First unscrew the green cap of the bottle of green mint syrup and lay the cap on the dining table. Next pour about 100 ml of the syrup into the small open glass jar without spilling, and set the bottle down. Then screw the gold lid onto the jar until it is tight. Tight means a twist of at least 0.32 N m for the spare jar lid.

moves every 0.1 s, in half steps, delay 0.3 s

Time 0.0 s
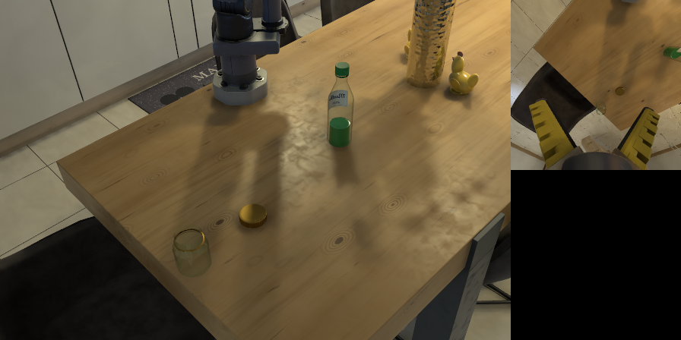C540 R439600518499600500600501495088e458543561

hold
R501508491
R504518481497500501500
R507536461494502501500
R510554439493502500500
R513566424491502499500
R514568420490502500500
R514572420490502500500
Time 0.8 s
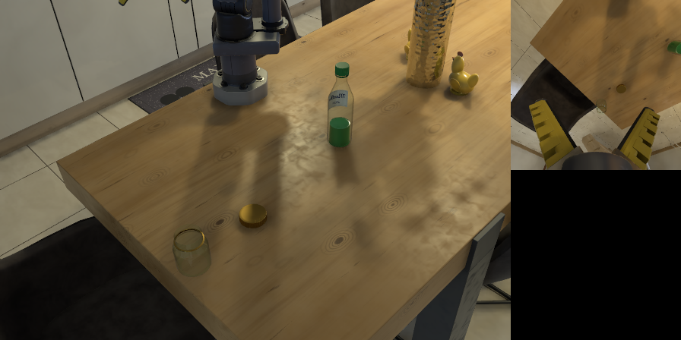C540 R440606512499600498600501494088e458545558

R512572419489502502500
R513574417489502502500
R515572418490504500500
R512572419490504500500
R512572419487502501500
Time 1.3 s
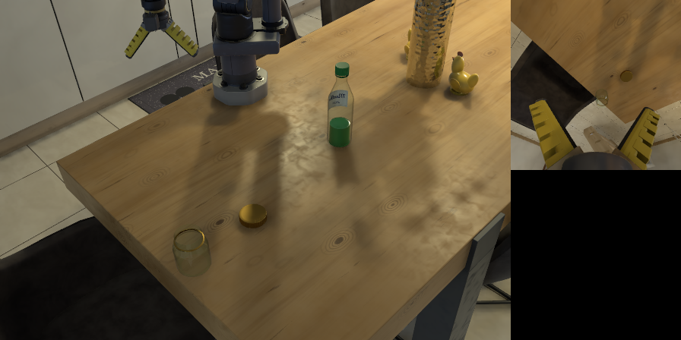C540 R444625490498599489600501493088e457555539

R512572419487502501500
R512574419490502500500
R513572417490502500500
R512572419489502502500
R512572419489502502500
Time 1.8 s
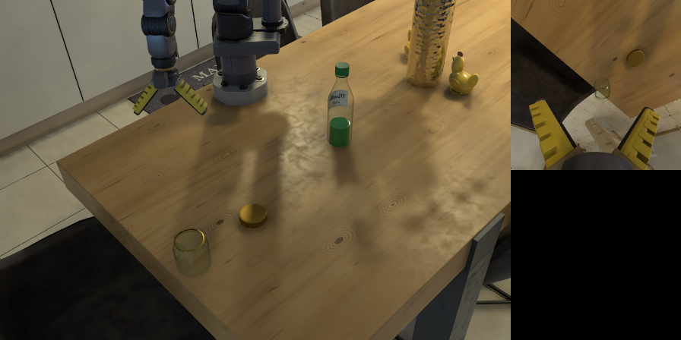C540 R447644468498598480600500490088e458571521

R511572416487504501500
R512572419490504500500
R510570425490502500500
R507558437490502500500
R504540455
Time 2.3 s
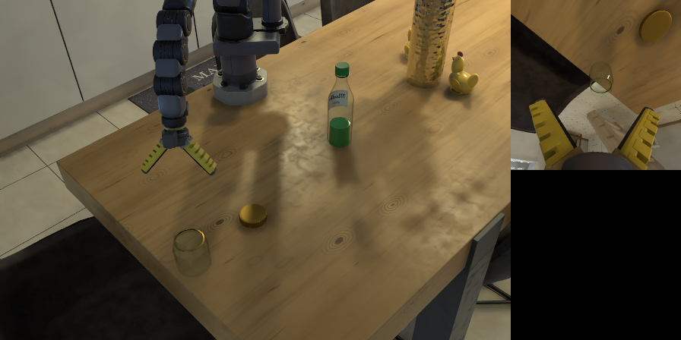C540 R450662448497596472599500488088e458592504

R502520472496500502500
hold
hold
R499502502
hold
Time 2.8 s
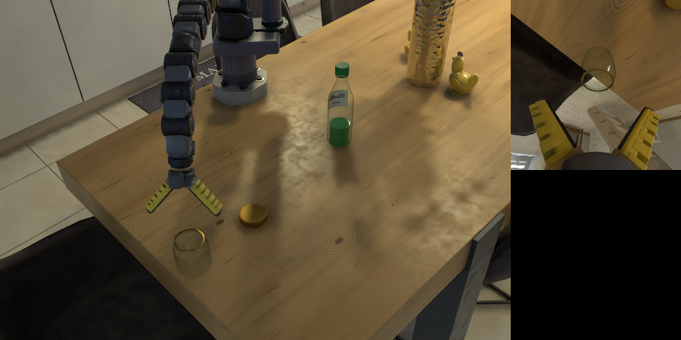C540 R453675433496594466599500487088e458611495

hold
R500510500
R503524499
R503540495
R501548491
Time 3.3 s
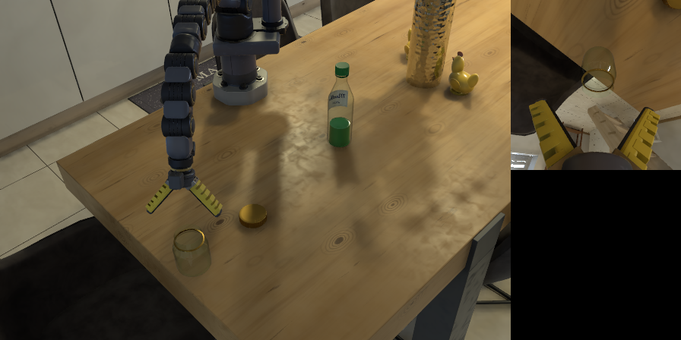C540 R452675433496594466599500487088e458611495

R500542490
R498530492
R499514494
hold
hold
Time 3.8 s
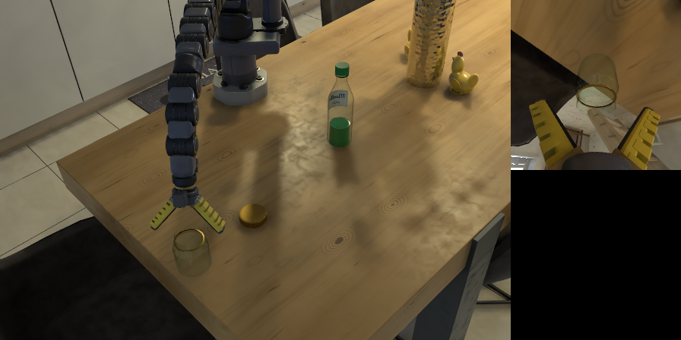C540 R453686431496594467599500487088e458620493

R500500500500500500460
R500500500500500500460
R499500502500500500460
R500500500500500500460
R500500500500500500460
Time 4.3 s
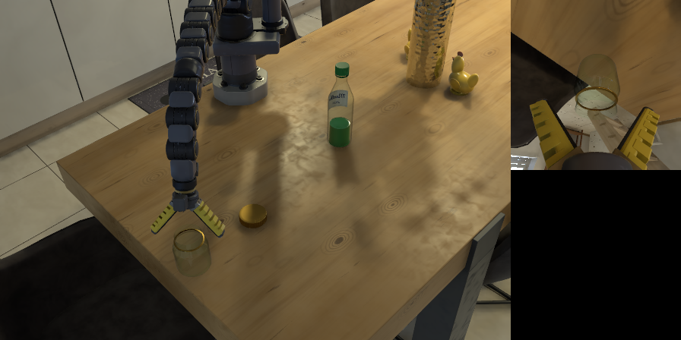C540 R453687431496594466599500487087e458622493

R500500500500500500490
R500500500500500500490
R500500500500500500490
hold
hold
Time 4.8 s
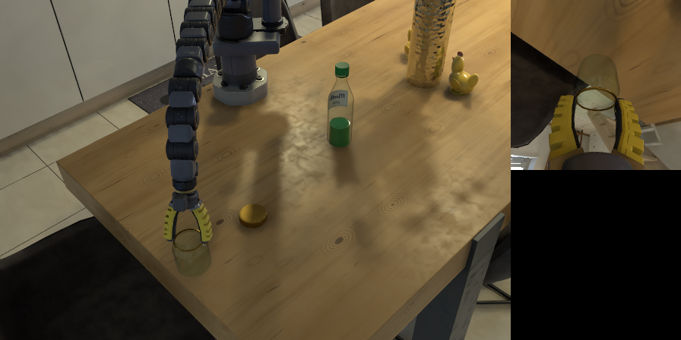C540 R453687431495594466599500487051e458622493

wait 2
R500486507
R499472516499502497500
R492468536e488440525
R488480560501504498500e487438537
R484486574500506500500
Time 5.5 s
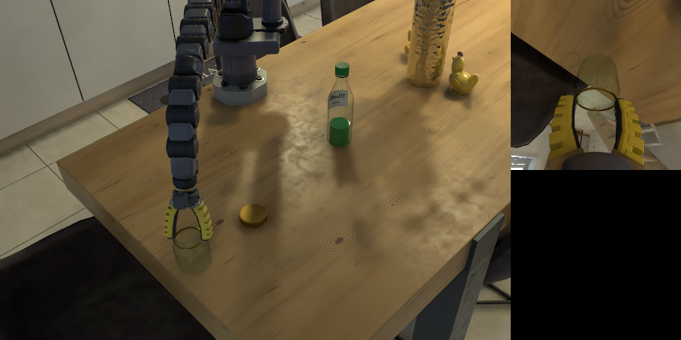C540 R453685432495594466599500487051e458621493

R481494581500508500500
R480500586500508500500
R482502587502508501500
R482500587502508501500
R480498586500508500500
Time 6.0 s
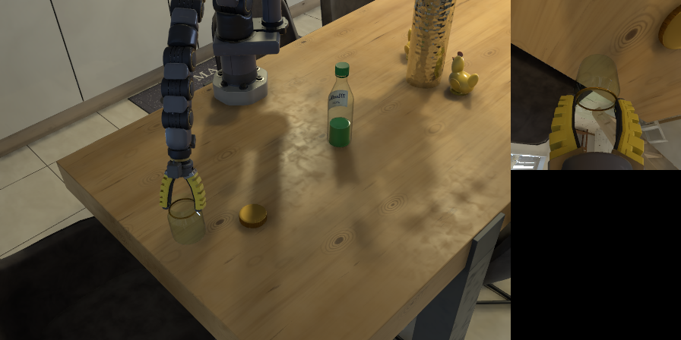C540 R448681450494594466598500482051e457604502

R482508580501506498500
R486518570500506500500
R491526549502504501500
R494524523
R497518508
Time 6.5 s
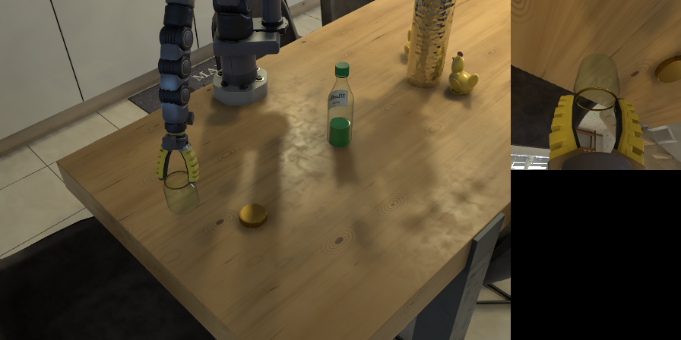C540 R443682471492594466597499475051e455595512

R500508500
hold
hold
R500500500
hold
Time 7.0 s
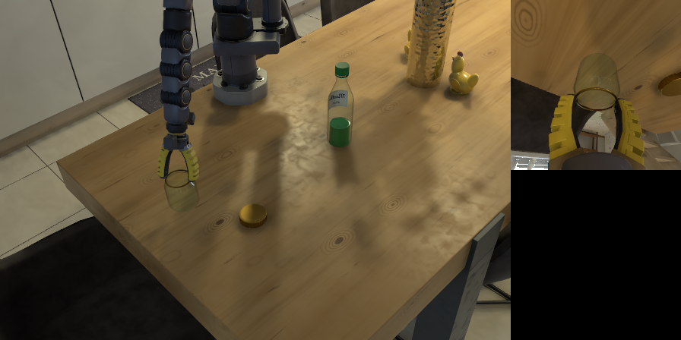C540 R442687477491594467597500474051e453597514

hold
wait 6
R500500500500500500536
hold
hold
hold
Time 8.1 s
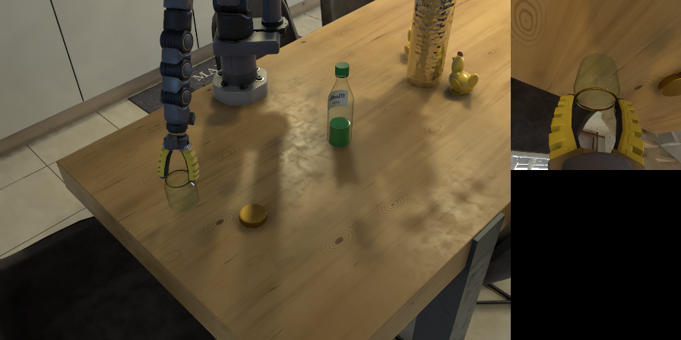C540 R442687477491594467596500474051e453597514

hold
hold
hold
hold
hold
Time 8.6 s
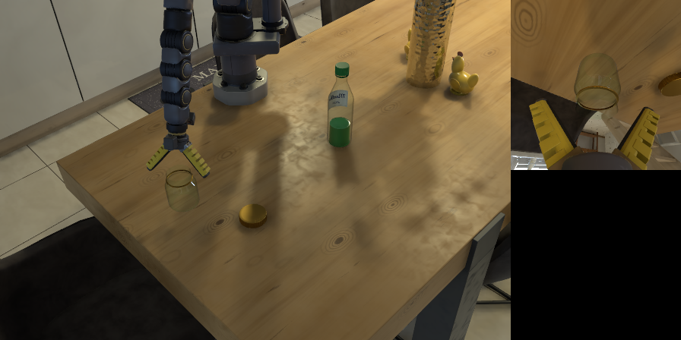C540 R442687477491594467596500474088e453597514

hold
R500498500e488498504
R502488504e489488509
R508474510e502476516
R521452522501506498500e525454524
R543438532503512495500e548440533
R568446539505520493500
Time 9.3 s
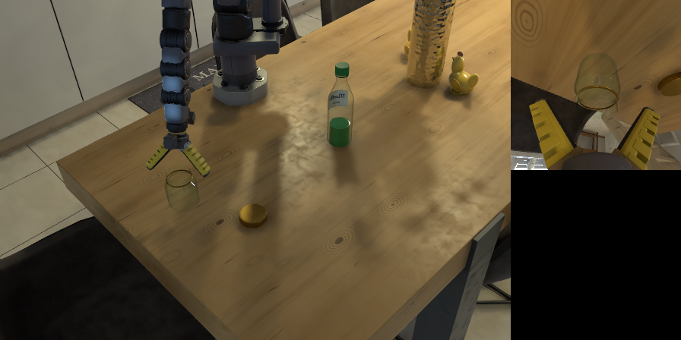C540 R442686478491594467596500474088e452596515

R583458545507526493500
R589464544507528493500
R590466542507528493500
R592466543508528491500
R592464543508528491500
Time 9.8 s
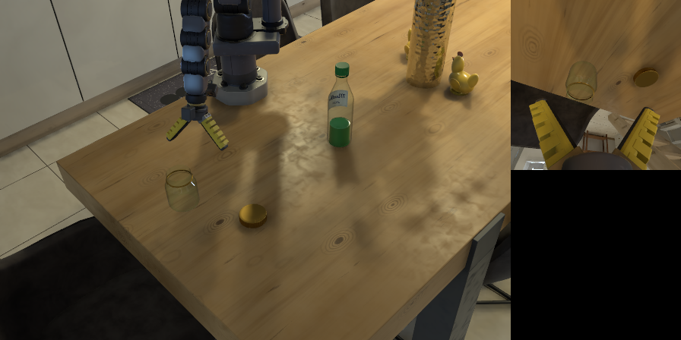C540 R456673487490595471592498460088e467583523

R590466542507528493500
R590466542507528493500
R590466542508528491500
R590466542510528492500
R590464542509528494500
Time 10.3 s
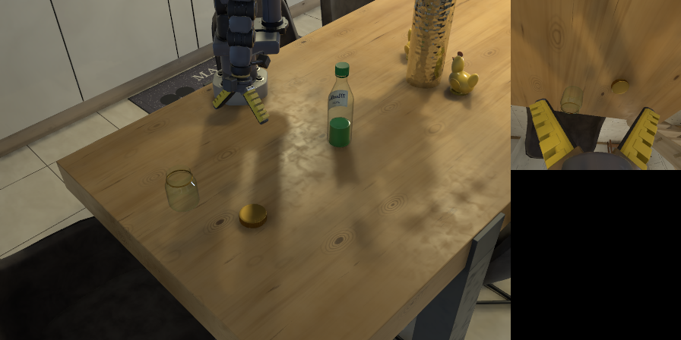C540 R480664499490597480578495437088e492575534

R590464542507530493500
R591466545508530491500
R589466544508528491500
R590466542507528493500
R590466542507528493500e530488537
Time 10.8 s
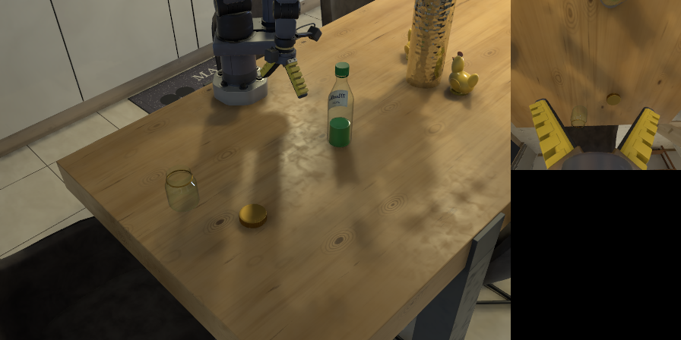C540 R504654510492599489557495418088e511571550

R586466541507528493500e518478524
R581468538507526493500e510476514
R559478531506522495500e505482506
R538486519505514496500
R520492506501506498500
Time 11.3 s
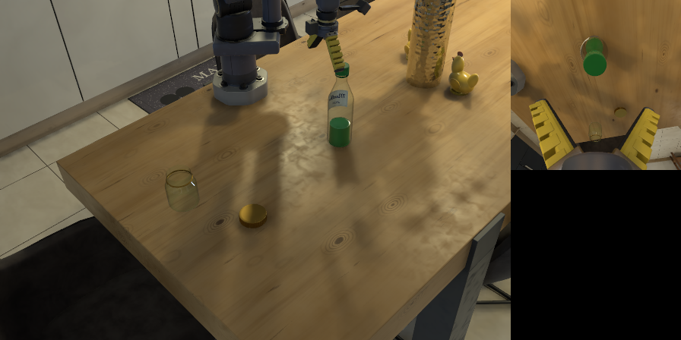C540 R528645521497600497534498406088e520567561

hold
hold
hold
hold
R497512501
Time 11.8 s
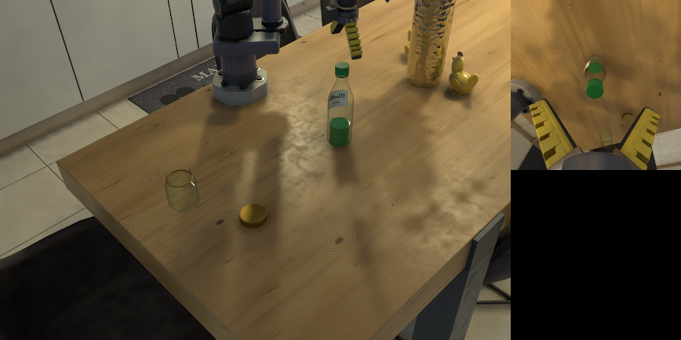C540 R538641526500600500523500403088e522565563

R497530501
R499552502
R498568503
R496572502
R496566502500500500497
R500558500
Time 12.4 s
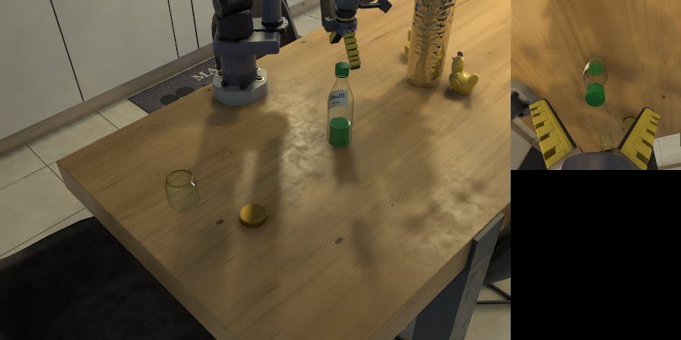C540 R537649526500600500523500403088e523568561

R499550502500500500486
R499534502
R498522503500502500487
R498518503
R498522503
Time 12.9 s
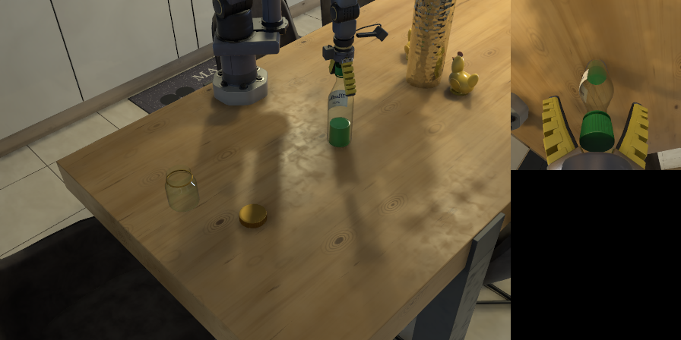C540 R537664526500600500524500403075e527577555

R497522505
hold
hold
R495526504
R495530504503496502500
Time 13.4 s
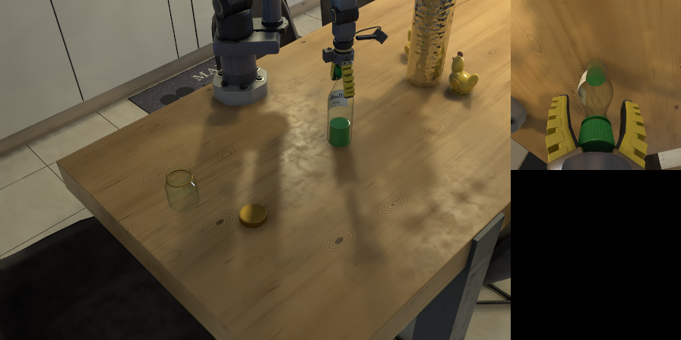C540 R537666526501600499523499403063e528578555

R494530505503484502500
R495530507503470502500
R495530507503460502500
R495530507503458502500
R494530505505458503500
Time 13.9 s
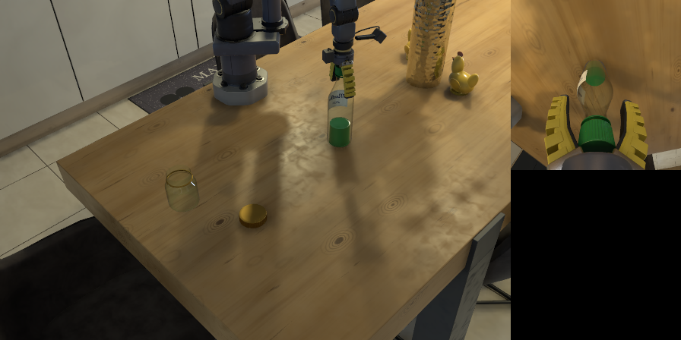C540 R537666526501600498527498404063e527578555

R495530507505458503500
R495528507503458502500
R495528507503458502500
R494528505502458504500
R492526504502460504500
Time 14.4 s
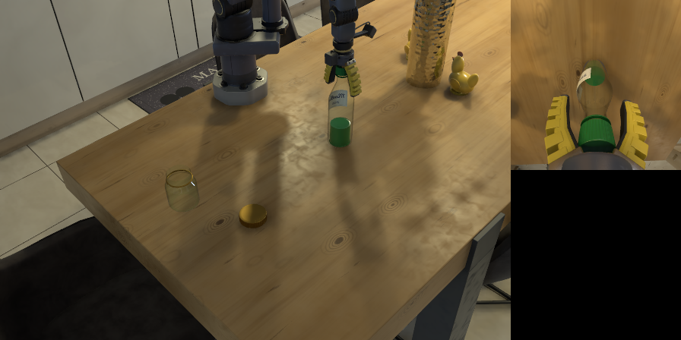C540 R537666526502600498562498422063e526577552

R494526505504474505500
hold
hold
R495522504502484504500
R495518504502464504500
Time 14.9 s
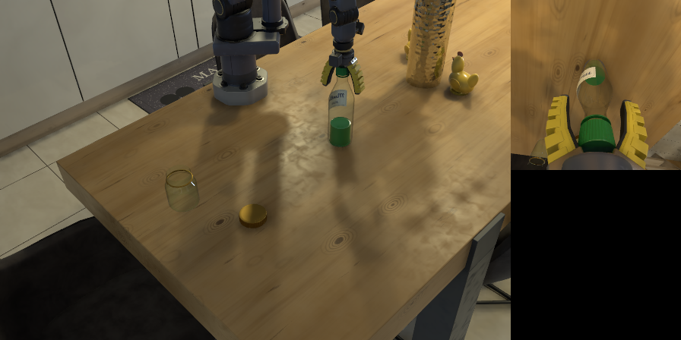C540 R537666526502600499582498442063e525576551

R495518504502430504500
R495518504502402504500
R495518504501390503500
R493518503501388503500
R493518503499386504500
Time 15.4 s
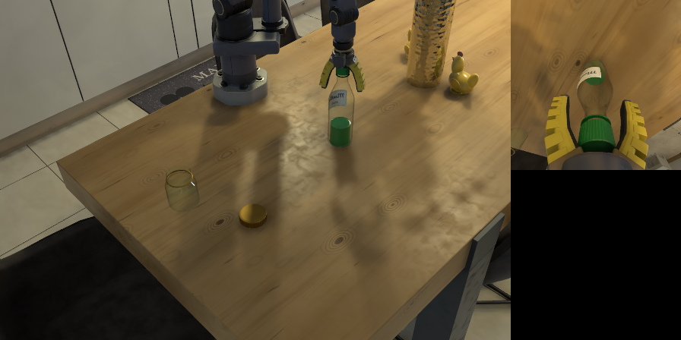C540 R537666526502600499597498476063e523576549

R495518504499386504500
R493518503501386503500
R493518503499386502500
R493518503499388502500
R496518502499388502500
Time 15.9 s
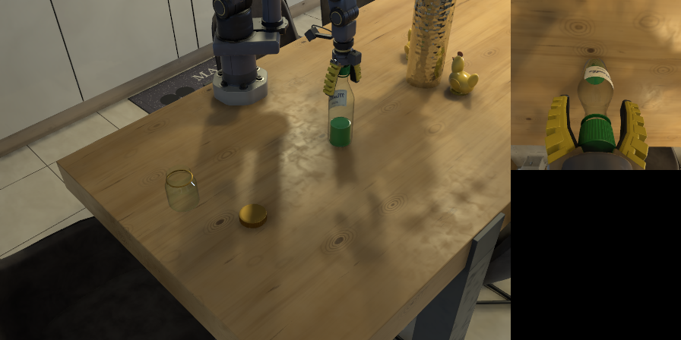C540 R537666526501600500571499571063e519575544

R496518502497386501500
R496518502497386501500
R494520501497386501500
R494520501497386501500
R496520502497386501500
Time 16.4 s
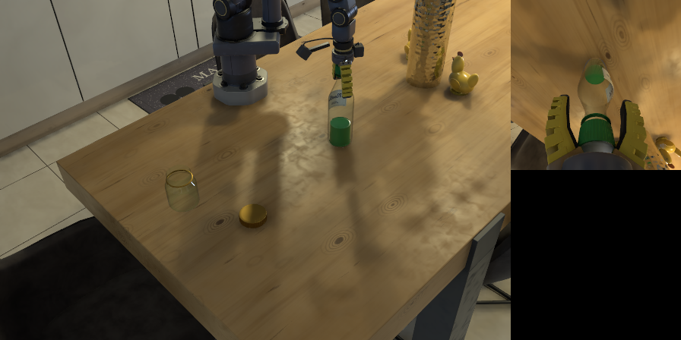C540 R537666526501600501476500597063e513576540

R496520502498386499500
R496520502500386500500
R496518502500394500524
R497512501501432498500
R500504500501472498500
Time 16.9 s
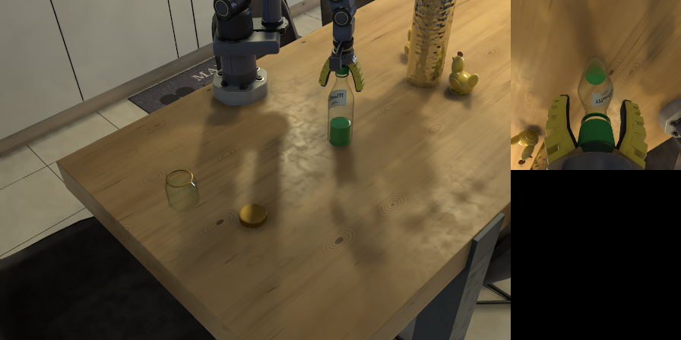C540 R537665526500600500404500529063e508579537

R498498499
R498490499498502499500
R498468499498518499500
R499450497500532500500
R501448498499538502500
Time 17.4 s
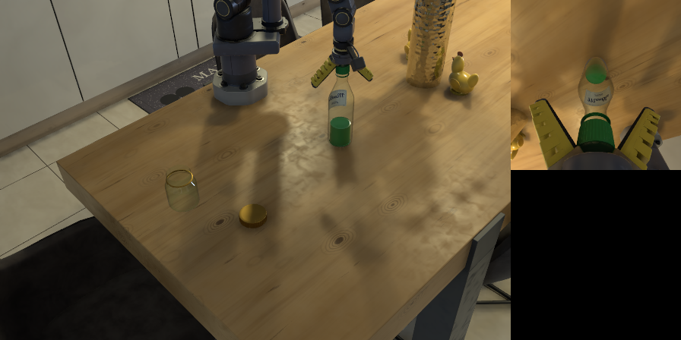C540 R537665527500600501401500488088e505581535

R500456500499542502462e489476512
R500472500500564500500e496482509
R500490500502590501500
R500500500502602501500
R500500500500604500500
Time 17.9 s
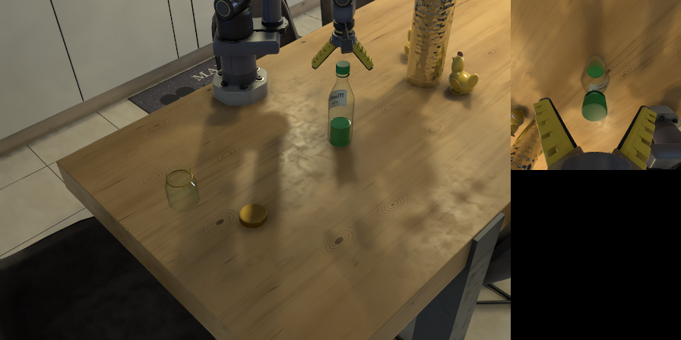C540 R537655526500600500401500515085e502574539

R501498498500602500500
R501498498500604500500
R500500500500604500500
R500500500500602500500
R501500498502602501500
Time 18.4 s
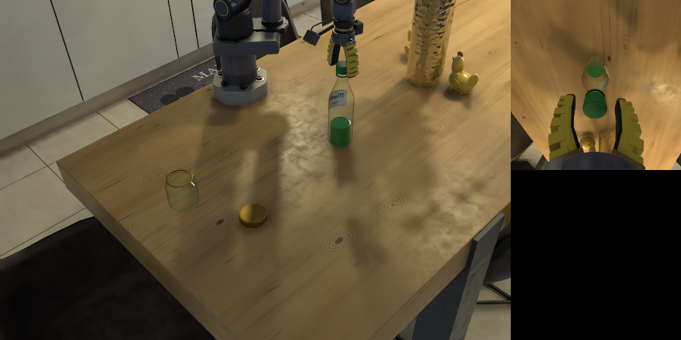C540 R537653526500600500459500591052e506570542

R500500500502604501500
R500500500500604500500
R500500500500602500500
R500500500500602500500
R500500500502602501500
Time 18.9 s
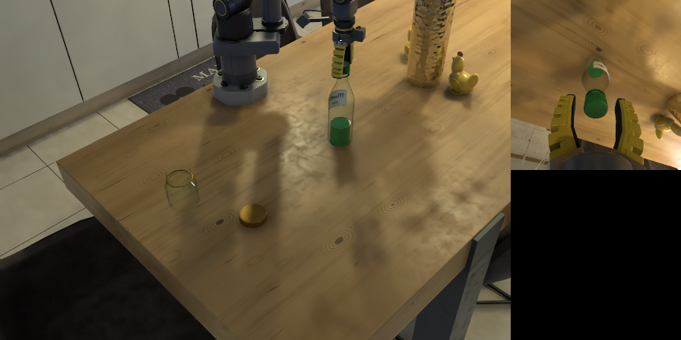C540 R537653526500600500552500586052e511568546

R500500500502602501500
R500500500500596500500
R500500500500562500500
hold
hold
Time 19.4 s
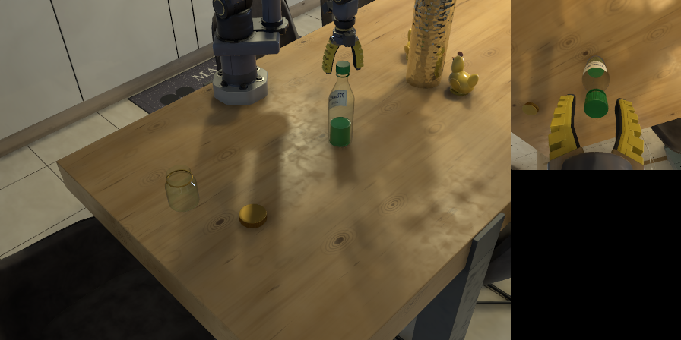C540 R537653526500600500599500517052e517567550

R500500500500500500460
R500500500500500500460
R500500500500500500460
R500500500500498500472
hold
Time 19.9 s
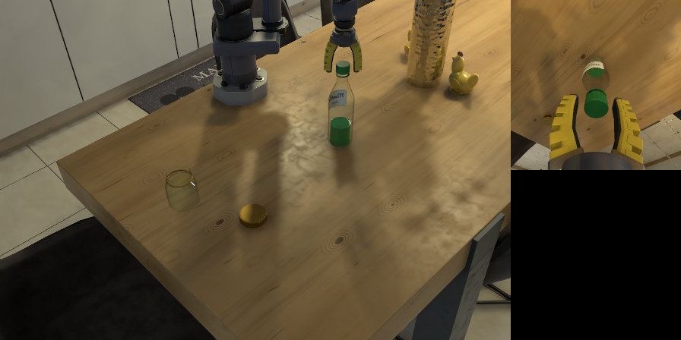C540 R537653526500600500599500489046e518567552

hold
hold
hold
R499506502500484500500
R499510502500464500500
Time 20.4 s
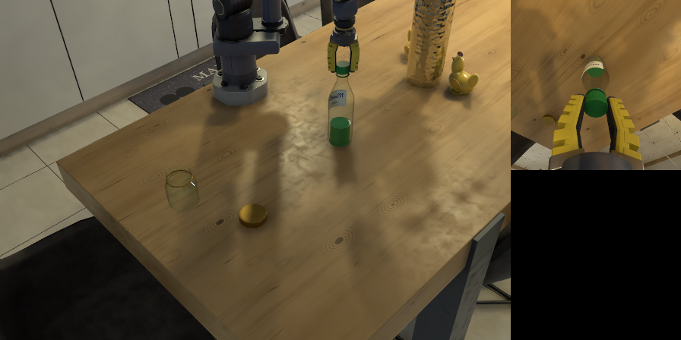C540 R537653526500600500599500490027e518567552

R499510502500432500500
R499510502500404500500
R499510502500390500500
R499510502500386500500
R497510501498386499500
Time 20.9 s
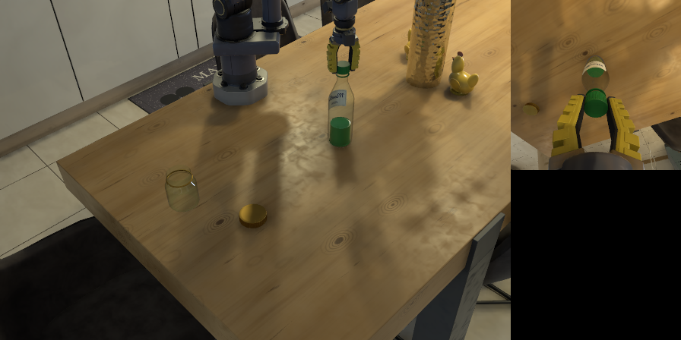C540 R537653526500600500599500516027e517567551

R497508501498394499500
R500498500500432500500
R500488500500472500500e486498493
R501488498
R501494498
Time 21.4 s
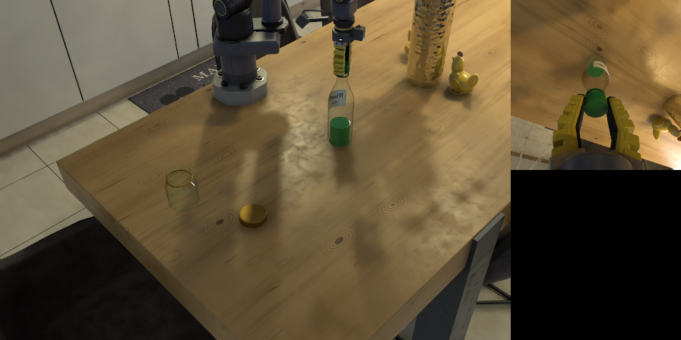C540 R537653527500600500534500594027e511567546

R500498500
hold
R500496500500502500500
R498482499500506500500
R494468498500512500500
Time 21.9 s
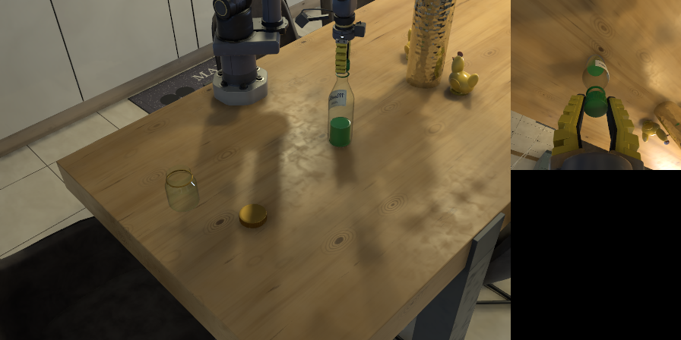C540 R537651526500600500529500596027e509567545

R468464493500522500500
R439470487500532500500
R418482483502538501500
R409496481502538501500
R409506481500538500500
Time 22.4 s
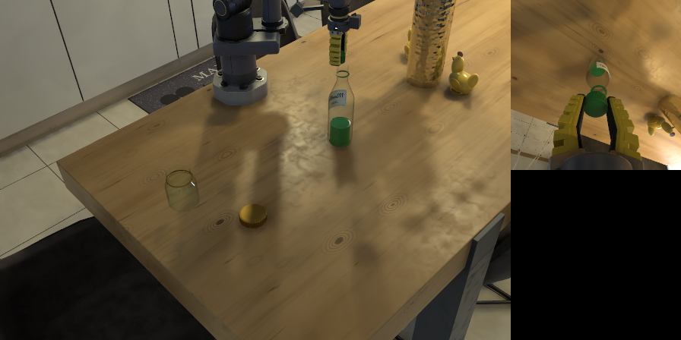C540 R532645525501600500541500591027e506563547

R416512484500538500500
R428524485500538500500
R437538489502538501500
R451550491502538501500
R461558493499538502500
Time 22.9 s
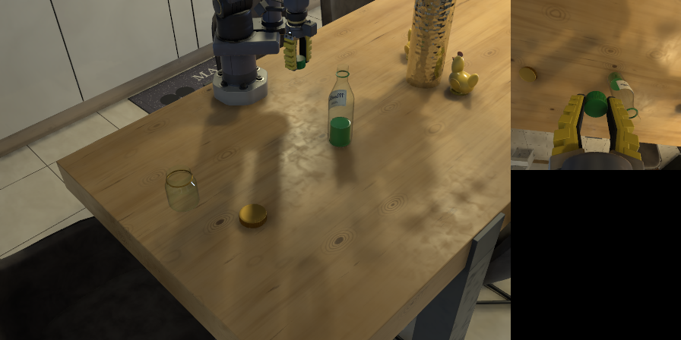C540 R511645521501600500568500574027e489561547

R471568492499536502500
R479578498500536500500
R487586498500538500500
R489590498498540499500
R491590499500538500500
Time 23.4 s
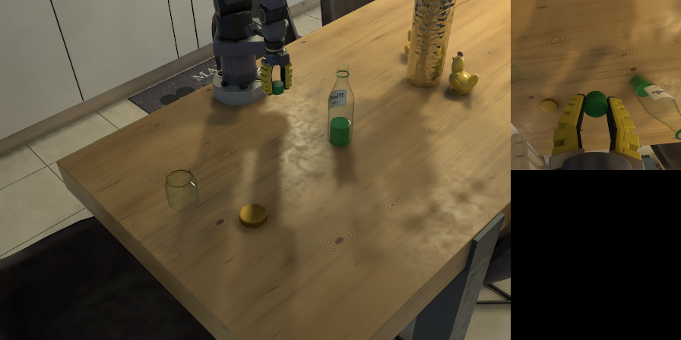C540 R498661518500600500590500543027e486568540

R493592500500538500500
R493592500500538500500
R492590502500538500500
R493578500500534500500
R494564501500528500500
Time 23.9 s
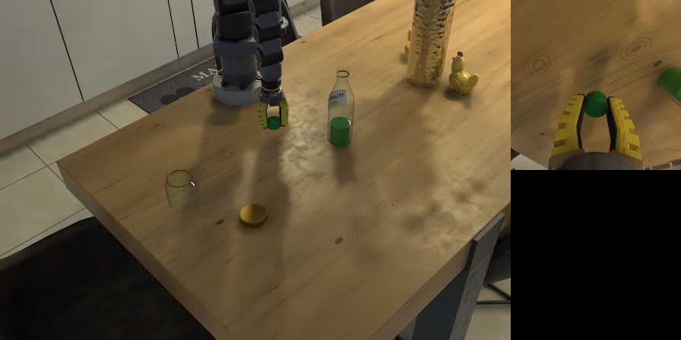C540 R495686518500600500600500508027e492586527

R497544501500522500500
R498528499500516500500
R501514498
R500504500
hold
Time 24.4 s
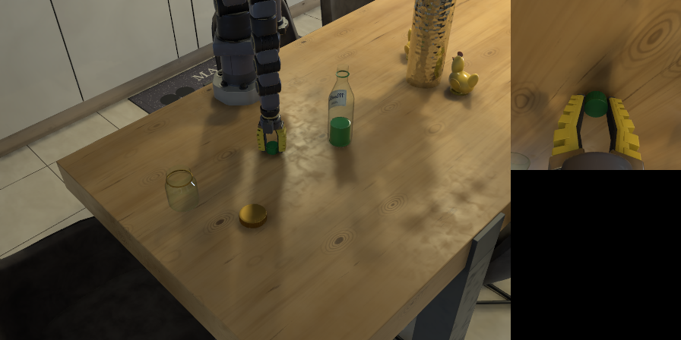C540 R494703518500600501598500481027e494604518

hold
R500502500500500500533
hold
hold
hold
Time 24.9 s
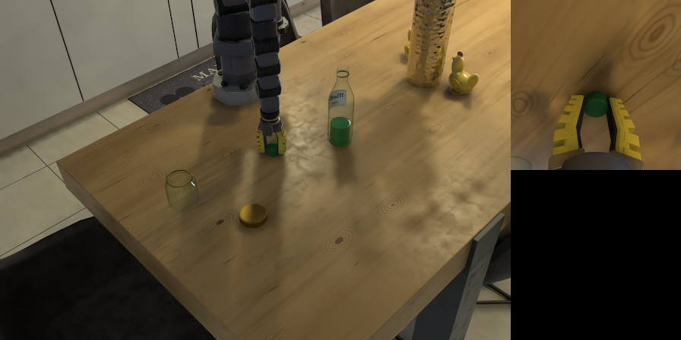C540 R494704518500600500598500479027e494606518

hold
hold
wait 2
R500482500500500500505
R503466499501500498513
R507458500508506491500
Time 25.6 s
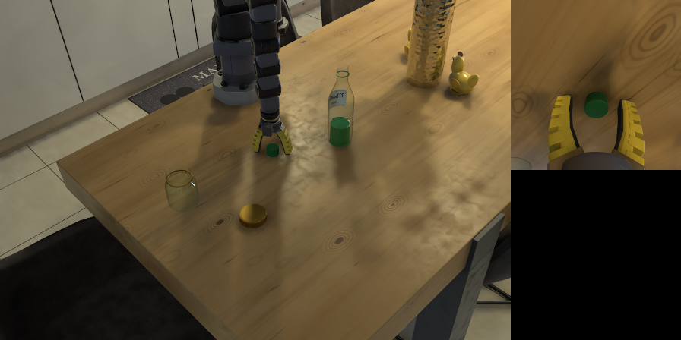C540 R494704518500600500598500479057e494606518

R513458499517512485500
R517470500524514480500
R517484500526516479500
R518492502527518478500
R518492502527516478500
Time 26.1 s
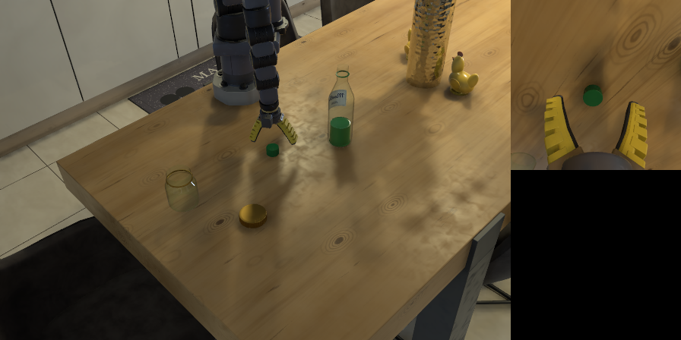C540 R496696518506600506597496475071e488599519

R517492500527516478500
R518494502526516479500
R519494501525516478500
R519494504527518478500
R518494502527518478500
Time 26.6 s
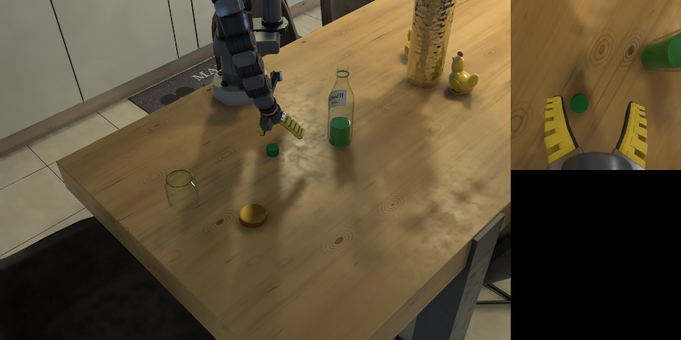C540 R501693518529592528590485458071e474601514

R517492500525516478500
R519492504526516476500
R518494502527518478500
R519496501526518479500
R521494502525516478503
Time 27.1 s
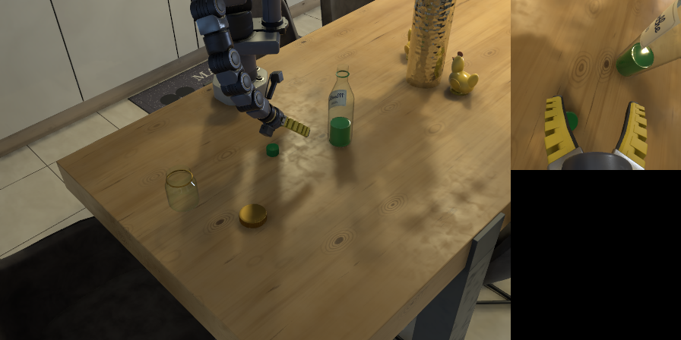C540 R506691519552574542578479441071e466610511

R518494502526516476500
R518494502527516478503
R519492504526516479500
R521492502526516479503
R521494502526518476500
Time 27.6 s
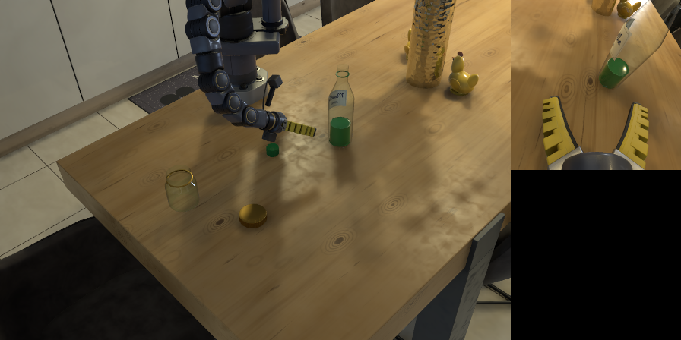C540 R511689519572550548563481425075e462621510

R519494501526518476503
R518494502527516478500
R519494501525516478503e499540494
R518494502522514481500
R513494502517512485500
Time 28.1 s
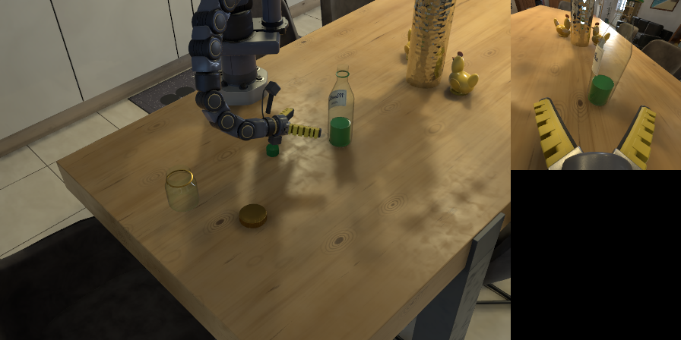C540 R516687520586524545549489413084e462632511

hold
R502500501502502497500
hold
hold
R514500505
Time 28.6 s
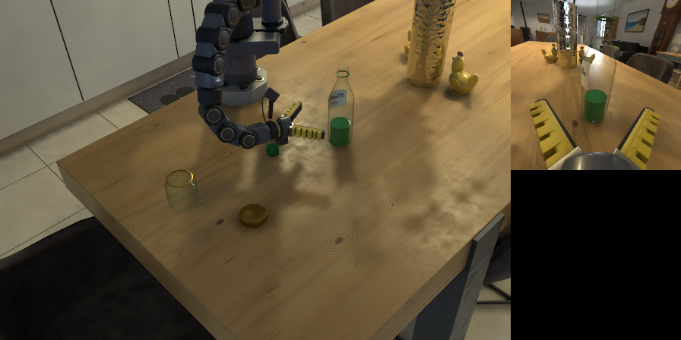C540 R520685520593500536536499407088e463640510

R528500509
R548500515
R561500520
R563500521
R557500519
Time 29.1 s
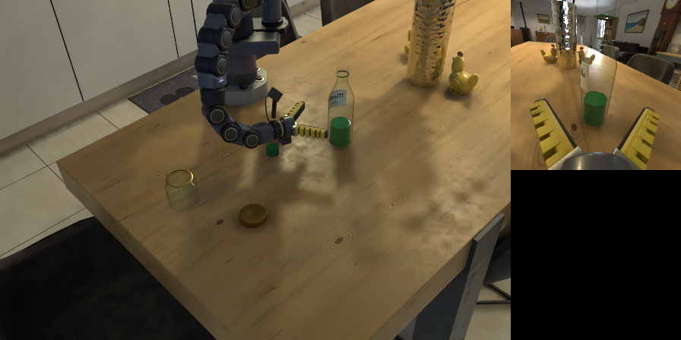C540 R523686521593500536536499407088e465640510

R546498517
R534498514
R517500507
hold
hold
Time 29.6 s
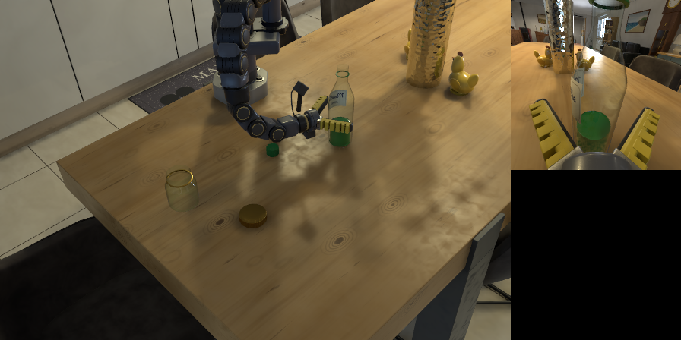C540 R538685526593500536536500407088e477640511

R498500499500500500460
R500500500500500500460
R500500500500500500460
R500500500500500500460
R500500500500500500490
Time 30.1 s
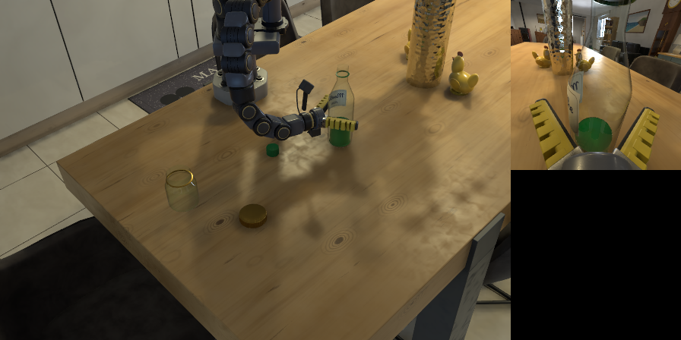C540 R541685527593500536536500407083e478640511

R500500500500500500490
R500500500500500500490
hold
hold
hold
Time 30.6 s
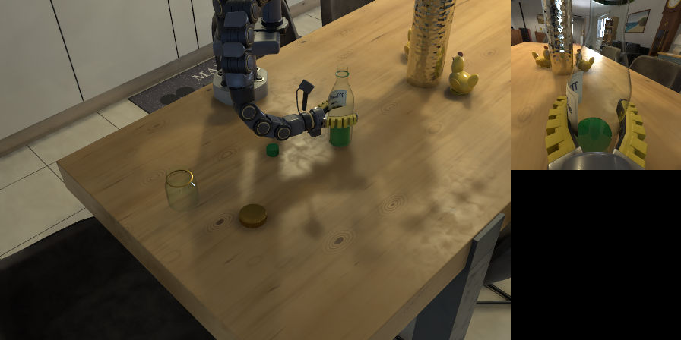C540 R541685527593500536536500407057e478641511

hold
R498482499503502499500
R496464499507504500500
R477448494517508500500
R452444489526512498500
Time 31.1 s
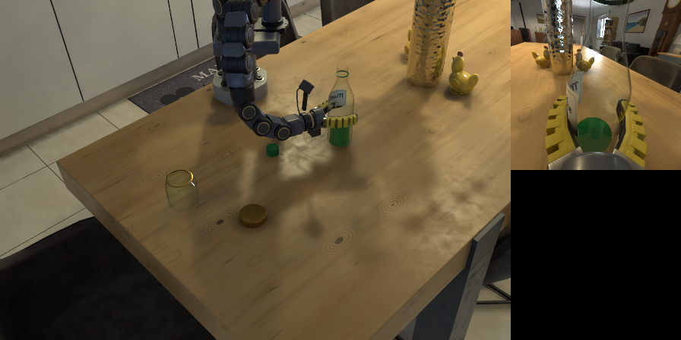C540 R541685527593500536536500407057e478641511

R431462484532516500500
R419486481533518501500
R413498482534518499500
R412500484534516499500
R415500483534516499500
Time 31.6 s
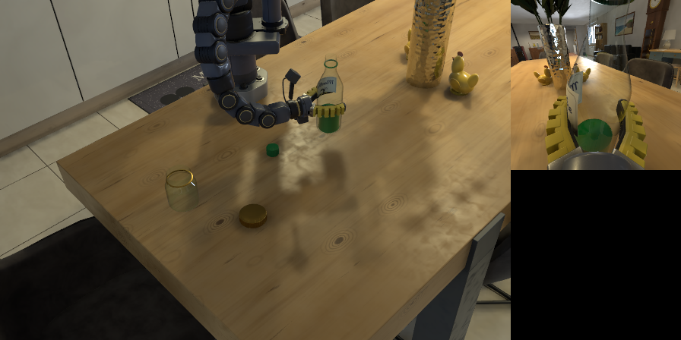C540 R531675525596494527527517405057e462635514

R416502481536518500500
R416504481536518500500
R416506481534518499500
R415508483534518499500
R415510483533518501500
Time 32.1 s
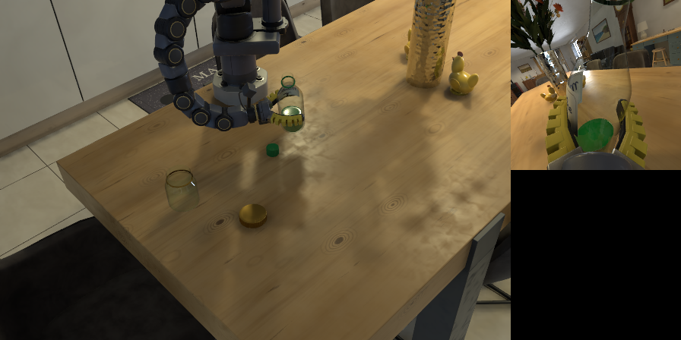C540 R510675520599489510514544411057e438638521

R416512481533518501500
R419514481536518500500
R419514481536518500500
R418516483534518499500
R418518483534518499500
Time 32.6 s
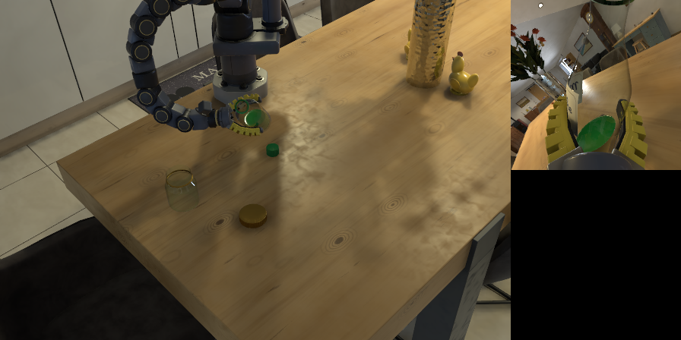C540 R487677516599489490500570429057e420639531

R422518483533518501500
R437514486528514502500
R454510490519510501500
R477506494510506500500
hold
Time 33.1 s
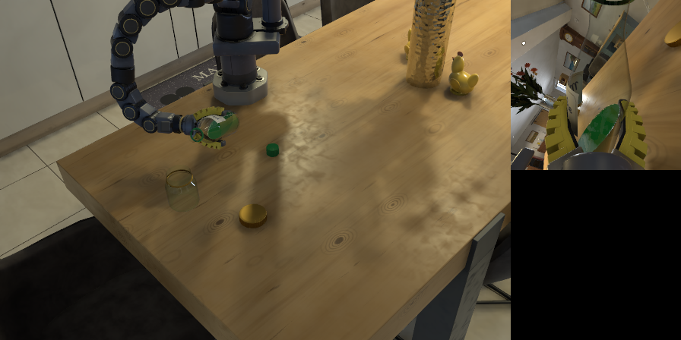C540 R462682510595497470490591459057e409639539

hold
hold
R501498498507500497500
R502496497512500496500
R502494497518500495500
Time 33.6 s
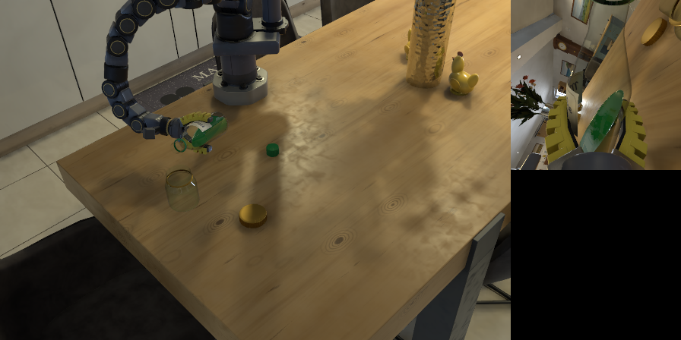C540 R456684509594500465488594468057e407639540

R503494495520500492500
R503494495520500492500
R505494496520500492500
R502494497519500494500
R502496497515500496500
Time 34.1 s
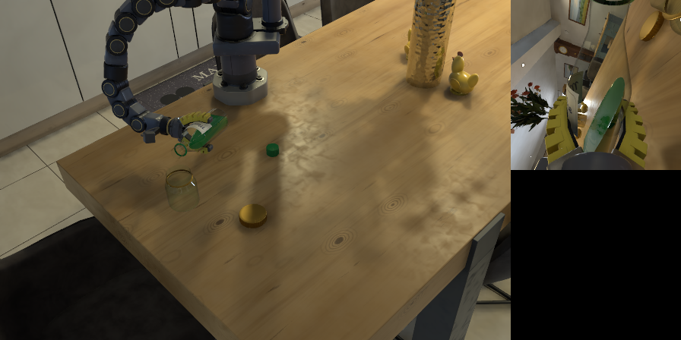C540 R456683508594500465491597477057e407638540

R501494498511500495500
R501492498508500496500
R498492499507500497500
R498494499506500499500
R500494500506500499500
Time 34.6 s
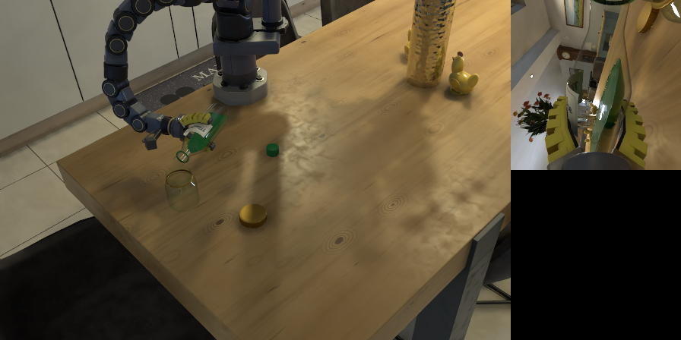C540 R457682507594500465498600494057e407637539

hold
R500496500503500499500
R498496499503500499500
R498496499503500499500
R500496500503500499500
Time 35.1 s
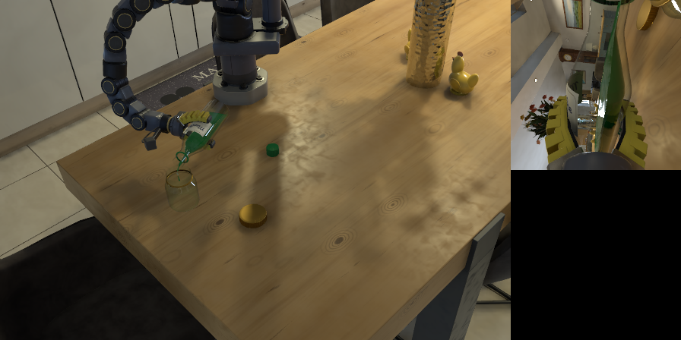C540 R457681507594500465500600499057e407636540

R500496500503500499500
R500496500503500499500
R500496500503500499500
R500496500503500499500
R500498500503500499500
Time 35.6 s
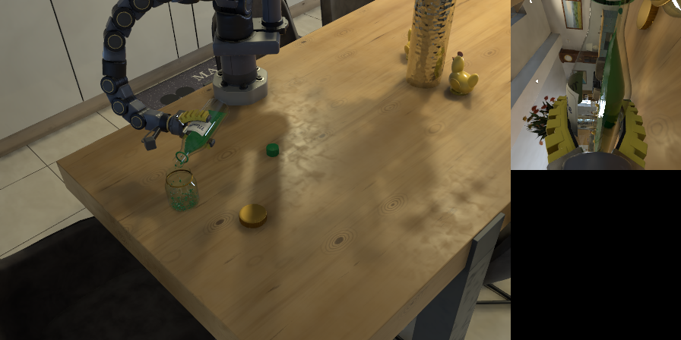C540 R457680507594500465501600502057e406635540

R500498500503500499500
R498496499
R498496499503500499500
R500496500
R501496498503500499500
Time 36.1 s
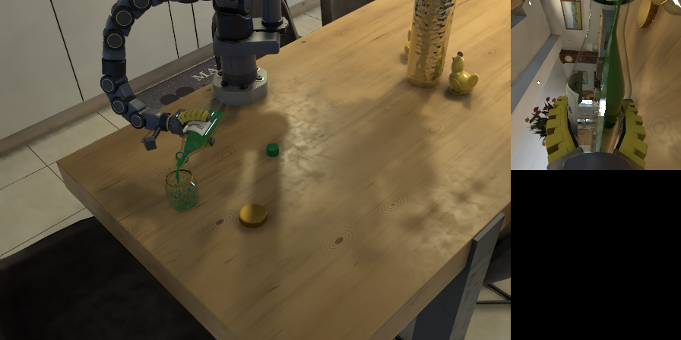C540 R457680507594500465501600504057e406635540

hold
R500496500501500498500
R500496500501500498500
R500496500503500499500
hold
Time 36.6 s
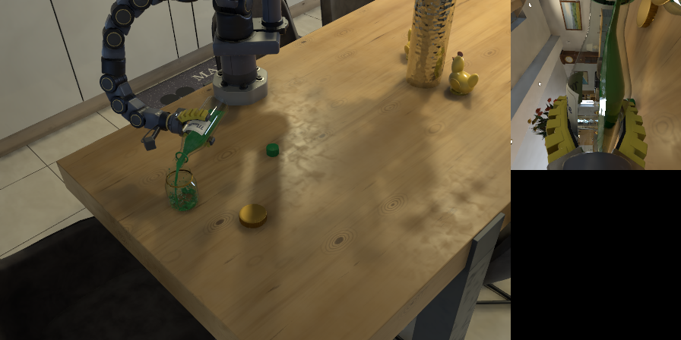C540 R457679507594500465502600506057e406634540

R500496500503500499500
hold
R498496499503500499500
hold
hold
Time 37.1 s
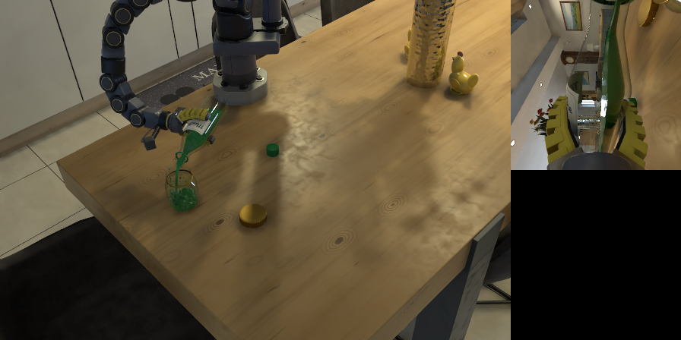C540 R457678507594500465503600508057e406634540

R501496498503500499500
hold
hold
R500496500501500498500
R500496500503500499500
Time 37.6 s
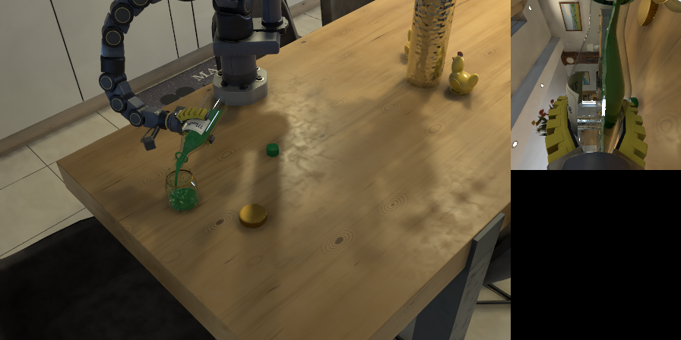C540 R457678507594500465504599510057e406633540

R498496499
R498496499503500499500
hold
hold
R500496500
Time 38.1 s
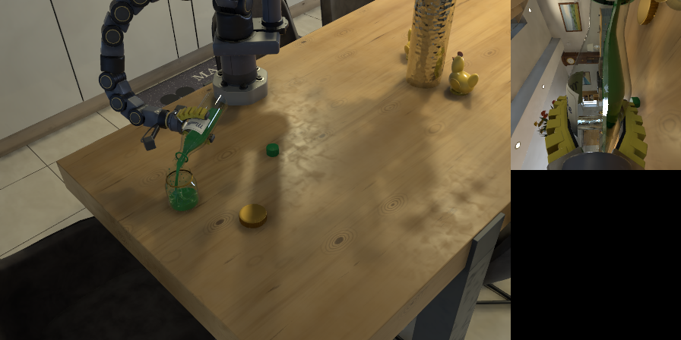C540 R457677506594500465504599512057e406633540

hold
R500498500501500498500
hold
hold
hold
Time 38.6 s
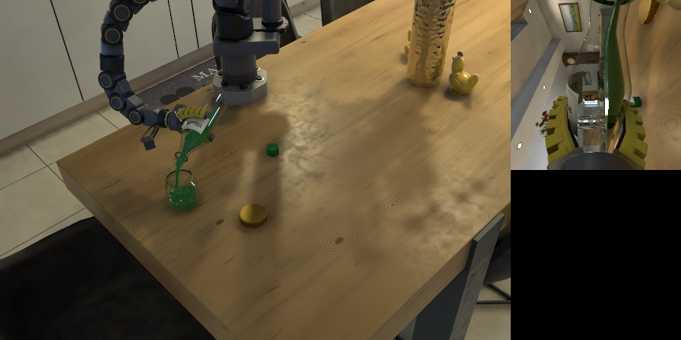C540 R457676506594500465505599513057e406632540

hold
R500498500502500501500
hold
R498496499
R498496499501500498500
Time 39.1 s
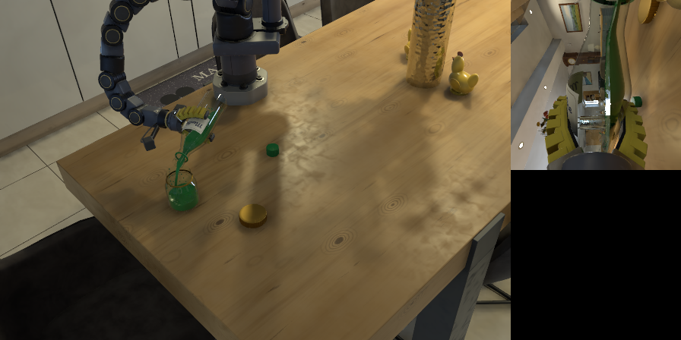C540 R457676506594499465505599513057e406632540

R501498498503500499500
R501498498
hold
hold
hold
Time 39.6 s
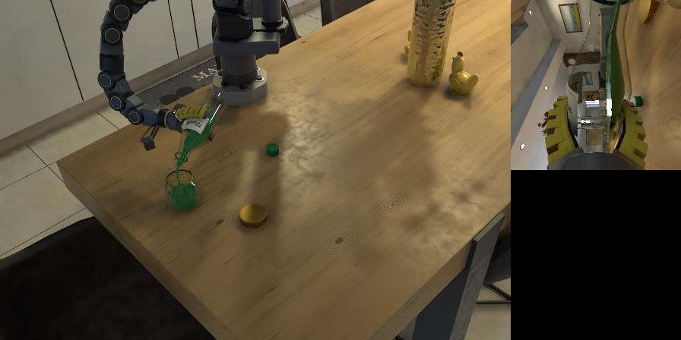C540 R457676506594500465506599515057e406632540

hold
R500498500501500498500
hold
R500498500
hold
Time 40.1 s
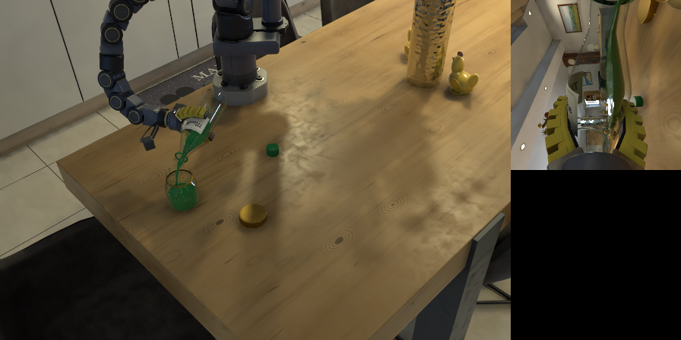C540 R457676506594500465505599515057e406632540

R500498500
hold
hold
R500500500
R500508500492500504500
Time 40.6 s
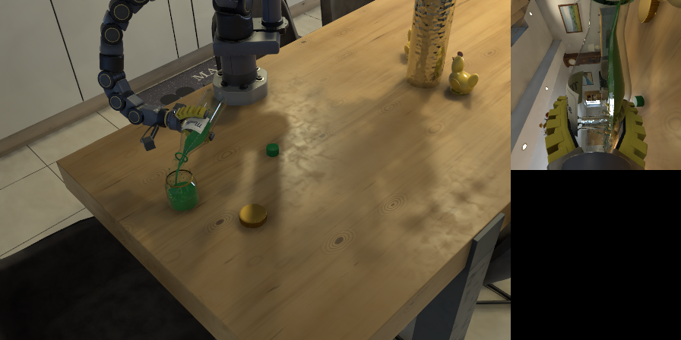C540 R457676506594500465506599516057e406632540

R501518503483500508500
R502526504473500511500
R502532504467500514500
R501532506467500514500
R501528506467500514500
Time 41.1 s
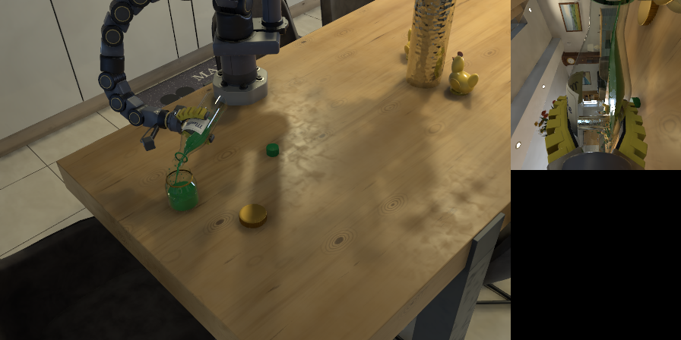C540 R457677506594500465504599509057e406633540

R505512506465498512500
R514498507466496511500
R534486511467494506500
R555480516466488504500
R570478518467484502500
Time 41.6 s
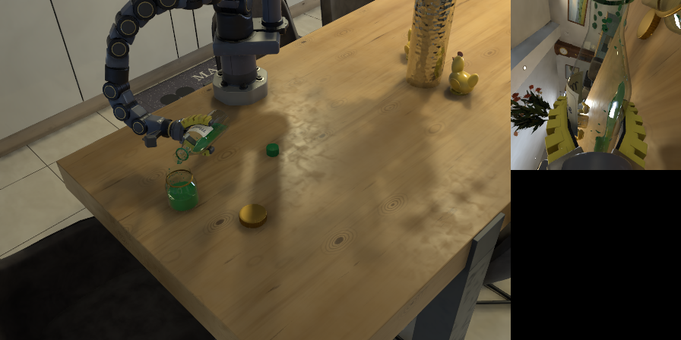C540 R457685507594500465493598481057e408639538

R574478516468484500500
R576480516467482499500
R575482517467482499500
R575484517468484500500
R575486517468484500500
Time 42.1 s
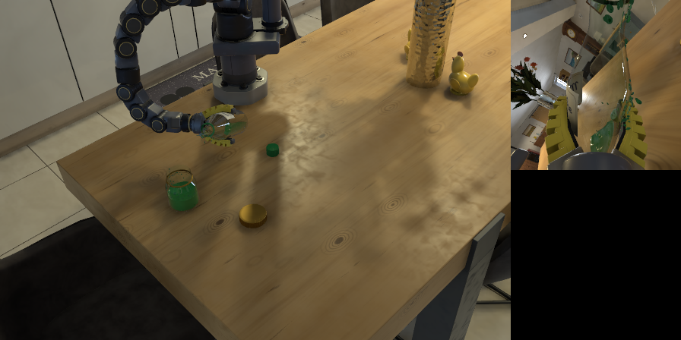C540 R470681511597494475492587451057e414639535

R577488519467482499500
R577490519467482499500
R575492517467484502500
R576494516467484502500
R576496516468482500500
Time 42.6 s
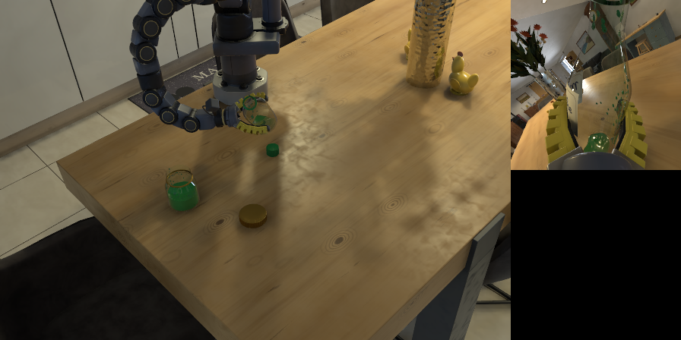C540 R493676516599488495504565424057e426638527

R575496517467482499500
R575496517467484499500
R576496516468484500500
R576496516467482502500
R575498517466482501500
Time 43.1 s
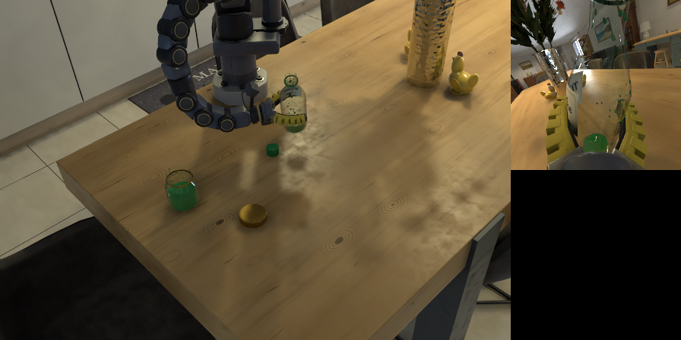C540 R513675521598490514517538409057e444637517

R575506517467484499500
R571518517471486500500
R546538510480490501500
R519554504490496500500
R503544502
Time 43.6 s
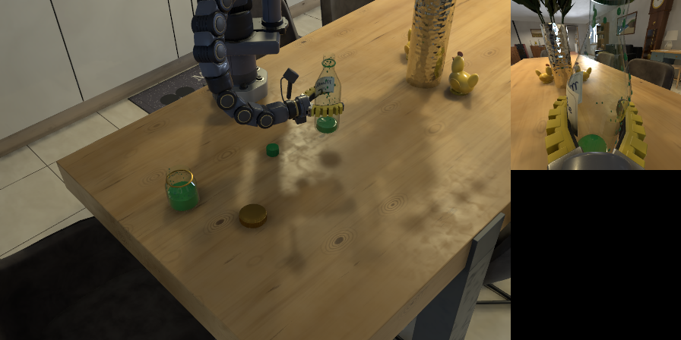C540 R534675526595496532532509406057e467633512

R499526502
R500512500499500502500
hold
hold
hold
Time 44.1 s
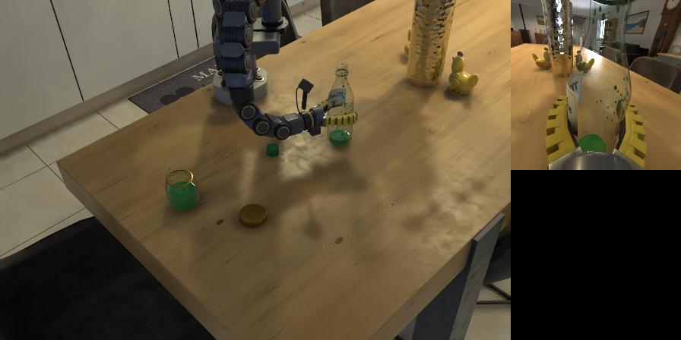C540 R541685527593499536536500407057e478641511

hold
R498500499500500500525
hold
hold
hold
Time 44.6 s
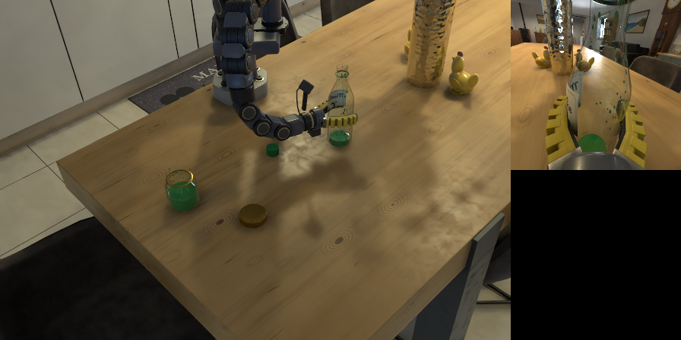C540 R541685527593500536536500407057e478641511

R495500497
R483500493
R463500487
R443500478
R441500477
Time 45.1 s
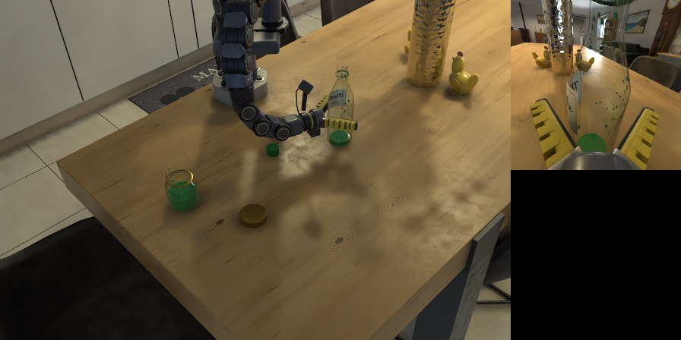C540 R540685527593500536536500407088e478641510

R454500483
R472500491e484500506
hold
R498500499
R500500500
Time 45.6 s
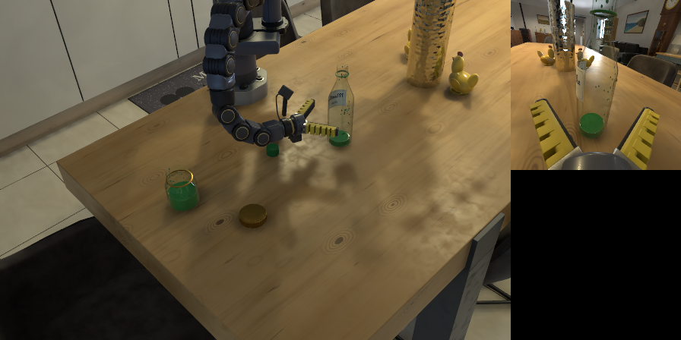C540 R528685522593500536536500407088e468640509

hold
hold
hold
hold
hold
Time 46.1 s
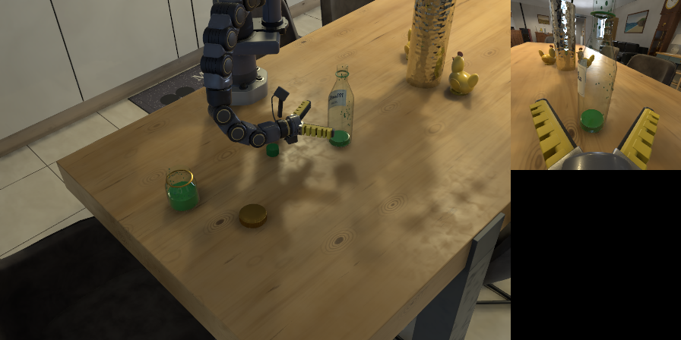C540 R526686521593500536536500407088e467640510

hold
hold
hold
hold
hold
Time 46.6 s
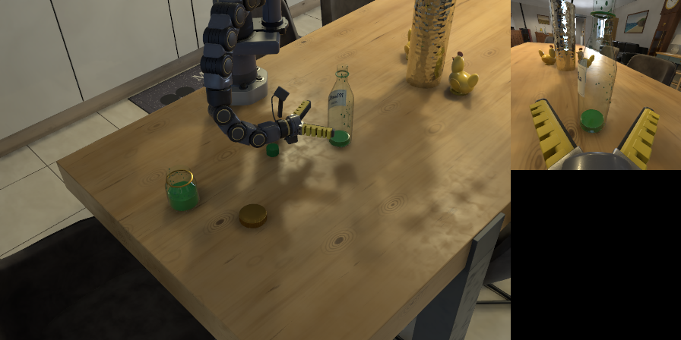C540 R526686521593500536536500407088e467640510

hold
hold
hold
hold
hold
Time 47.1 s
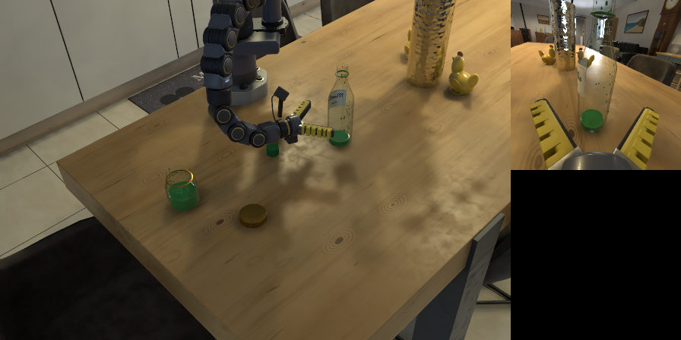C540 R526686521593500536536500407088e467640510

hold
hold
hold
hold
hold
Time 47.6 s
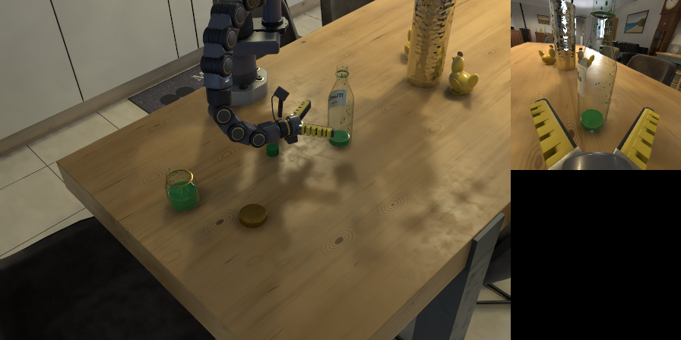C540 R526686521593500536536500407088e467640510

hold
hold
hold
hold
hold
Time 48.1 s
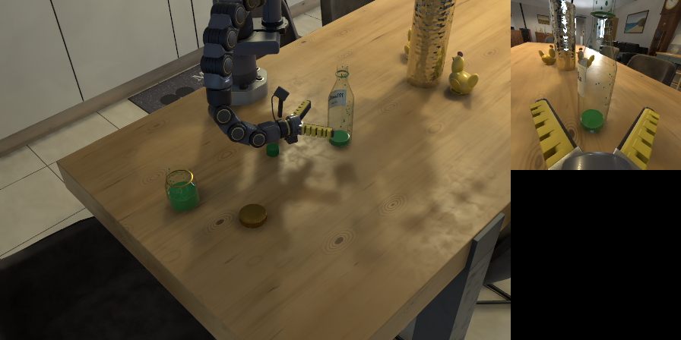C540 R526686521593500536536500407088e467640510

hold
hold
hold
hold
hold
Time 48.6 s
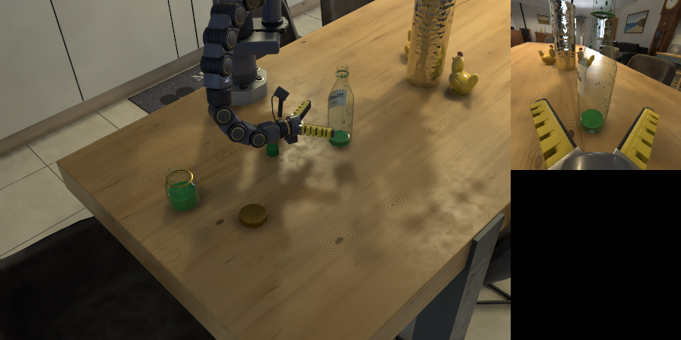C540 R526686521593500536536500407088e467640510

hold
hold
hold
hold
hold
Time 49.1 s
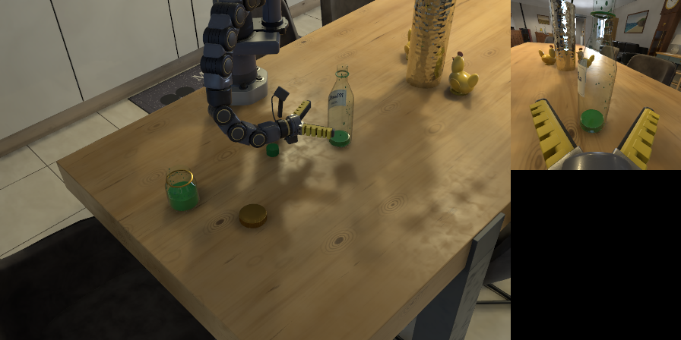C540 R526686521593500536536500407088e467640510

hold
hold
hold
hold
hold
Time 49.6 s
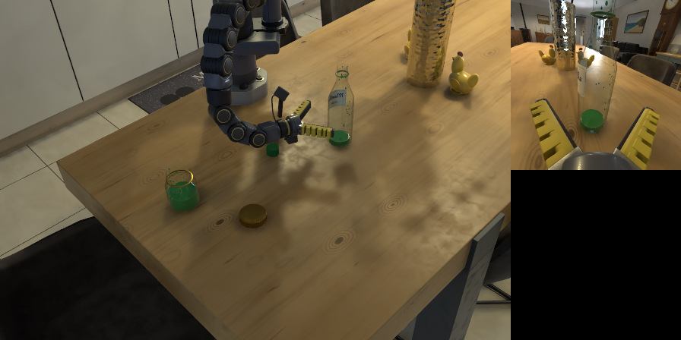C540 R526686521593500536536500407088e467640510

hold
hold
hold
hold
hold
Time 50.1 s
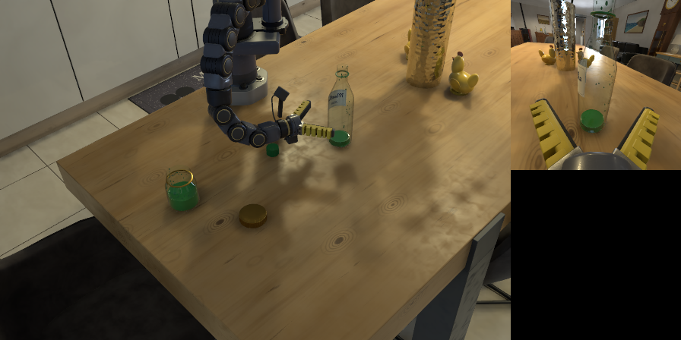C540 R526686521593500536536500407088e467640510

hold
hold
hold
hold
hold
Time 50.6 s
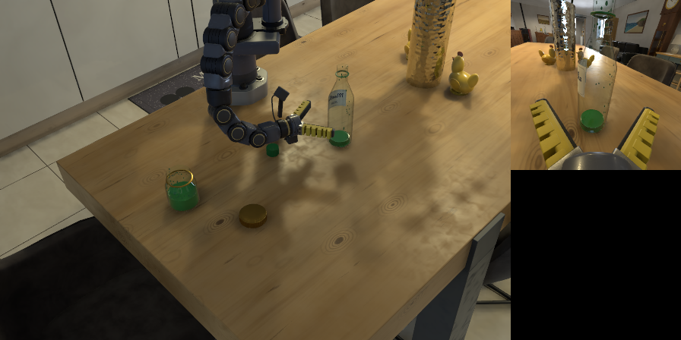C540 R526686521593500536536500407088e467640510

hold
hold
hold
hold
hold
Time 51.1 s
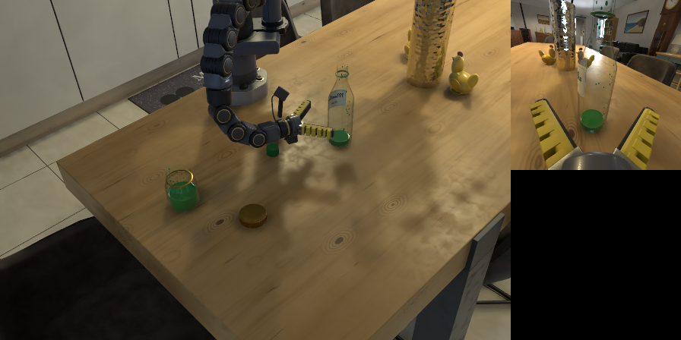C540 R526686521593500536536500407088e467640510

hold
hold
hold
hold
hold
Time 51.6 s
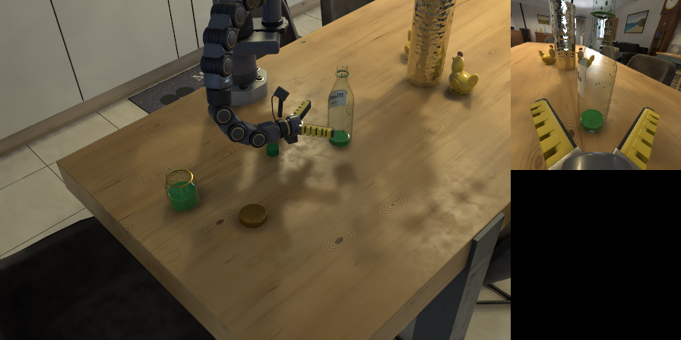C540 R526686521593500536536500407088e467640510

hold
hold
hold
hold
hold
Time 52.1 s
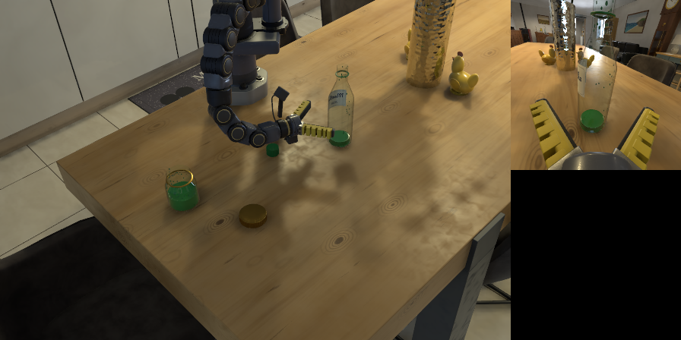C540 R526686521593500536536500407088e467640510

hold
hold
hold
hold
hold
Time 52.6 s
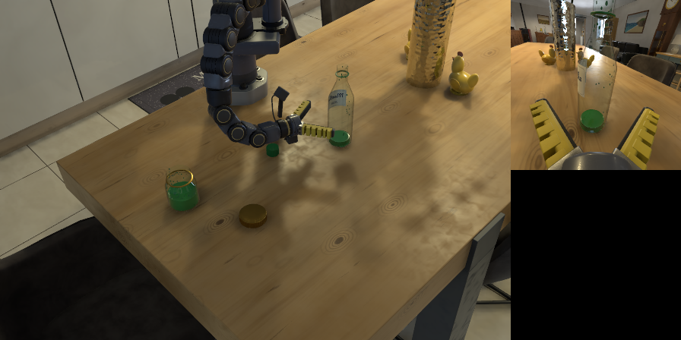C540 R526686521593500536536500407088e467640510

hold
hold
hold
hold
hold
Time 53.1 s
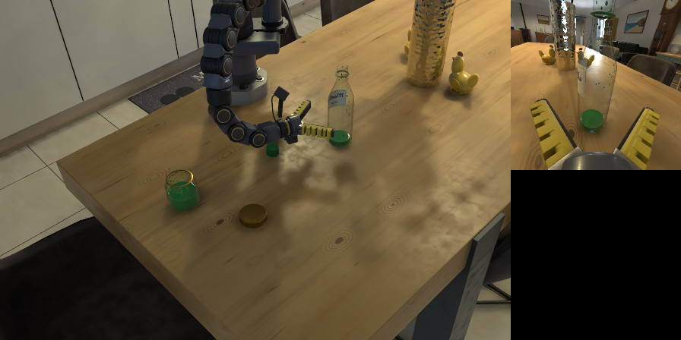C540 R526686521593500536536500407088e467640510

hold
hold
R492500490492494504500
R486500478484486506500
R479498471477482509500
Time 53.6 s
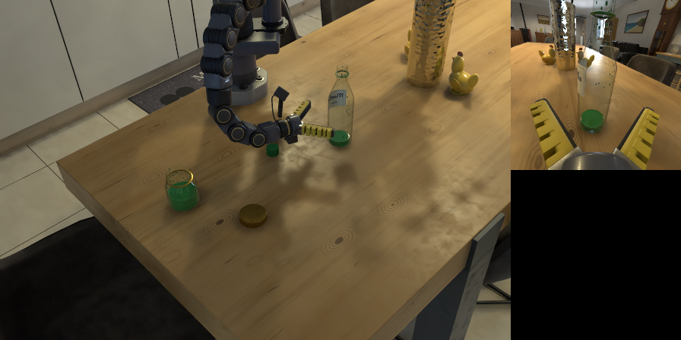C540 R526686521593500536536500407088e467640510

R475498466473480511500
R473498462473478511500
R474500460472476510500
R473500462470476511500
R474498463470478511500
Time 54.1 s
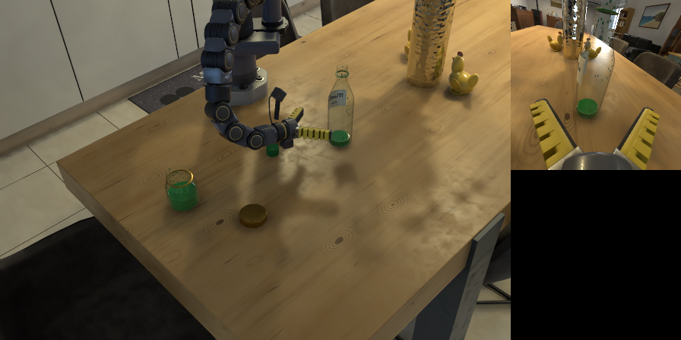C540 R522685516588512546547488413088e469635507

R473498462472478510500
R474498463473476511500e507474478
R474500463472476512500
R474500463470478511500
R473498462470478511500
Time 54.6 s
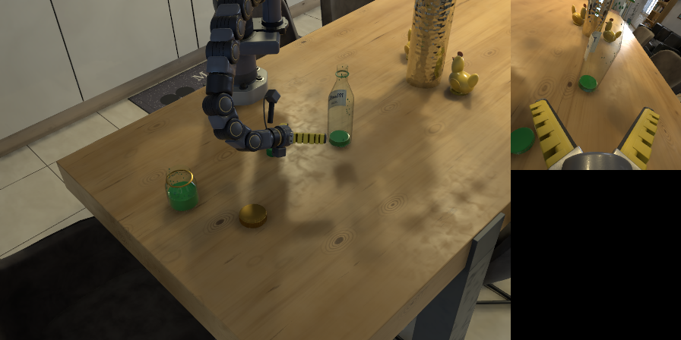C540 R515685505574534558566473431088e472628501

R473498462470478511500
R473500465472478510500
R473500465472476510500
R473498462470476511500
R473498462472478512500
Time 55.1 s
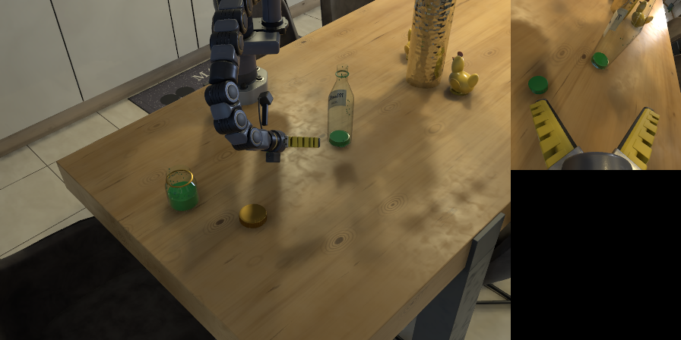C540 R508685496558555560581466453088e475622497

R473500465473478511500
R473500465472476510500
R471500461470478511500
R472500459470478511500
R471498461472478512500
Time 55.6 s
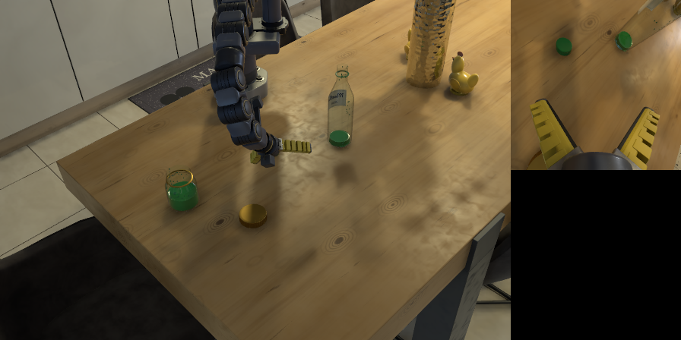C540 R500685485538577552592466483088e478616496

R471498461470478511500
R472498459470476511500
R471498461470476511500
R471502461472478510500
R473506462472478510500
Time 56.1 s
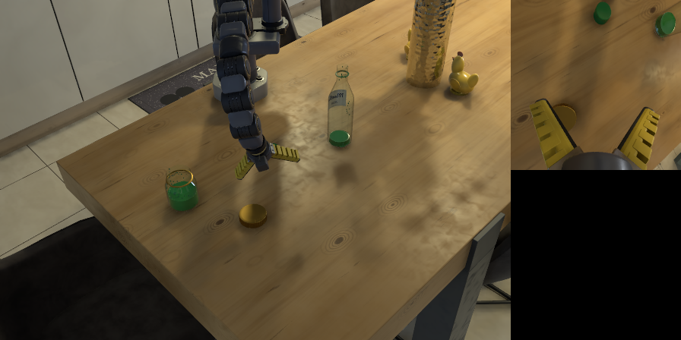C540 R493685476521591537596474509088e480611496

R473514465472478512500
R476522467473478511500
R486530478478482507500
R492532490485488504500
R497520498
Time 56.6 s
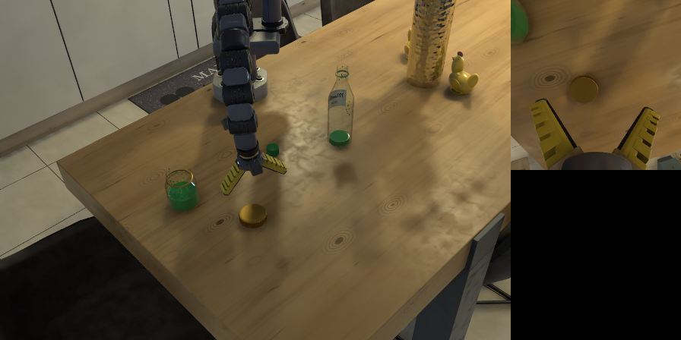C540 R485685465507599514593489535088e480608497

hold
R499500502499500502500
R502500501
hold
R500500500
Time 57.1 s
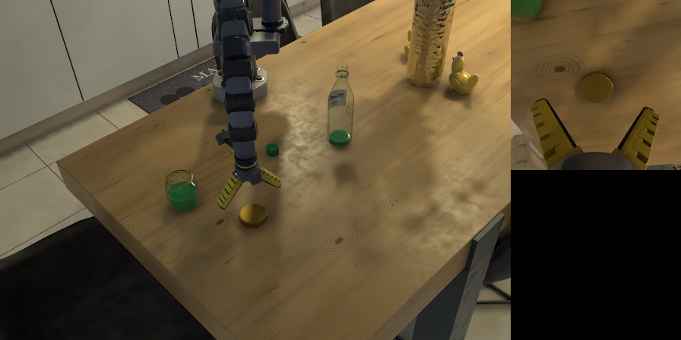C540 R482692461501600500589499546088e480610498

hold
hold
hold
hold
hold
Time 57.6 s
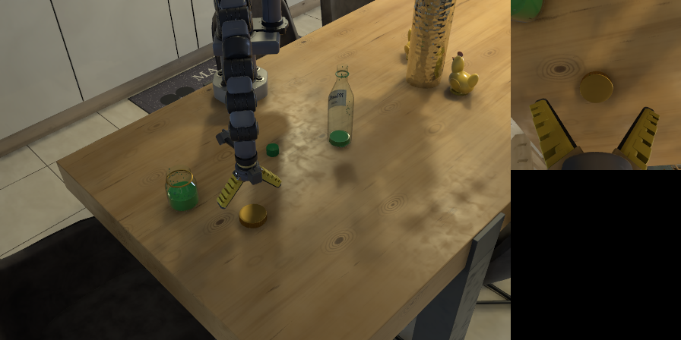C540 R482692461500600500589500546088e480610498

R501512498
R501526498
R503542499
R501552498
R501546498
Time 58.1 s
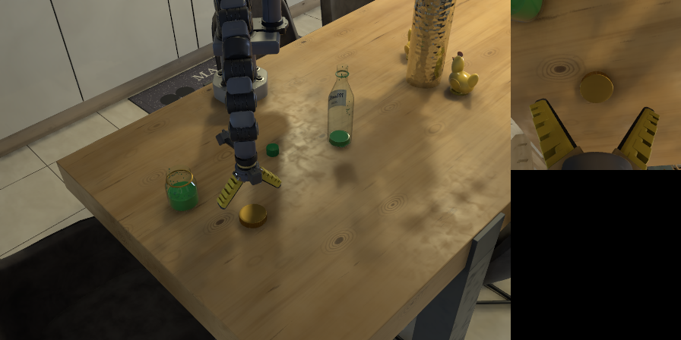C540 R482692461500600500589500546088e480611498

R501530498
R500516500
hold
hold
R500500500500500500460
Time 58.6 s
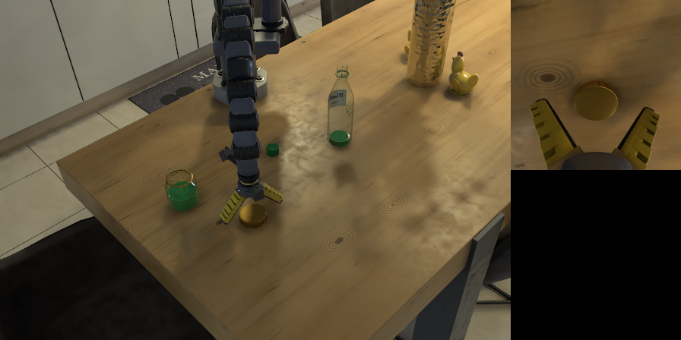C540 R483703461500600500589500546088e481620496

R500500500500500500460
R500500500500500500460
R500500500500500500460
R500500500500500500490
R500500500500500500490
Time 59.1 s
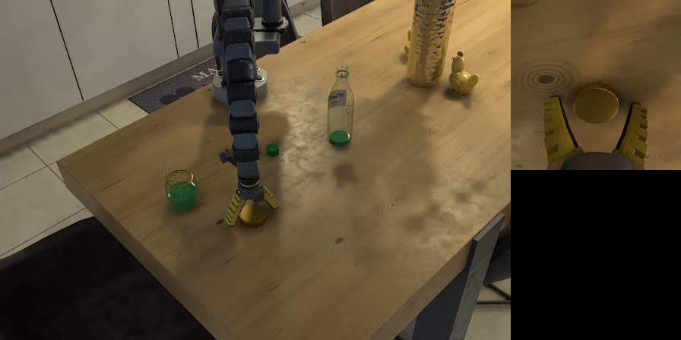C540 R483704461500600500589500546074e481621496

R500500500500500500490
hold
hold
hold
hold
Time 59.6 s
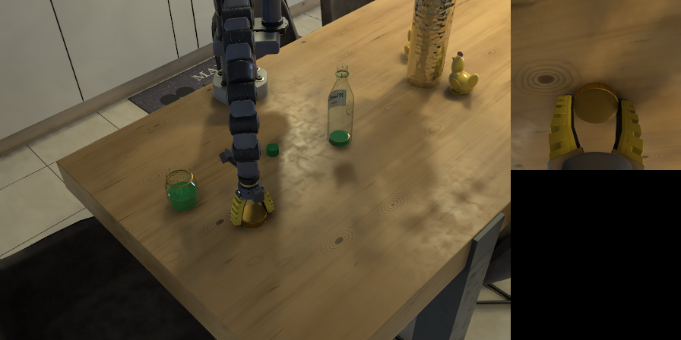C540 R483704461500600500589500546055e481621496

hold
R500482500
R497462501500496500500
R492438502500484500500
R488420504500472500500
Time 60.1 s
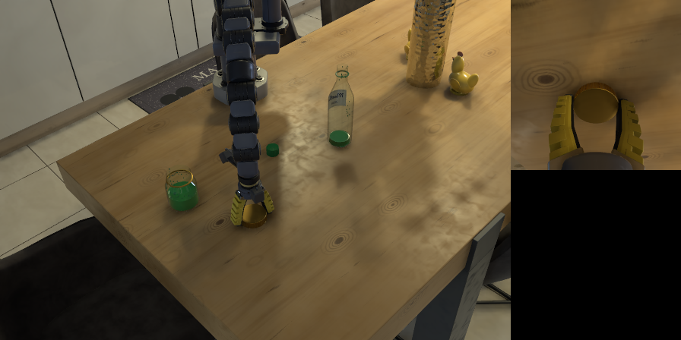C540 R483704461500600500589500546055e481621496

R484412506500464500500
R480418508503462499500
R470426511503462499500
R461438515500462500500
R448454520500462500500
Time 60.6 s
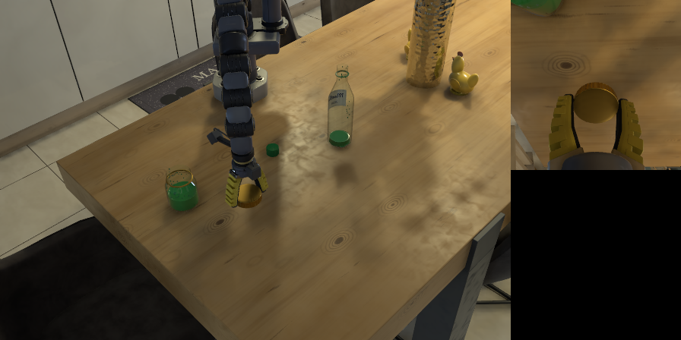C540 R481689462500600499581500558055e478606499

R437472525500460500500
R422484529500460500500
R414496534500462500500
R409504537500462500500
R409508537500464500500
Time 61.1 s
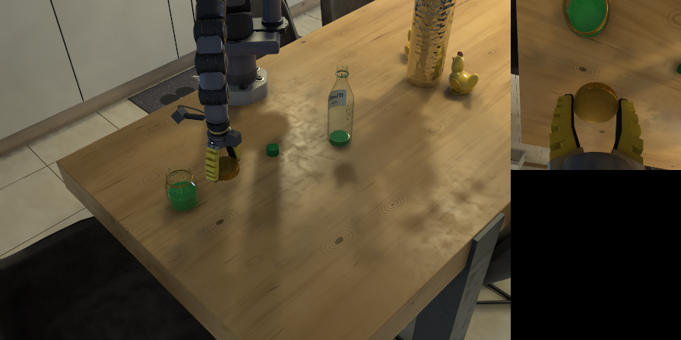C540 R468672467500600500552500585055e469593505

R429506529500472500500
R453504519499482502500
R476502508501490503500
hold
R500500500
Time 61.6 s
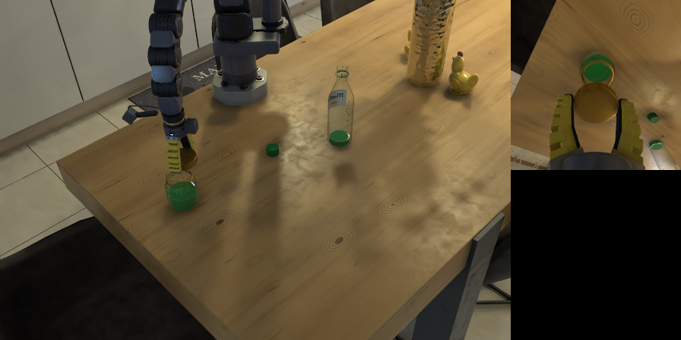C540 R446673476501600500522500597055e451591511

hold
R500502500
R500516500
R501530498
R503538499
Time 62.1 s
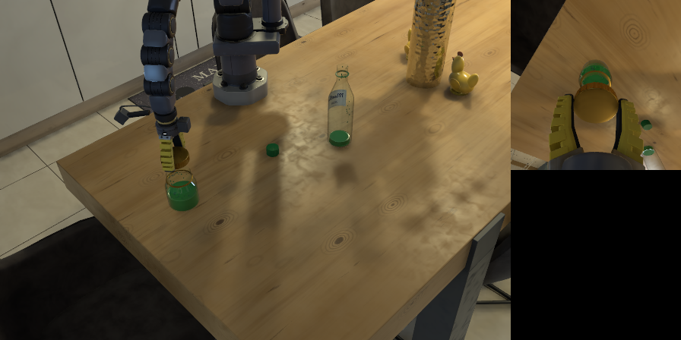C540 R442673477500600500518500598055e449591512

R502540501
R501532503
R499524502
R500518500498500499500
R500514500
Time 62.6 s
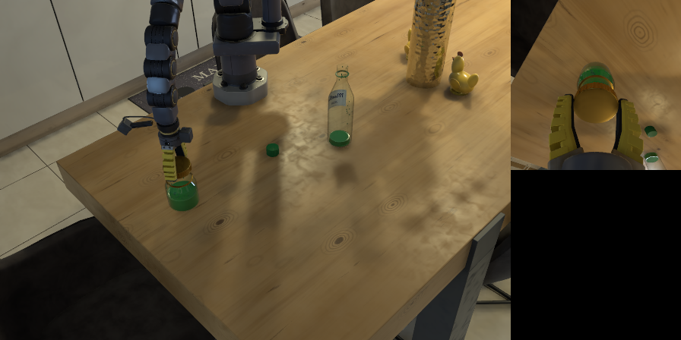C540 R443681477500600500518500598055e449596509

R502512501500500500490
R502510501500500500490
R502510501500500500490
R503510499500500500490
hold
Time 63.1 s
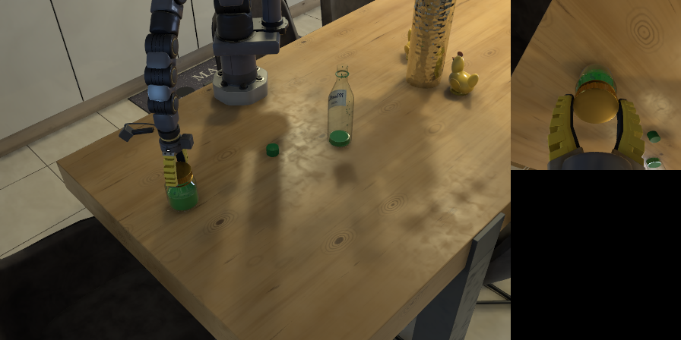C540 R442684477500600500518500598055e449599509

hold
R502510501500516500500
R502512501500536500500
R502512501501568498500
R503512499501596498500
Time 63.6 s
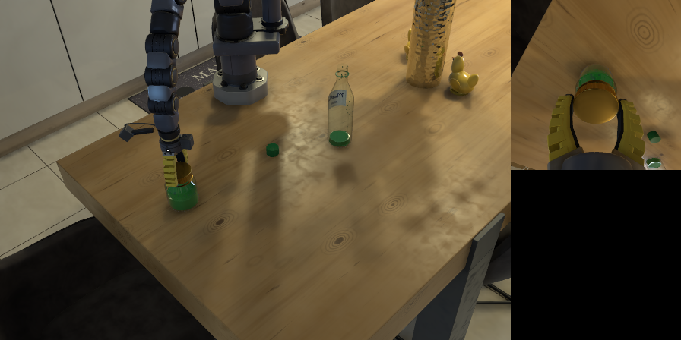C540 R442684477500600500518500598055e449599509

R500512500500610500500
R499512502500614500500
R499510502501614498500
R499510502501616498500
R499510504503616499500
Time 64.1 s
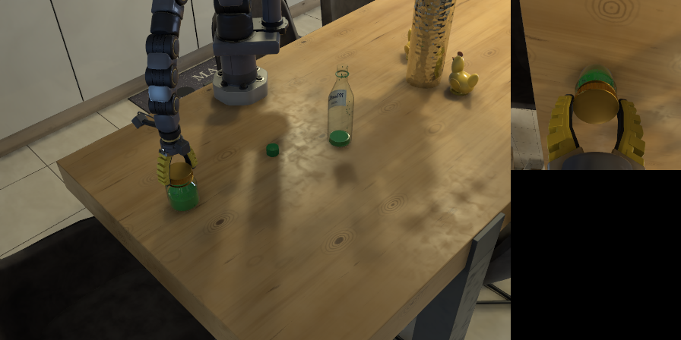C540 R443684477500600499567500574055e449599508

R499510504503614499500
R499510504501614498500
R499510504501608498500
R499510504501568498500
R499510504501526498500
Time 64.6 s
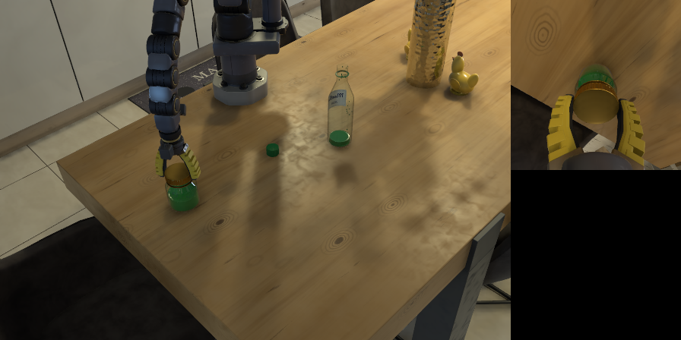C540 R443685476500600499595500469055e450599508

hold
hold
R501506503503502499531
R499504502
R499502502
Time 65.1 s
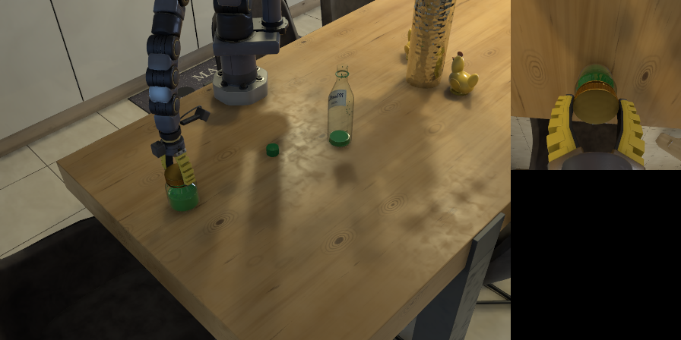C540 R443685476500600499568500427055e450598507

R499498502500494500500
R500498500500456500500
R500498500500416500500
R500498500500398500500
R500502500500398500500
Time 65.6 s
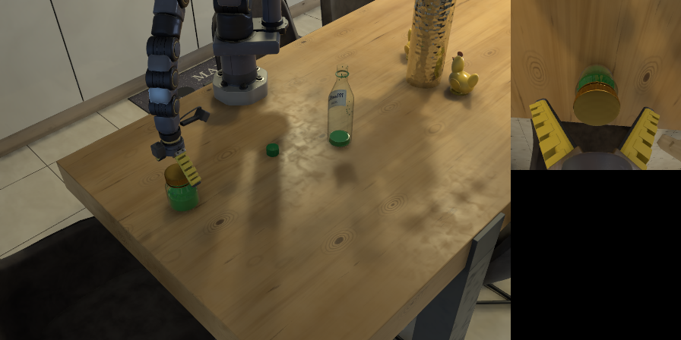C540 R443685477500600500568500427088e450599507

R501514503500422500500
R501526503500446500490
R501534503500458500500
R499538502500464500500
R500534500500478500500
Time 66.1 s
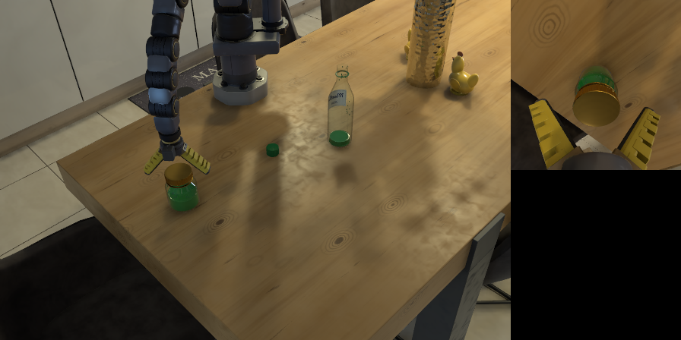C540 R443686477500600500600500494088e449600507

R500526500
R502524501
R501526503502504501500
R502522504503516499495
R502520504503534499500
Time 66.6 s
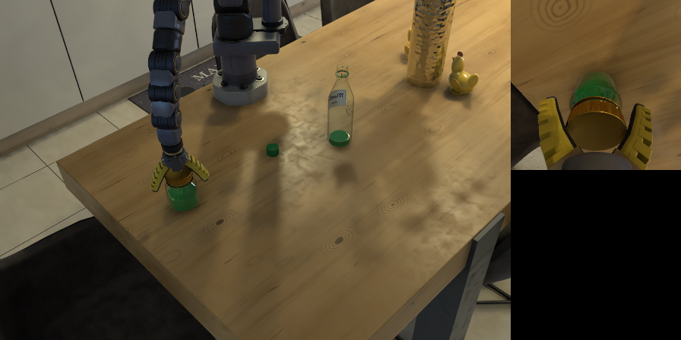C540 R443693477500600499597500525079e449606506

R501518506503564499500
R501518506503592499500
R499518504503604499500
R499518504502606497500
R499518504502604497500
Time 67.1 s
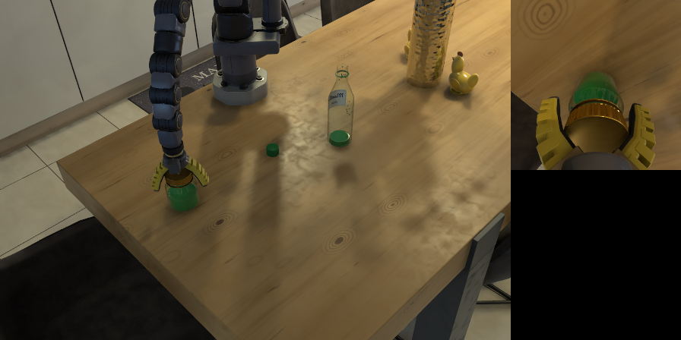C540 R443695477500600499600500501078e449606505

R499518504502606497500
R499518504502606497500
R498518506502606497500
R498518506502606497500
R498518506501606498500
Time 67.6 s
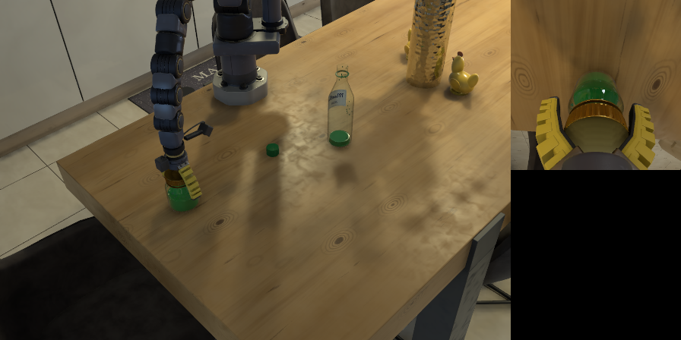C540 R443695476499600499560500420078e450606505

R500518507501606498500
R499518509499606497500
R500518510499606497500
R502518508501600498500
R503518507501564498500
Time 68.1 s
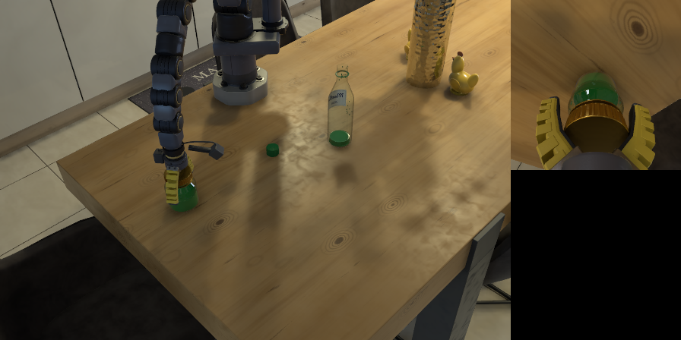C540 R443695476499600500470500405078e450607504

R503518507501526498500
R503518507503508499500
hold
hold
hold
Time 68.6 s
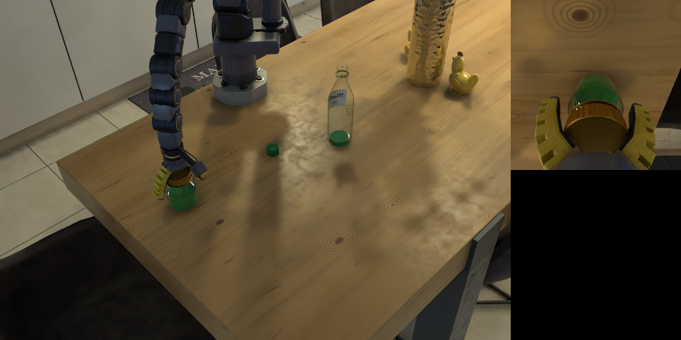C540 R443695476500600499419499441078e450607505

R503526507503520499500
R502532508503536499500
R503532509503542499500
R503532509504544498500
R503532509504544498500
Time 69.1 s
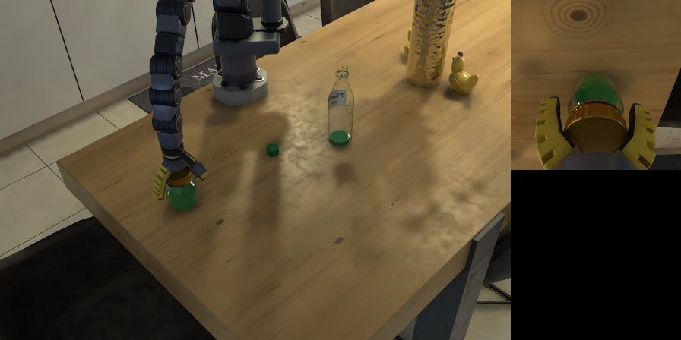C540 R443695476500600499416499446078e450607505

R502530511503540499500
R502530511503528499500
hold
hold
hold
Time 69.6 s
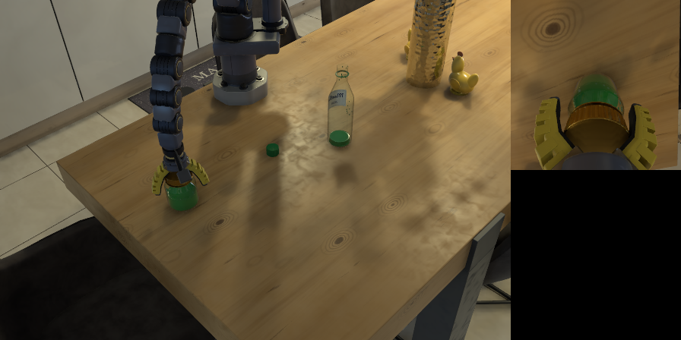C540 R442696476499600499403499478078e450607504

hold
hold
hold
hold
R502530511e490524500
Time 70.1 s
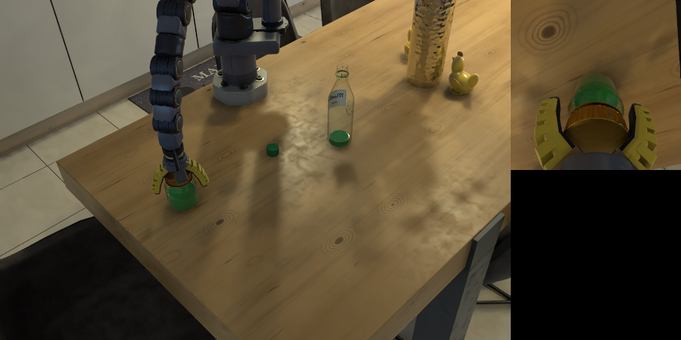C540 R442696476499600499402499481078e450607504

Re491526503
Re489528505
Re490528508
Re490532510
R499530512e493534514
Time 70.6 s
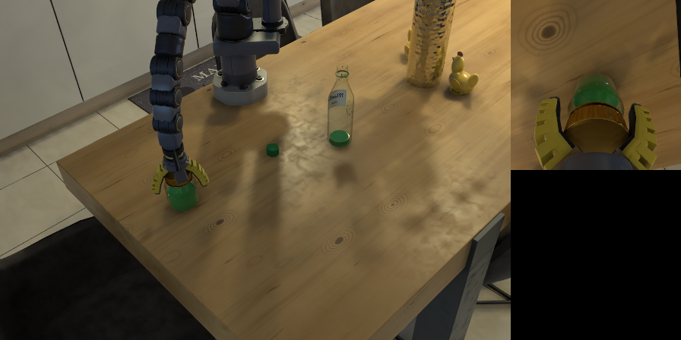C540 R442696476499600499402499481078e450607504

Re495536518
hold
R507532514
R503530514e495534514
R500530514503508499500e501532513
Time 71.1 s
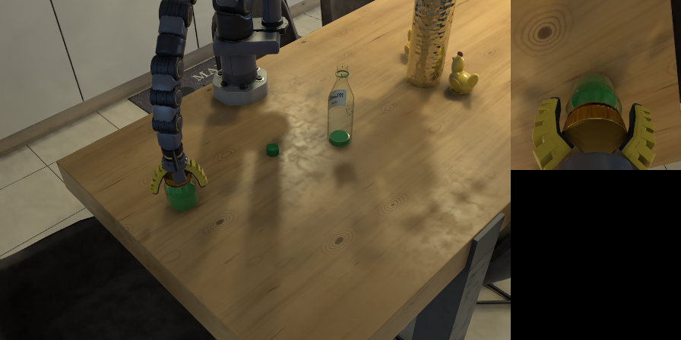C540 R441696476498600499401497483078e451608505

R500532514501522498500e504532508
R500534514501536498500e508530506
R501534513501544498500e514532505
R500500500500500500500
hold
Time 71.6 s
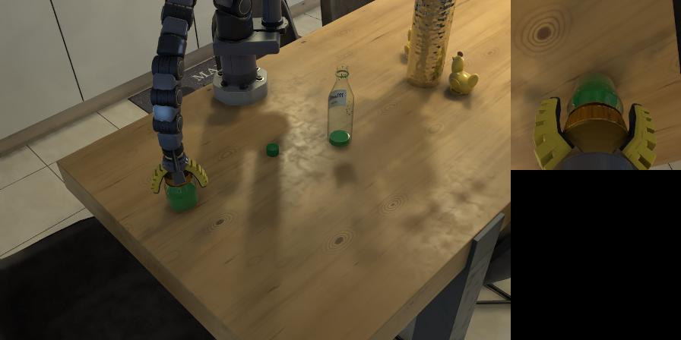C540 R442696477498600500401498486078e451611508

hold
hold
hold
hold
hold
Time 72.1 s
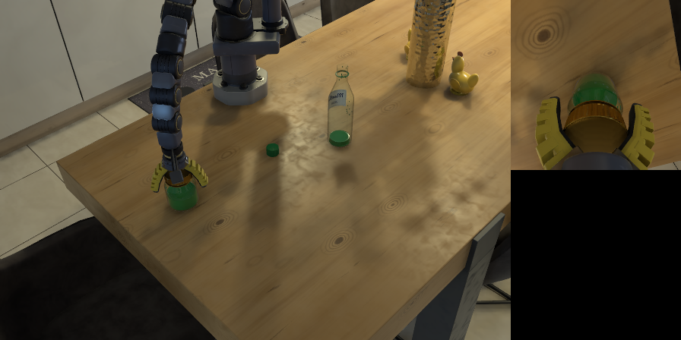C540 R442695477498600500401498490078e451610509

hold
hold
hold
R500494500501500498510
R500482500499498497500
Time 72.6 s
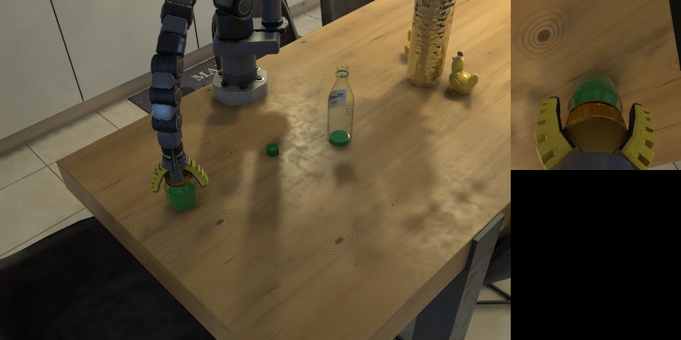C540 R442695477498600500401498490078e451610509

R501480498499486497500
R504486498500466500500
R503494499500434500500
R500498500500408500500e494508513
R500500500500396500500e493510510
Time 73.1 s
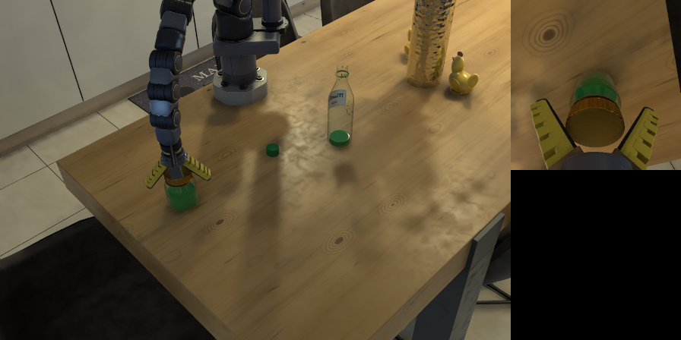C540 R442693477500600500401500485088e451608509

R500500500500398500490e495506507
R500508500500424500500e498508503
R501516503500456500500e498510499
R501522503500480500500e501512496
R499524502e500512493
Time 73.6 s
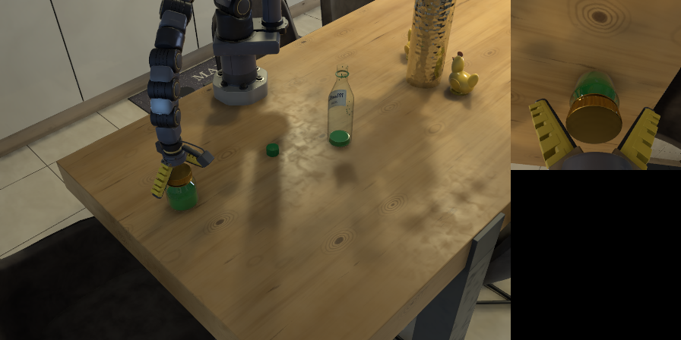C540 R442692477500600501442500419088e450609511

R499524502
R499526502500504500500
R499522502500516500495
R501520503500528500500
R501518503501524498500
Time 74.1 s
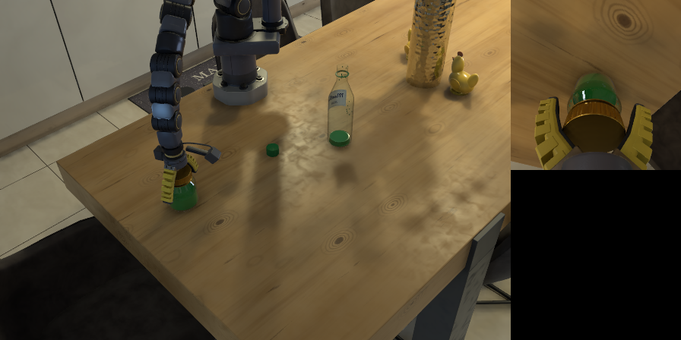C540 R442695477500600500460500408079e450611510

hold
hold
hold
hold
R501524506500520500500
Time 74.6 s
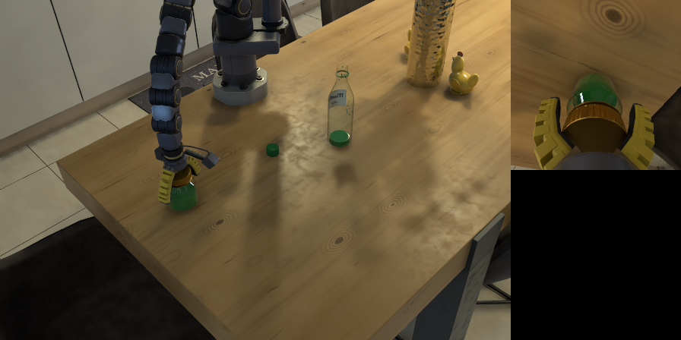C540 R442696476500600500448500414078e450611509

R503528507500536500500
R503530507501542498500
R503528507501542498500
R502528508503544499500
R503528509503542499500
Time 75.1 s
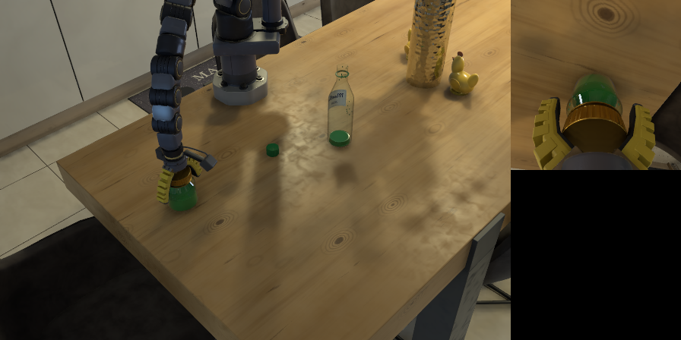C540 R442696476499600500439499421078e450611508

R503528509501526498500
R504528508501512498500
hold
hold
hold
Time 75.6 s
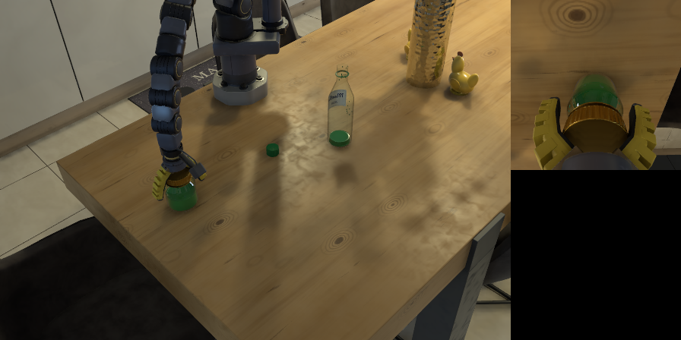C540 R442696476500600499418499443078e451610507

hold
R504526508503504499510
R504516505
R502502501
R502486501
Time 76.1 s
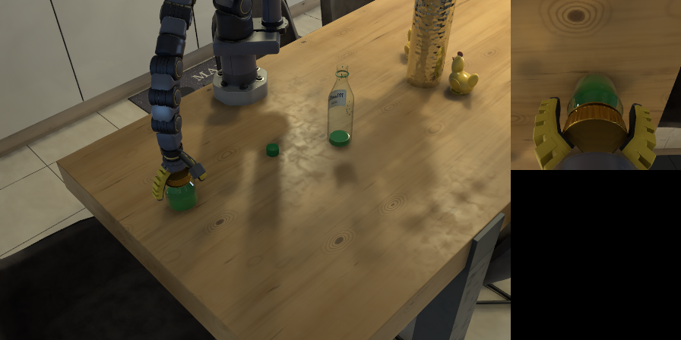C540 R442696476500600499417499444078e450610507

R500470500
R501444498498496499500
R501422498498486499500
R501412498500474500500
R500412500502466501500
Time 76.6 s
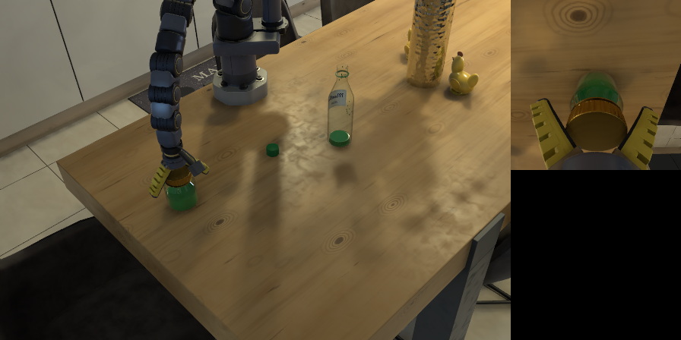C540 R442693477500600501417500445088e451608508

R500428500500468500500
R500446500500472500500
R500472500500484500500
hold
hold
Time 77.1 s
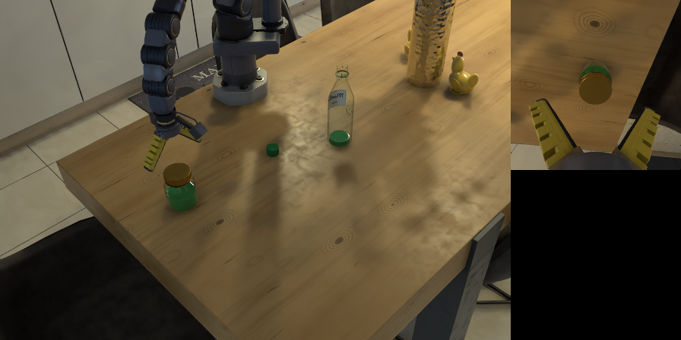C540 R442672477500600500432500427088e455592512

hold
hold
hold
hold
hold
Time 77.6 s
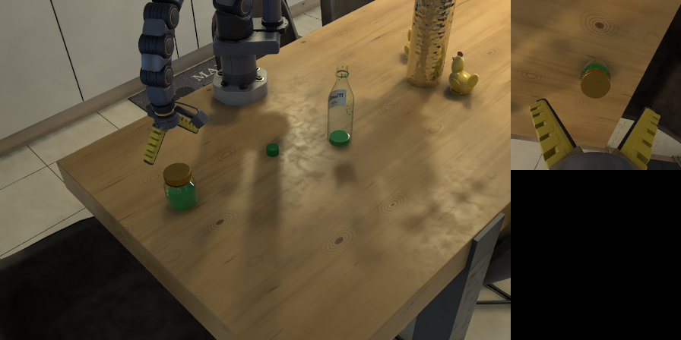C540 R442668477500600500437500422088e455589513

hold
hold
hold
hold
hold
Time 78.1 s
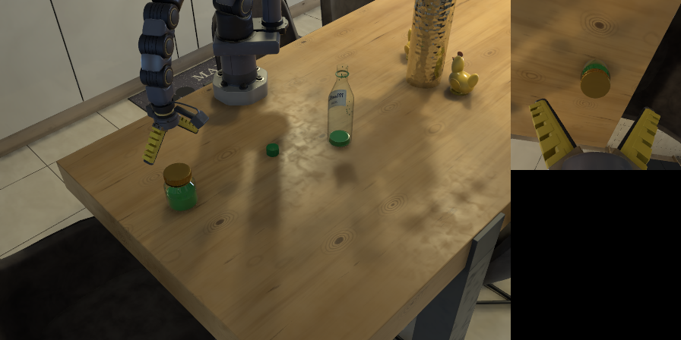C540 R442668477500600500437500423088e455589513

hold
hold
hold
hold
hold
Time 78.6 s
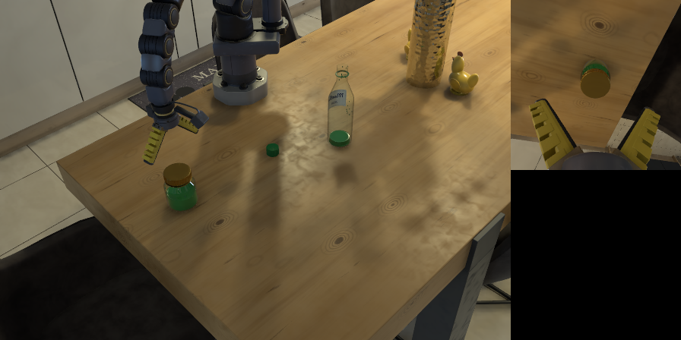C540 R442668477500600500437500423088e455589513

done
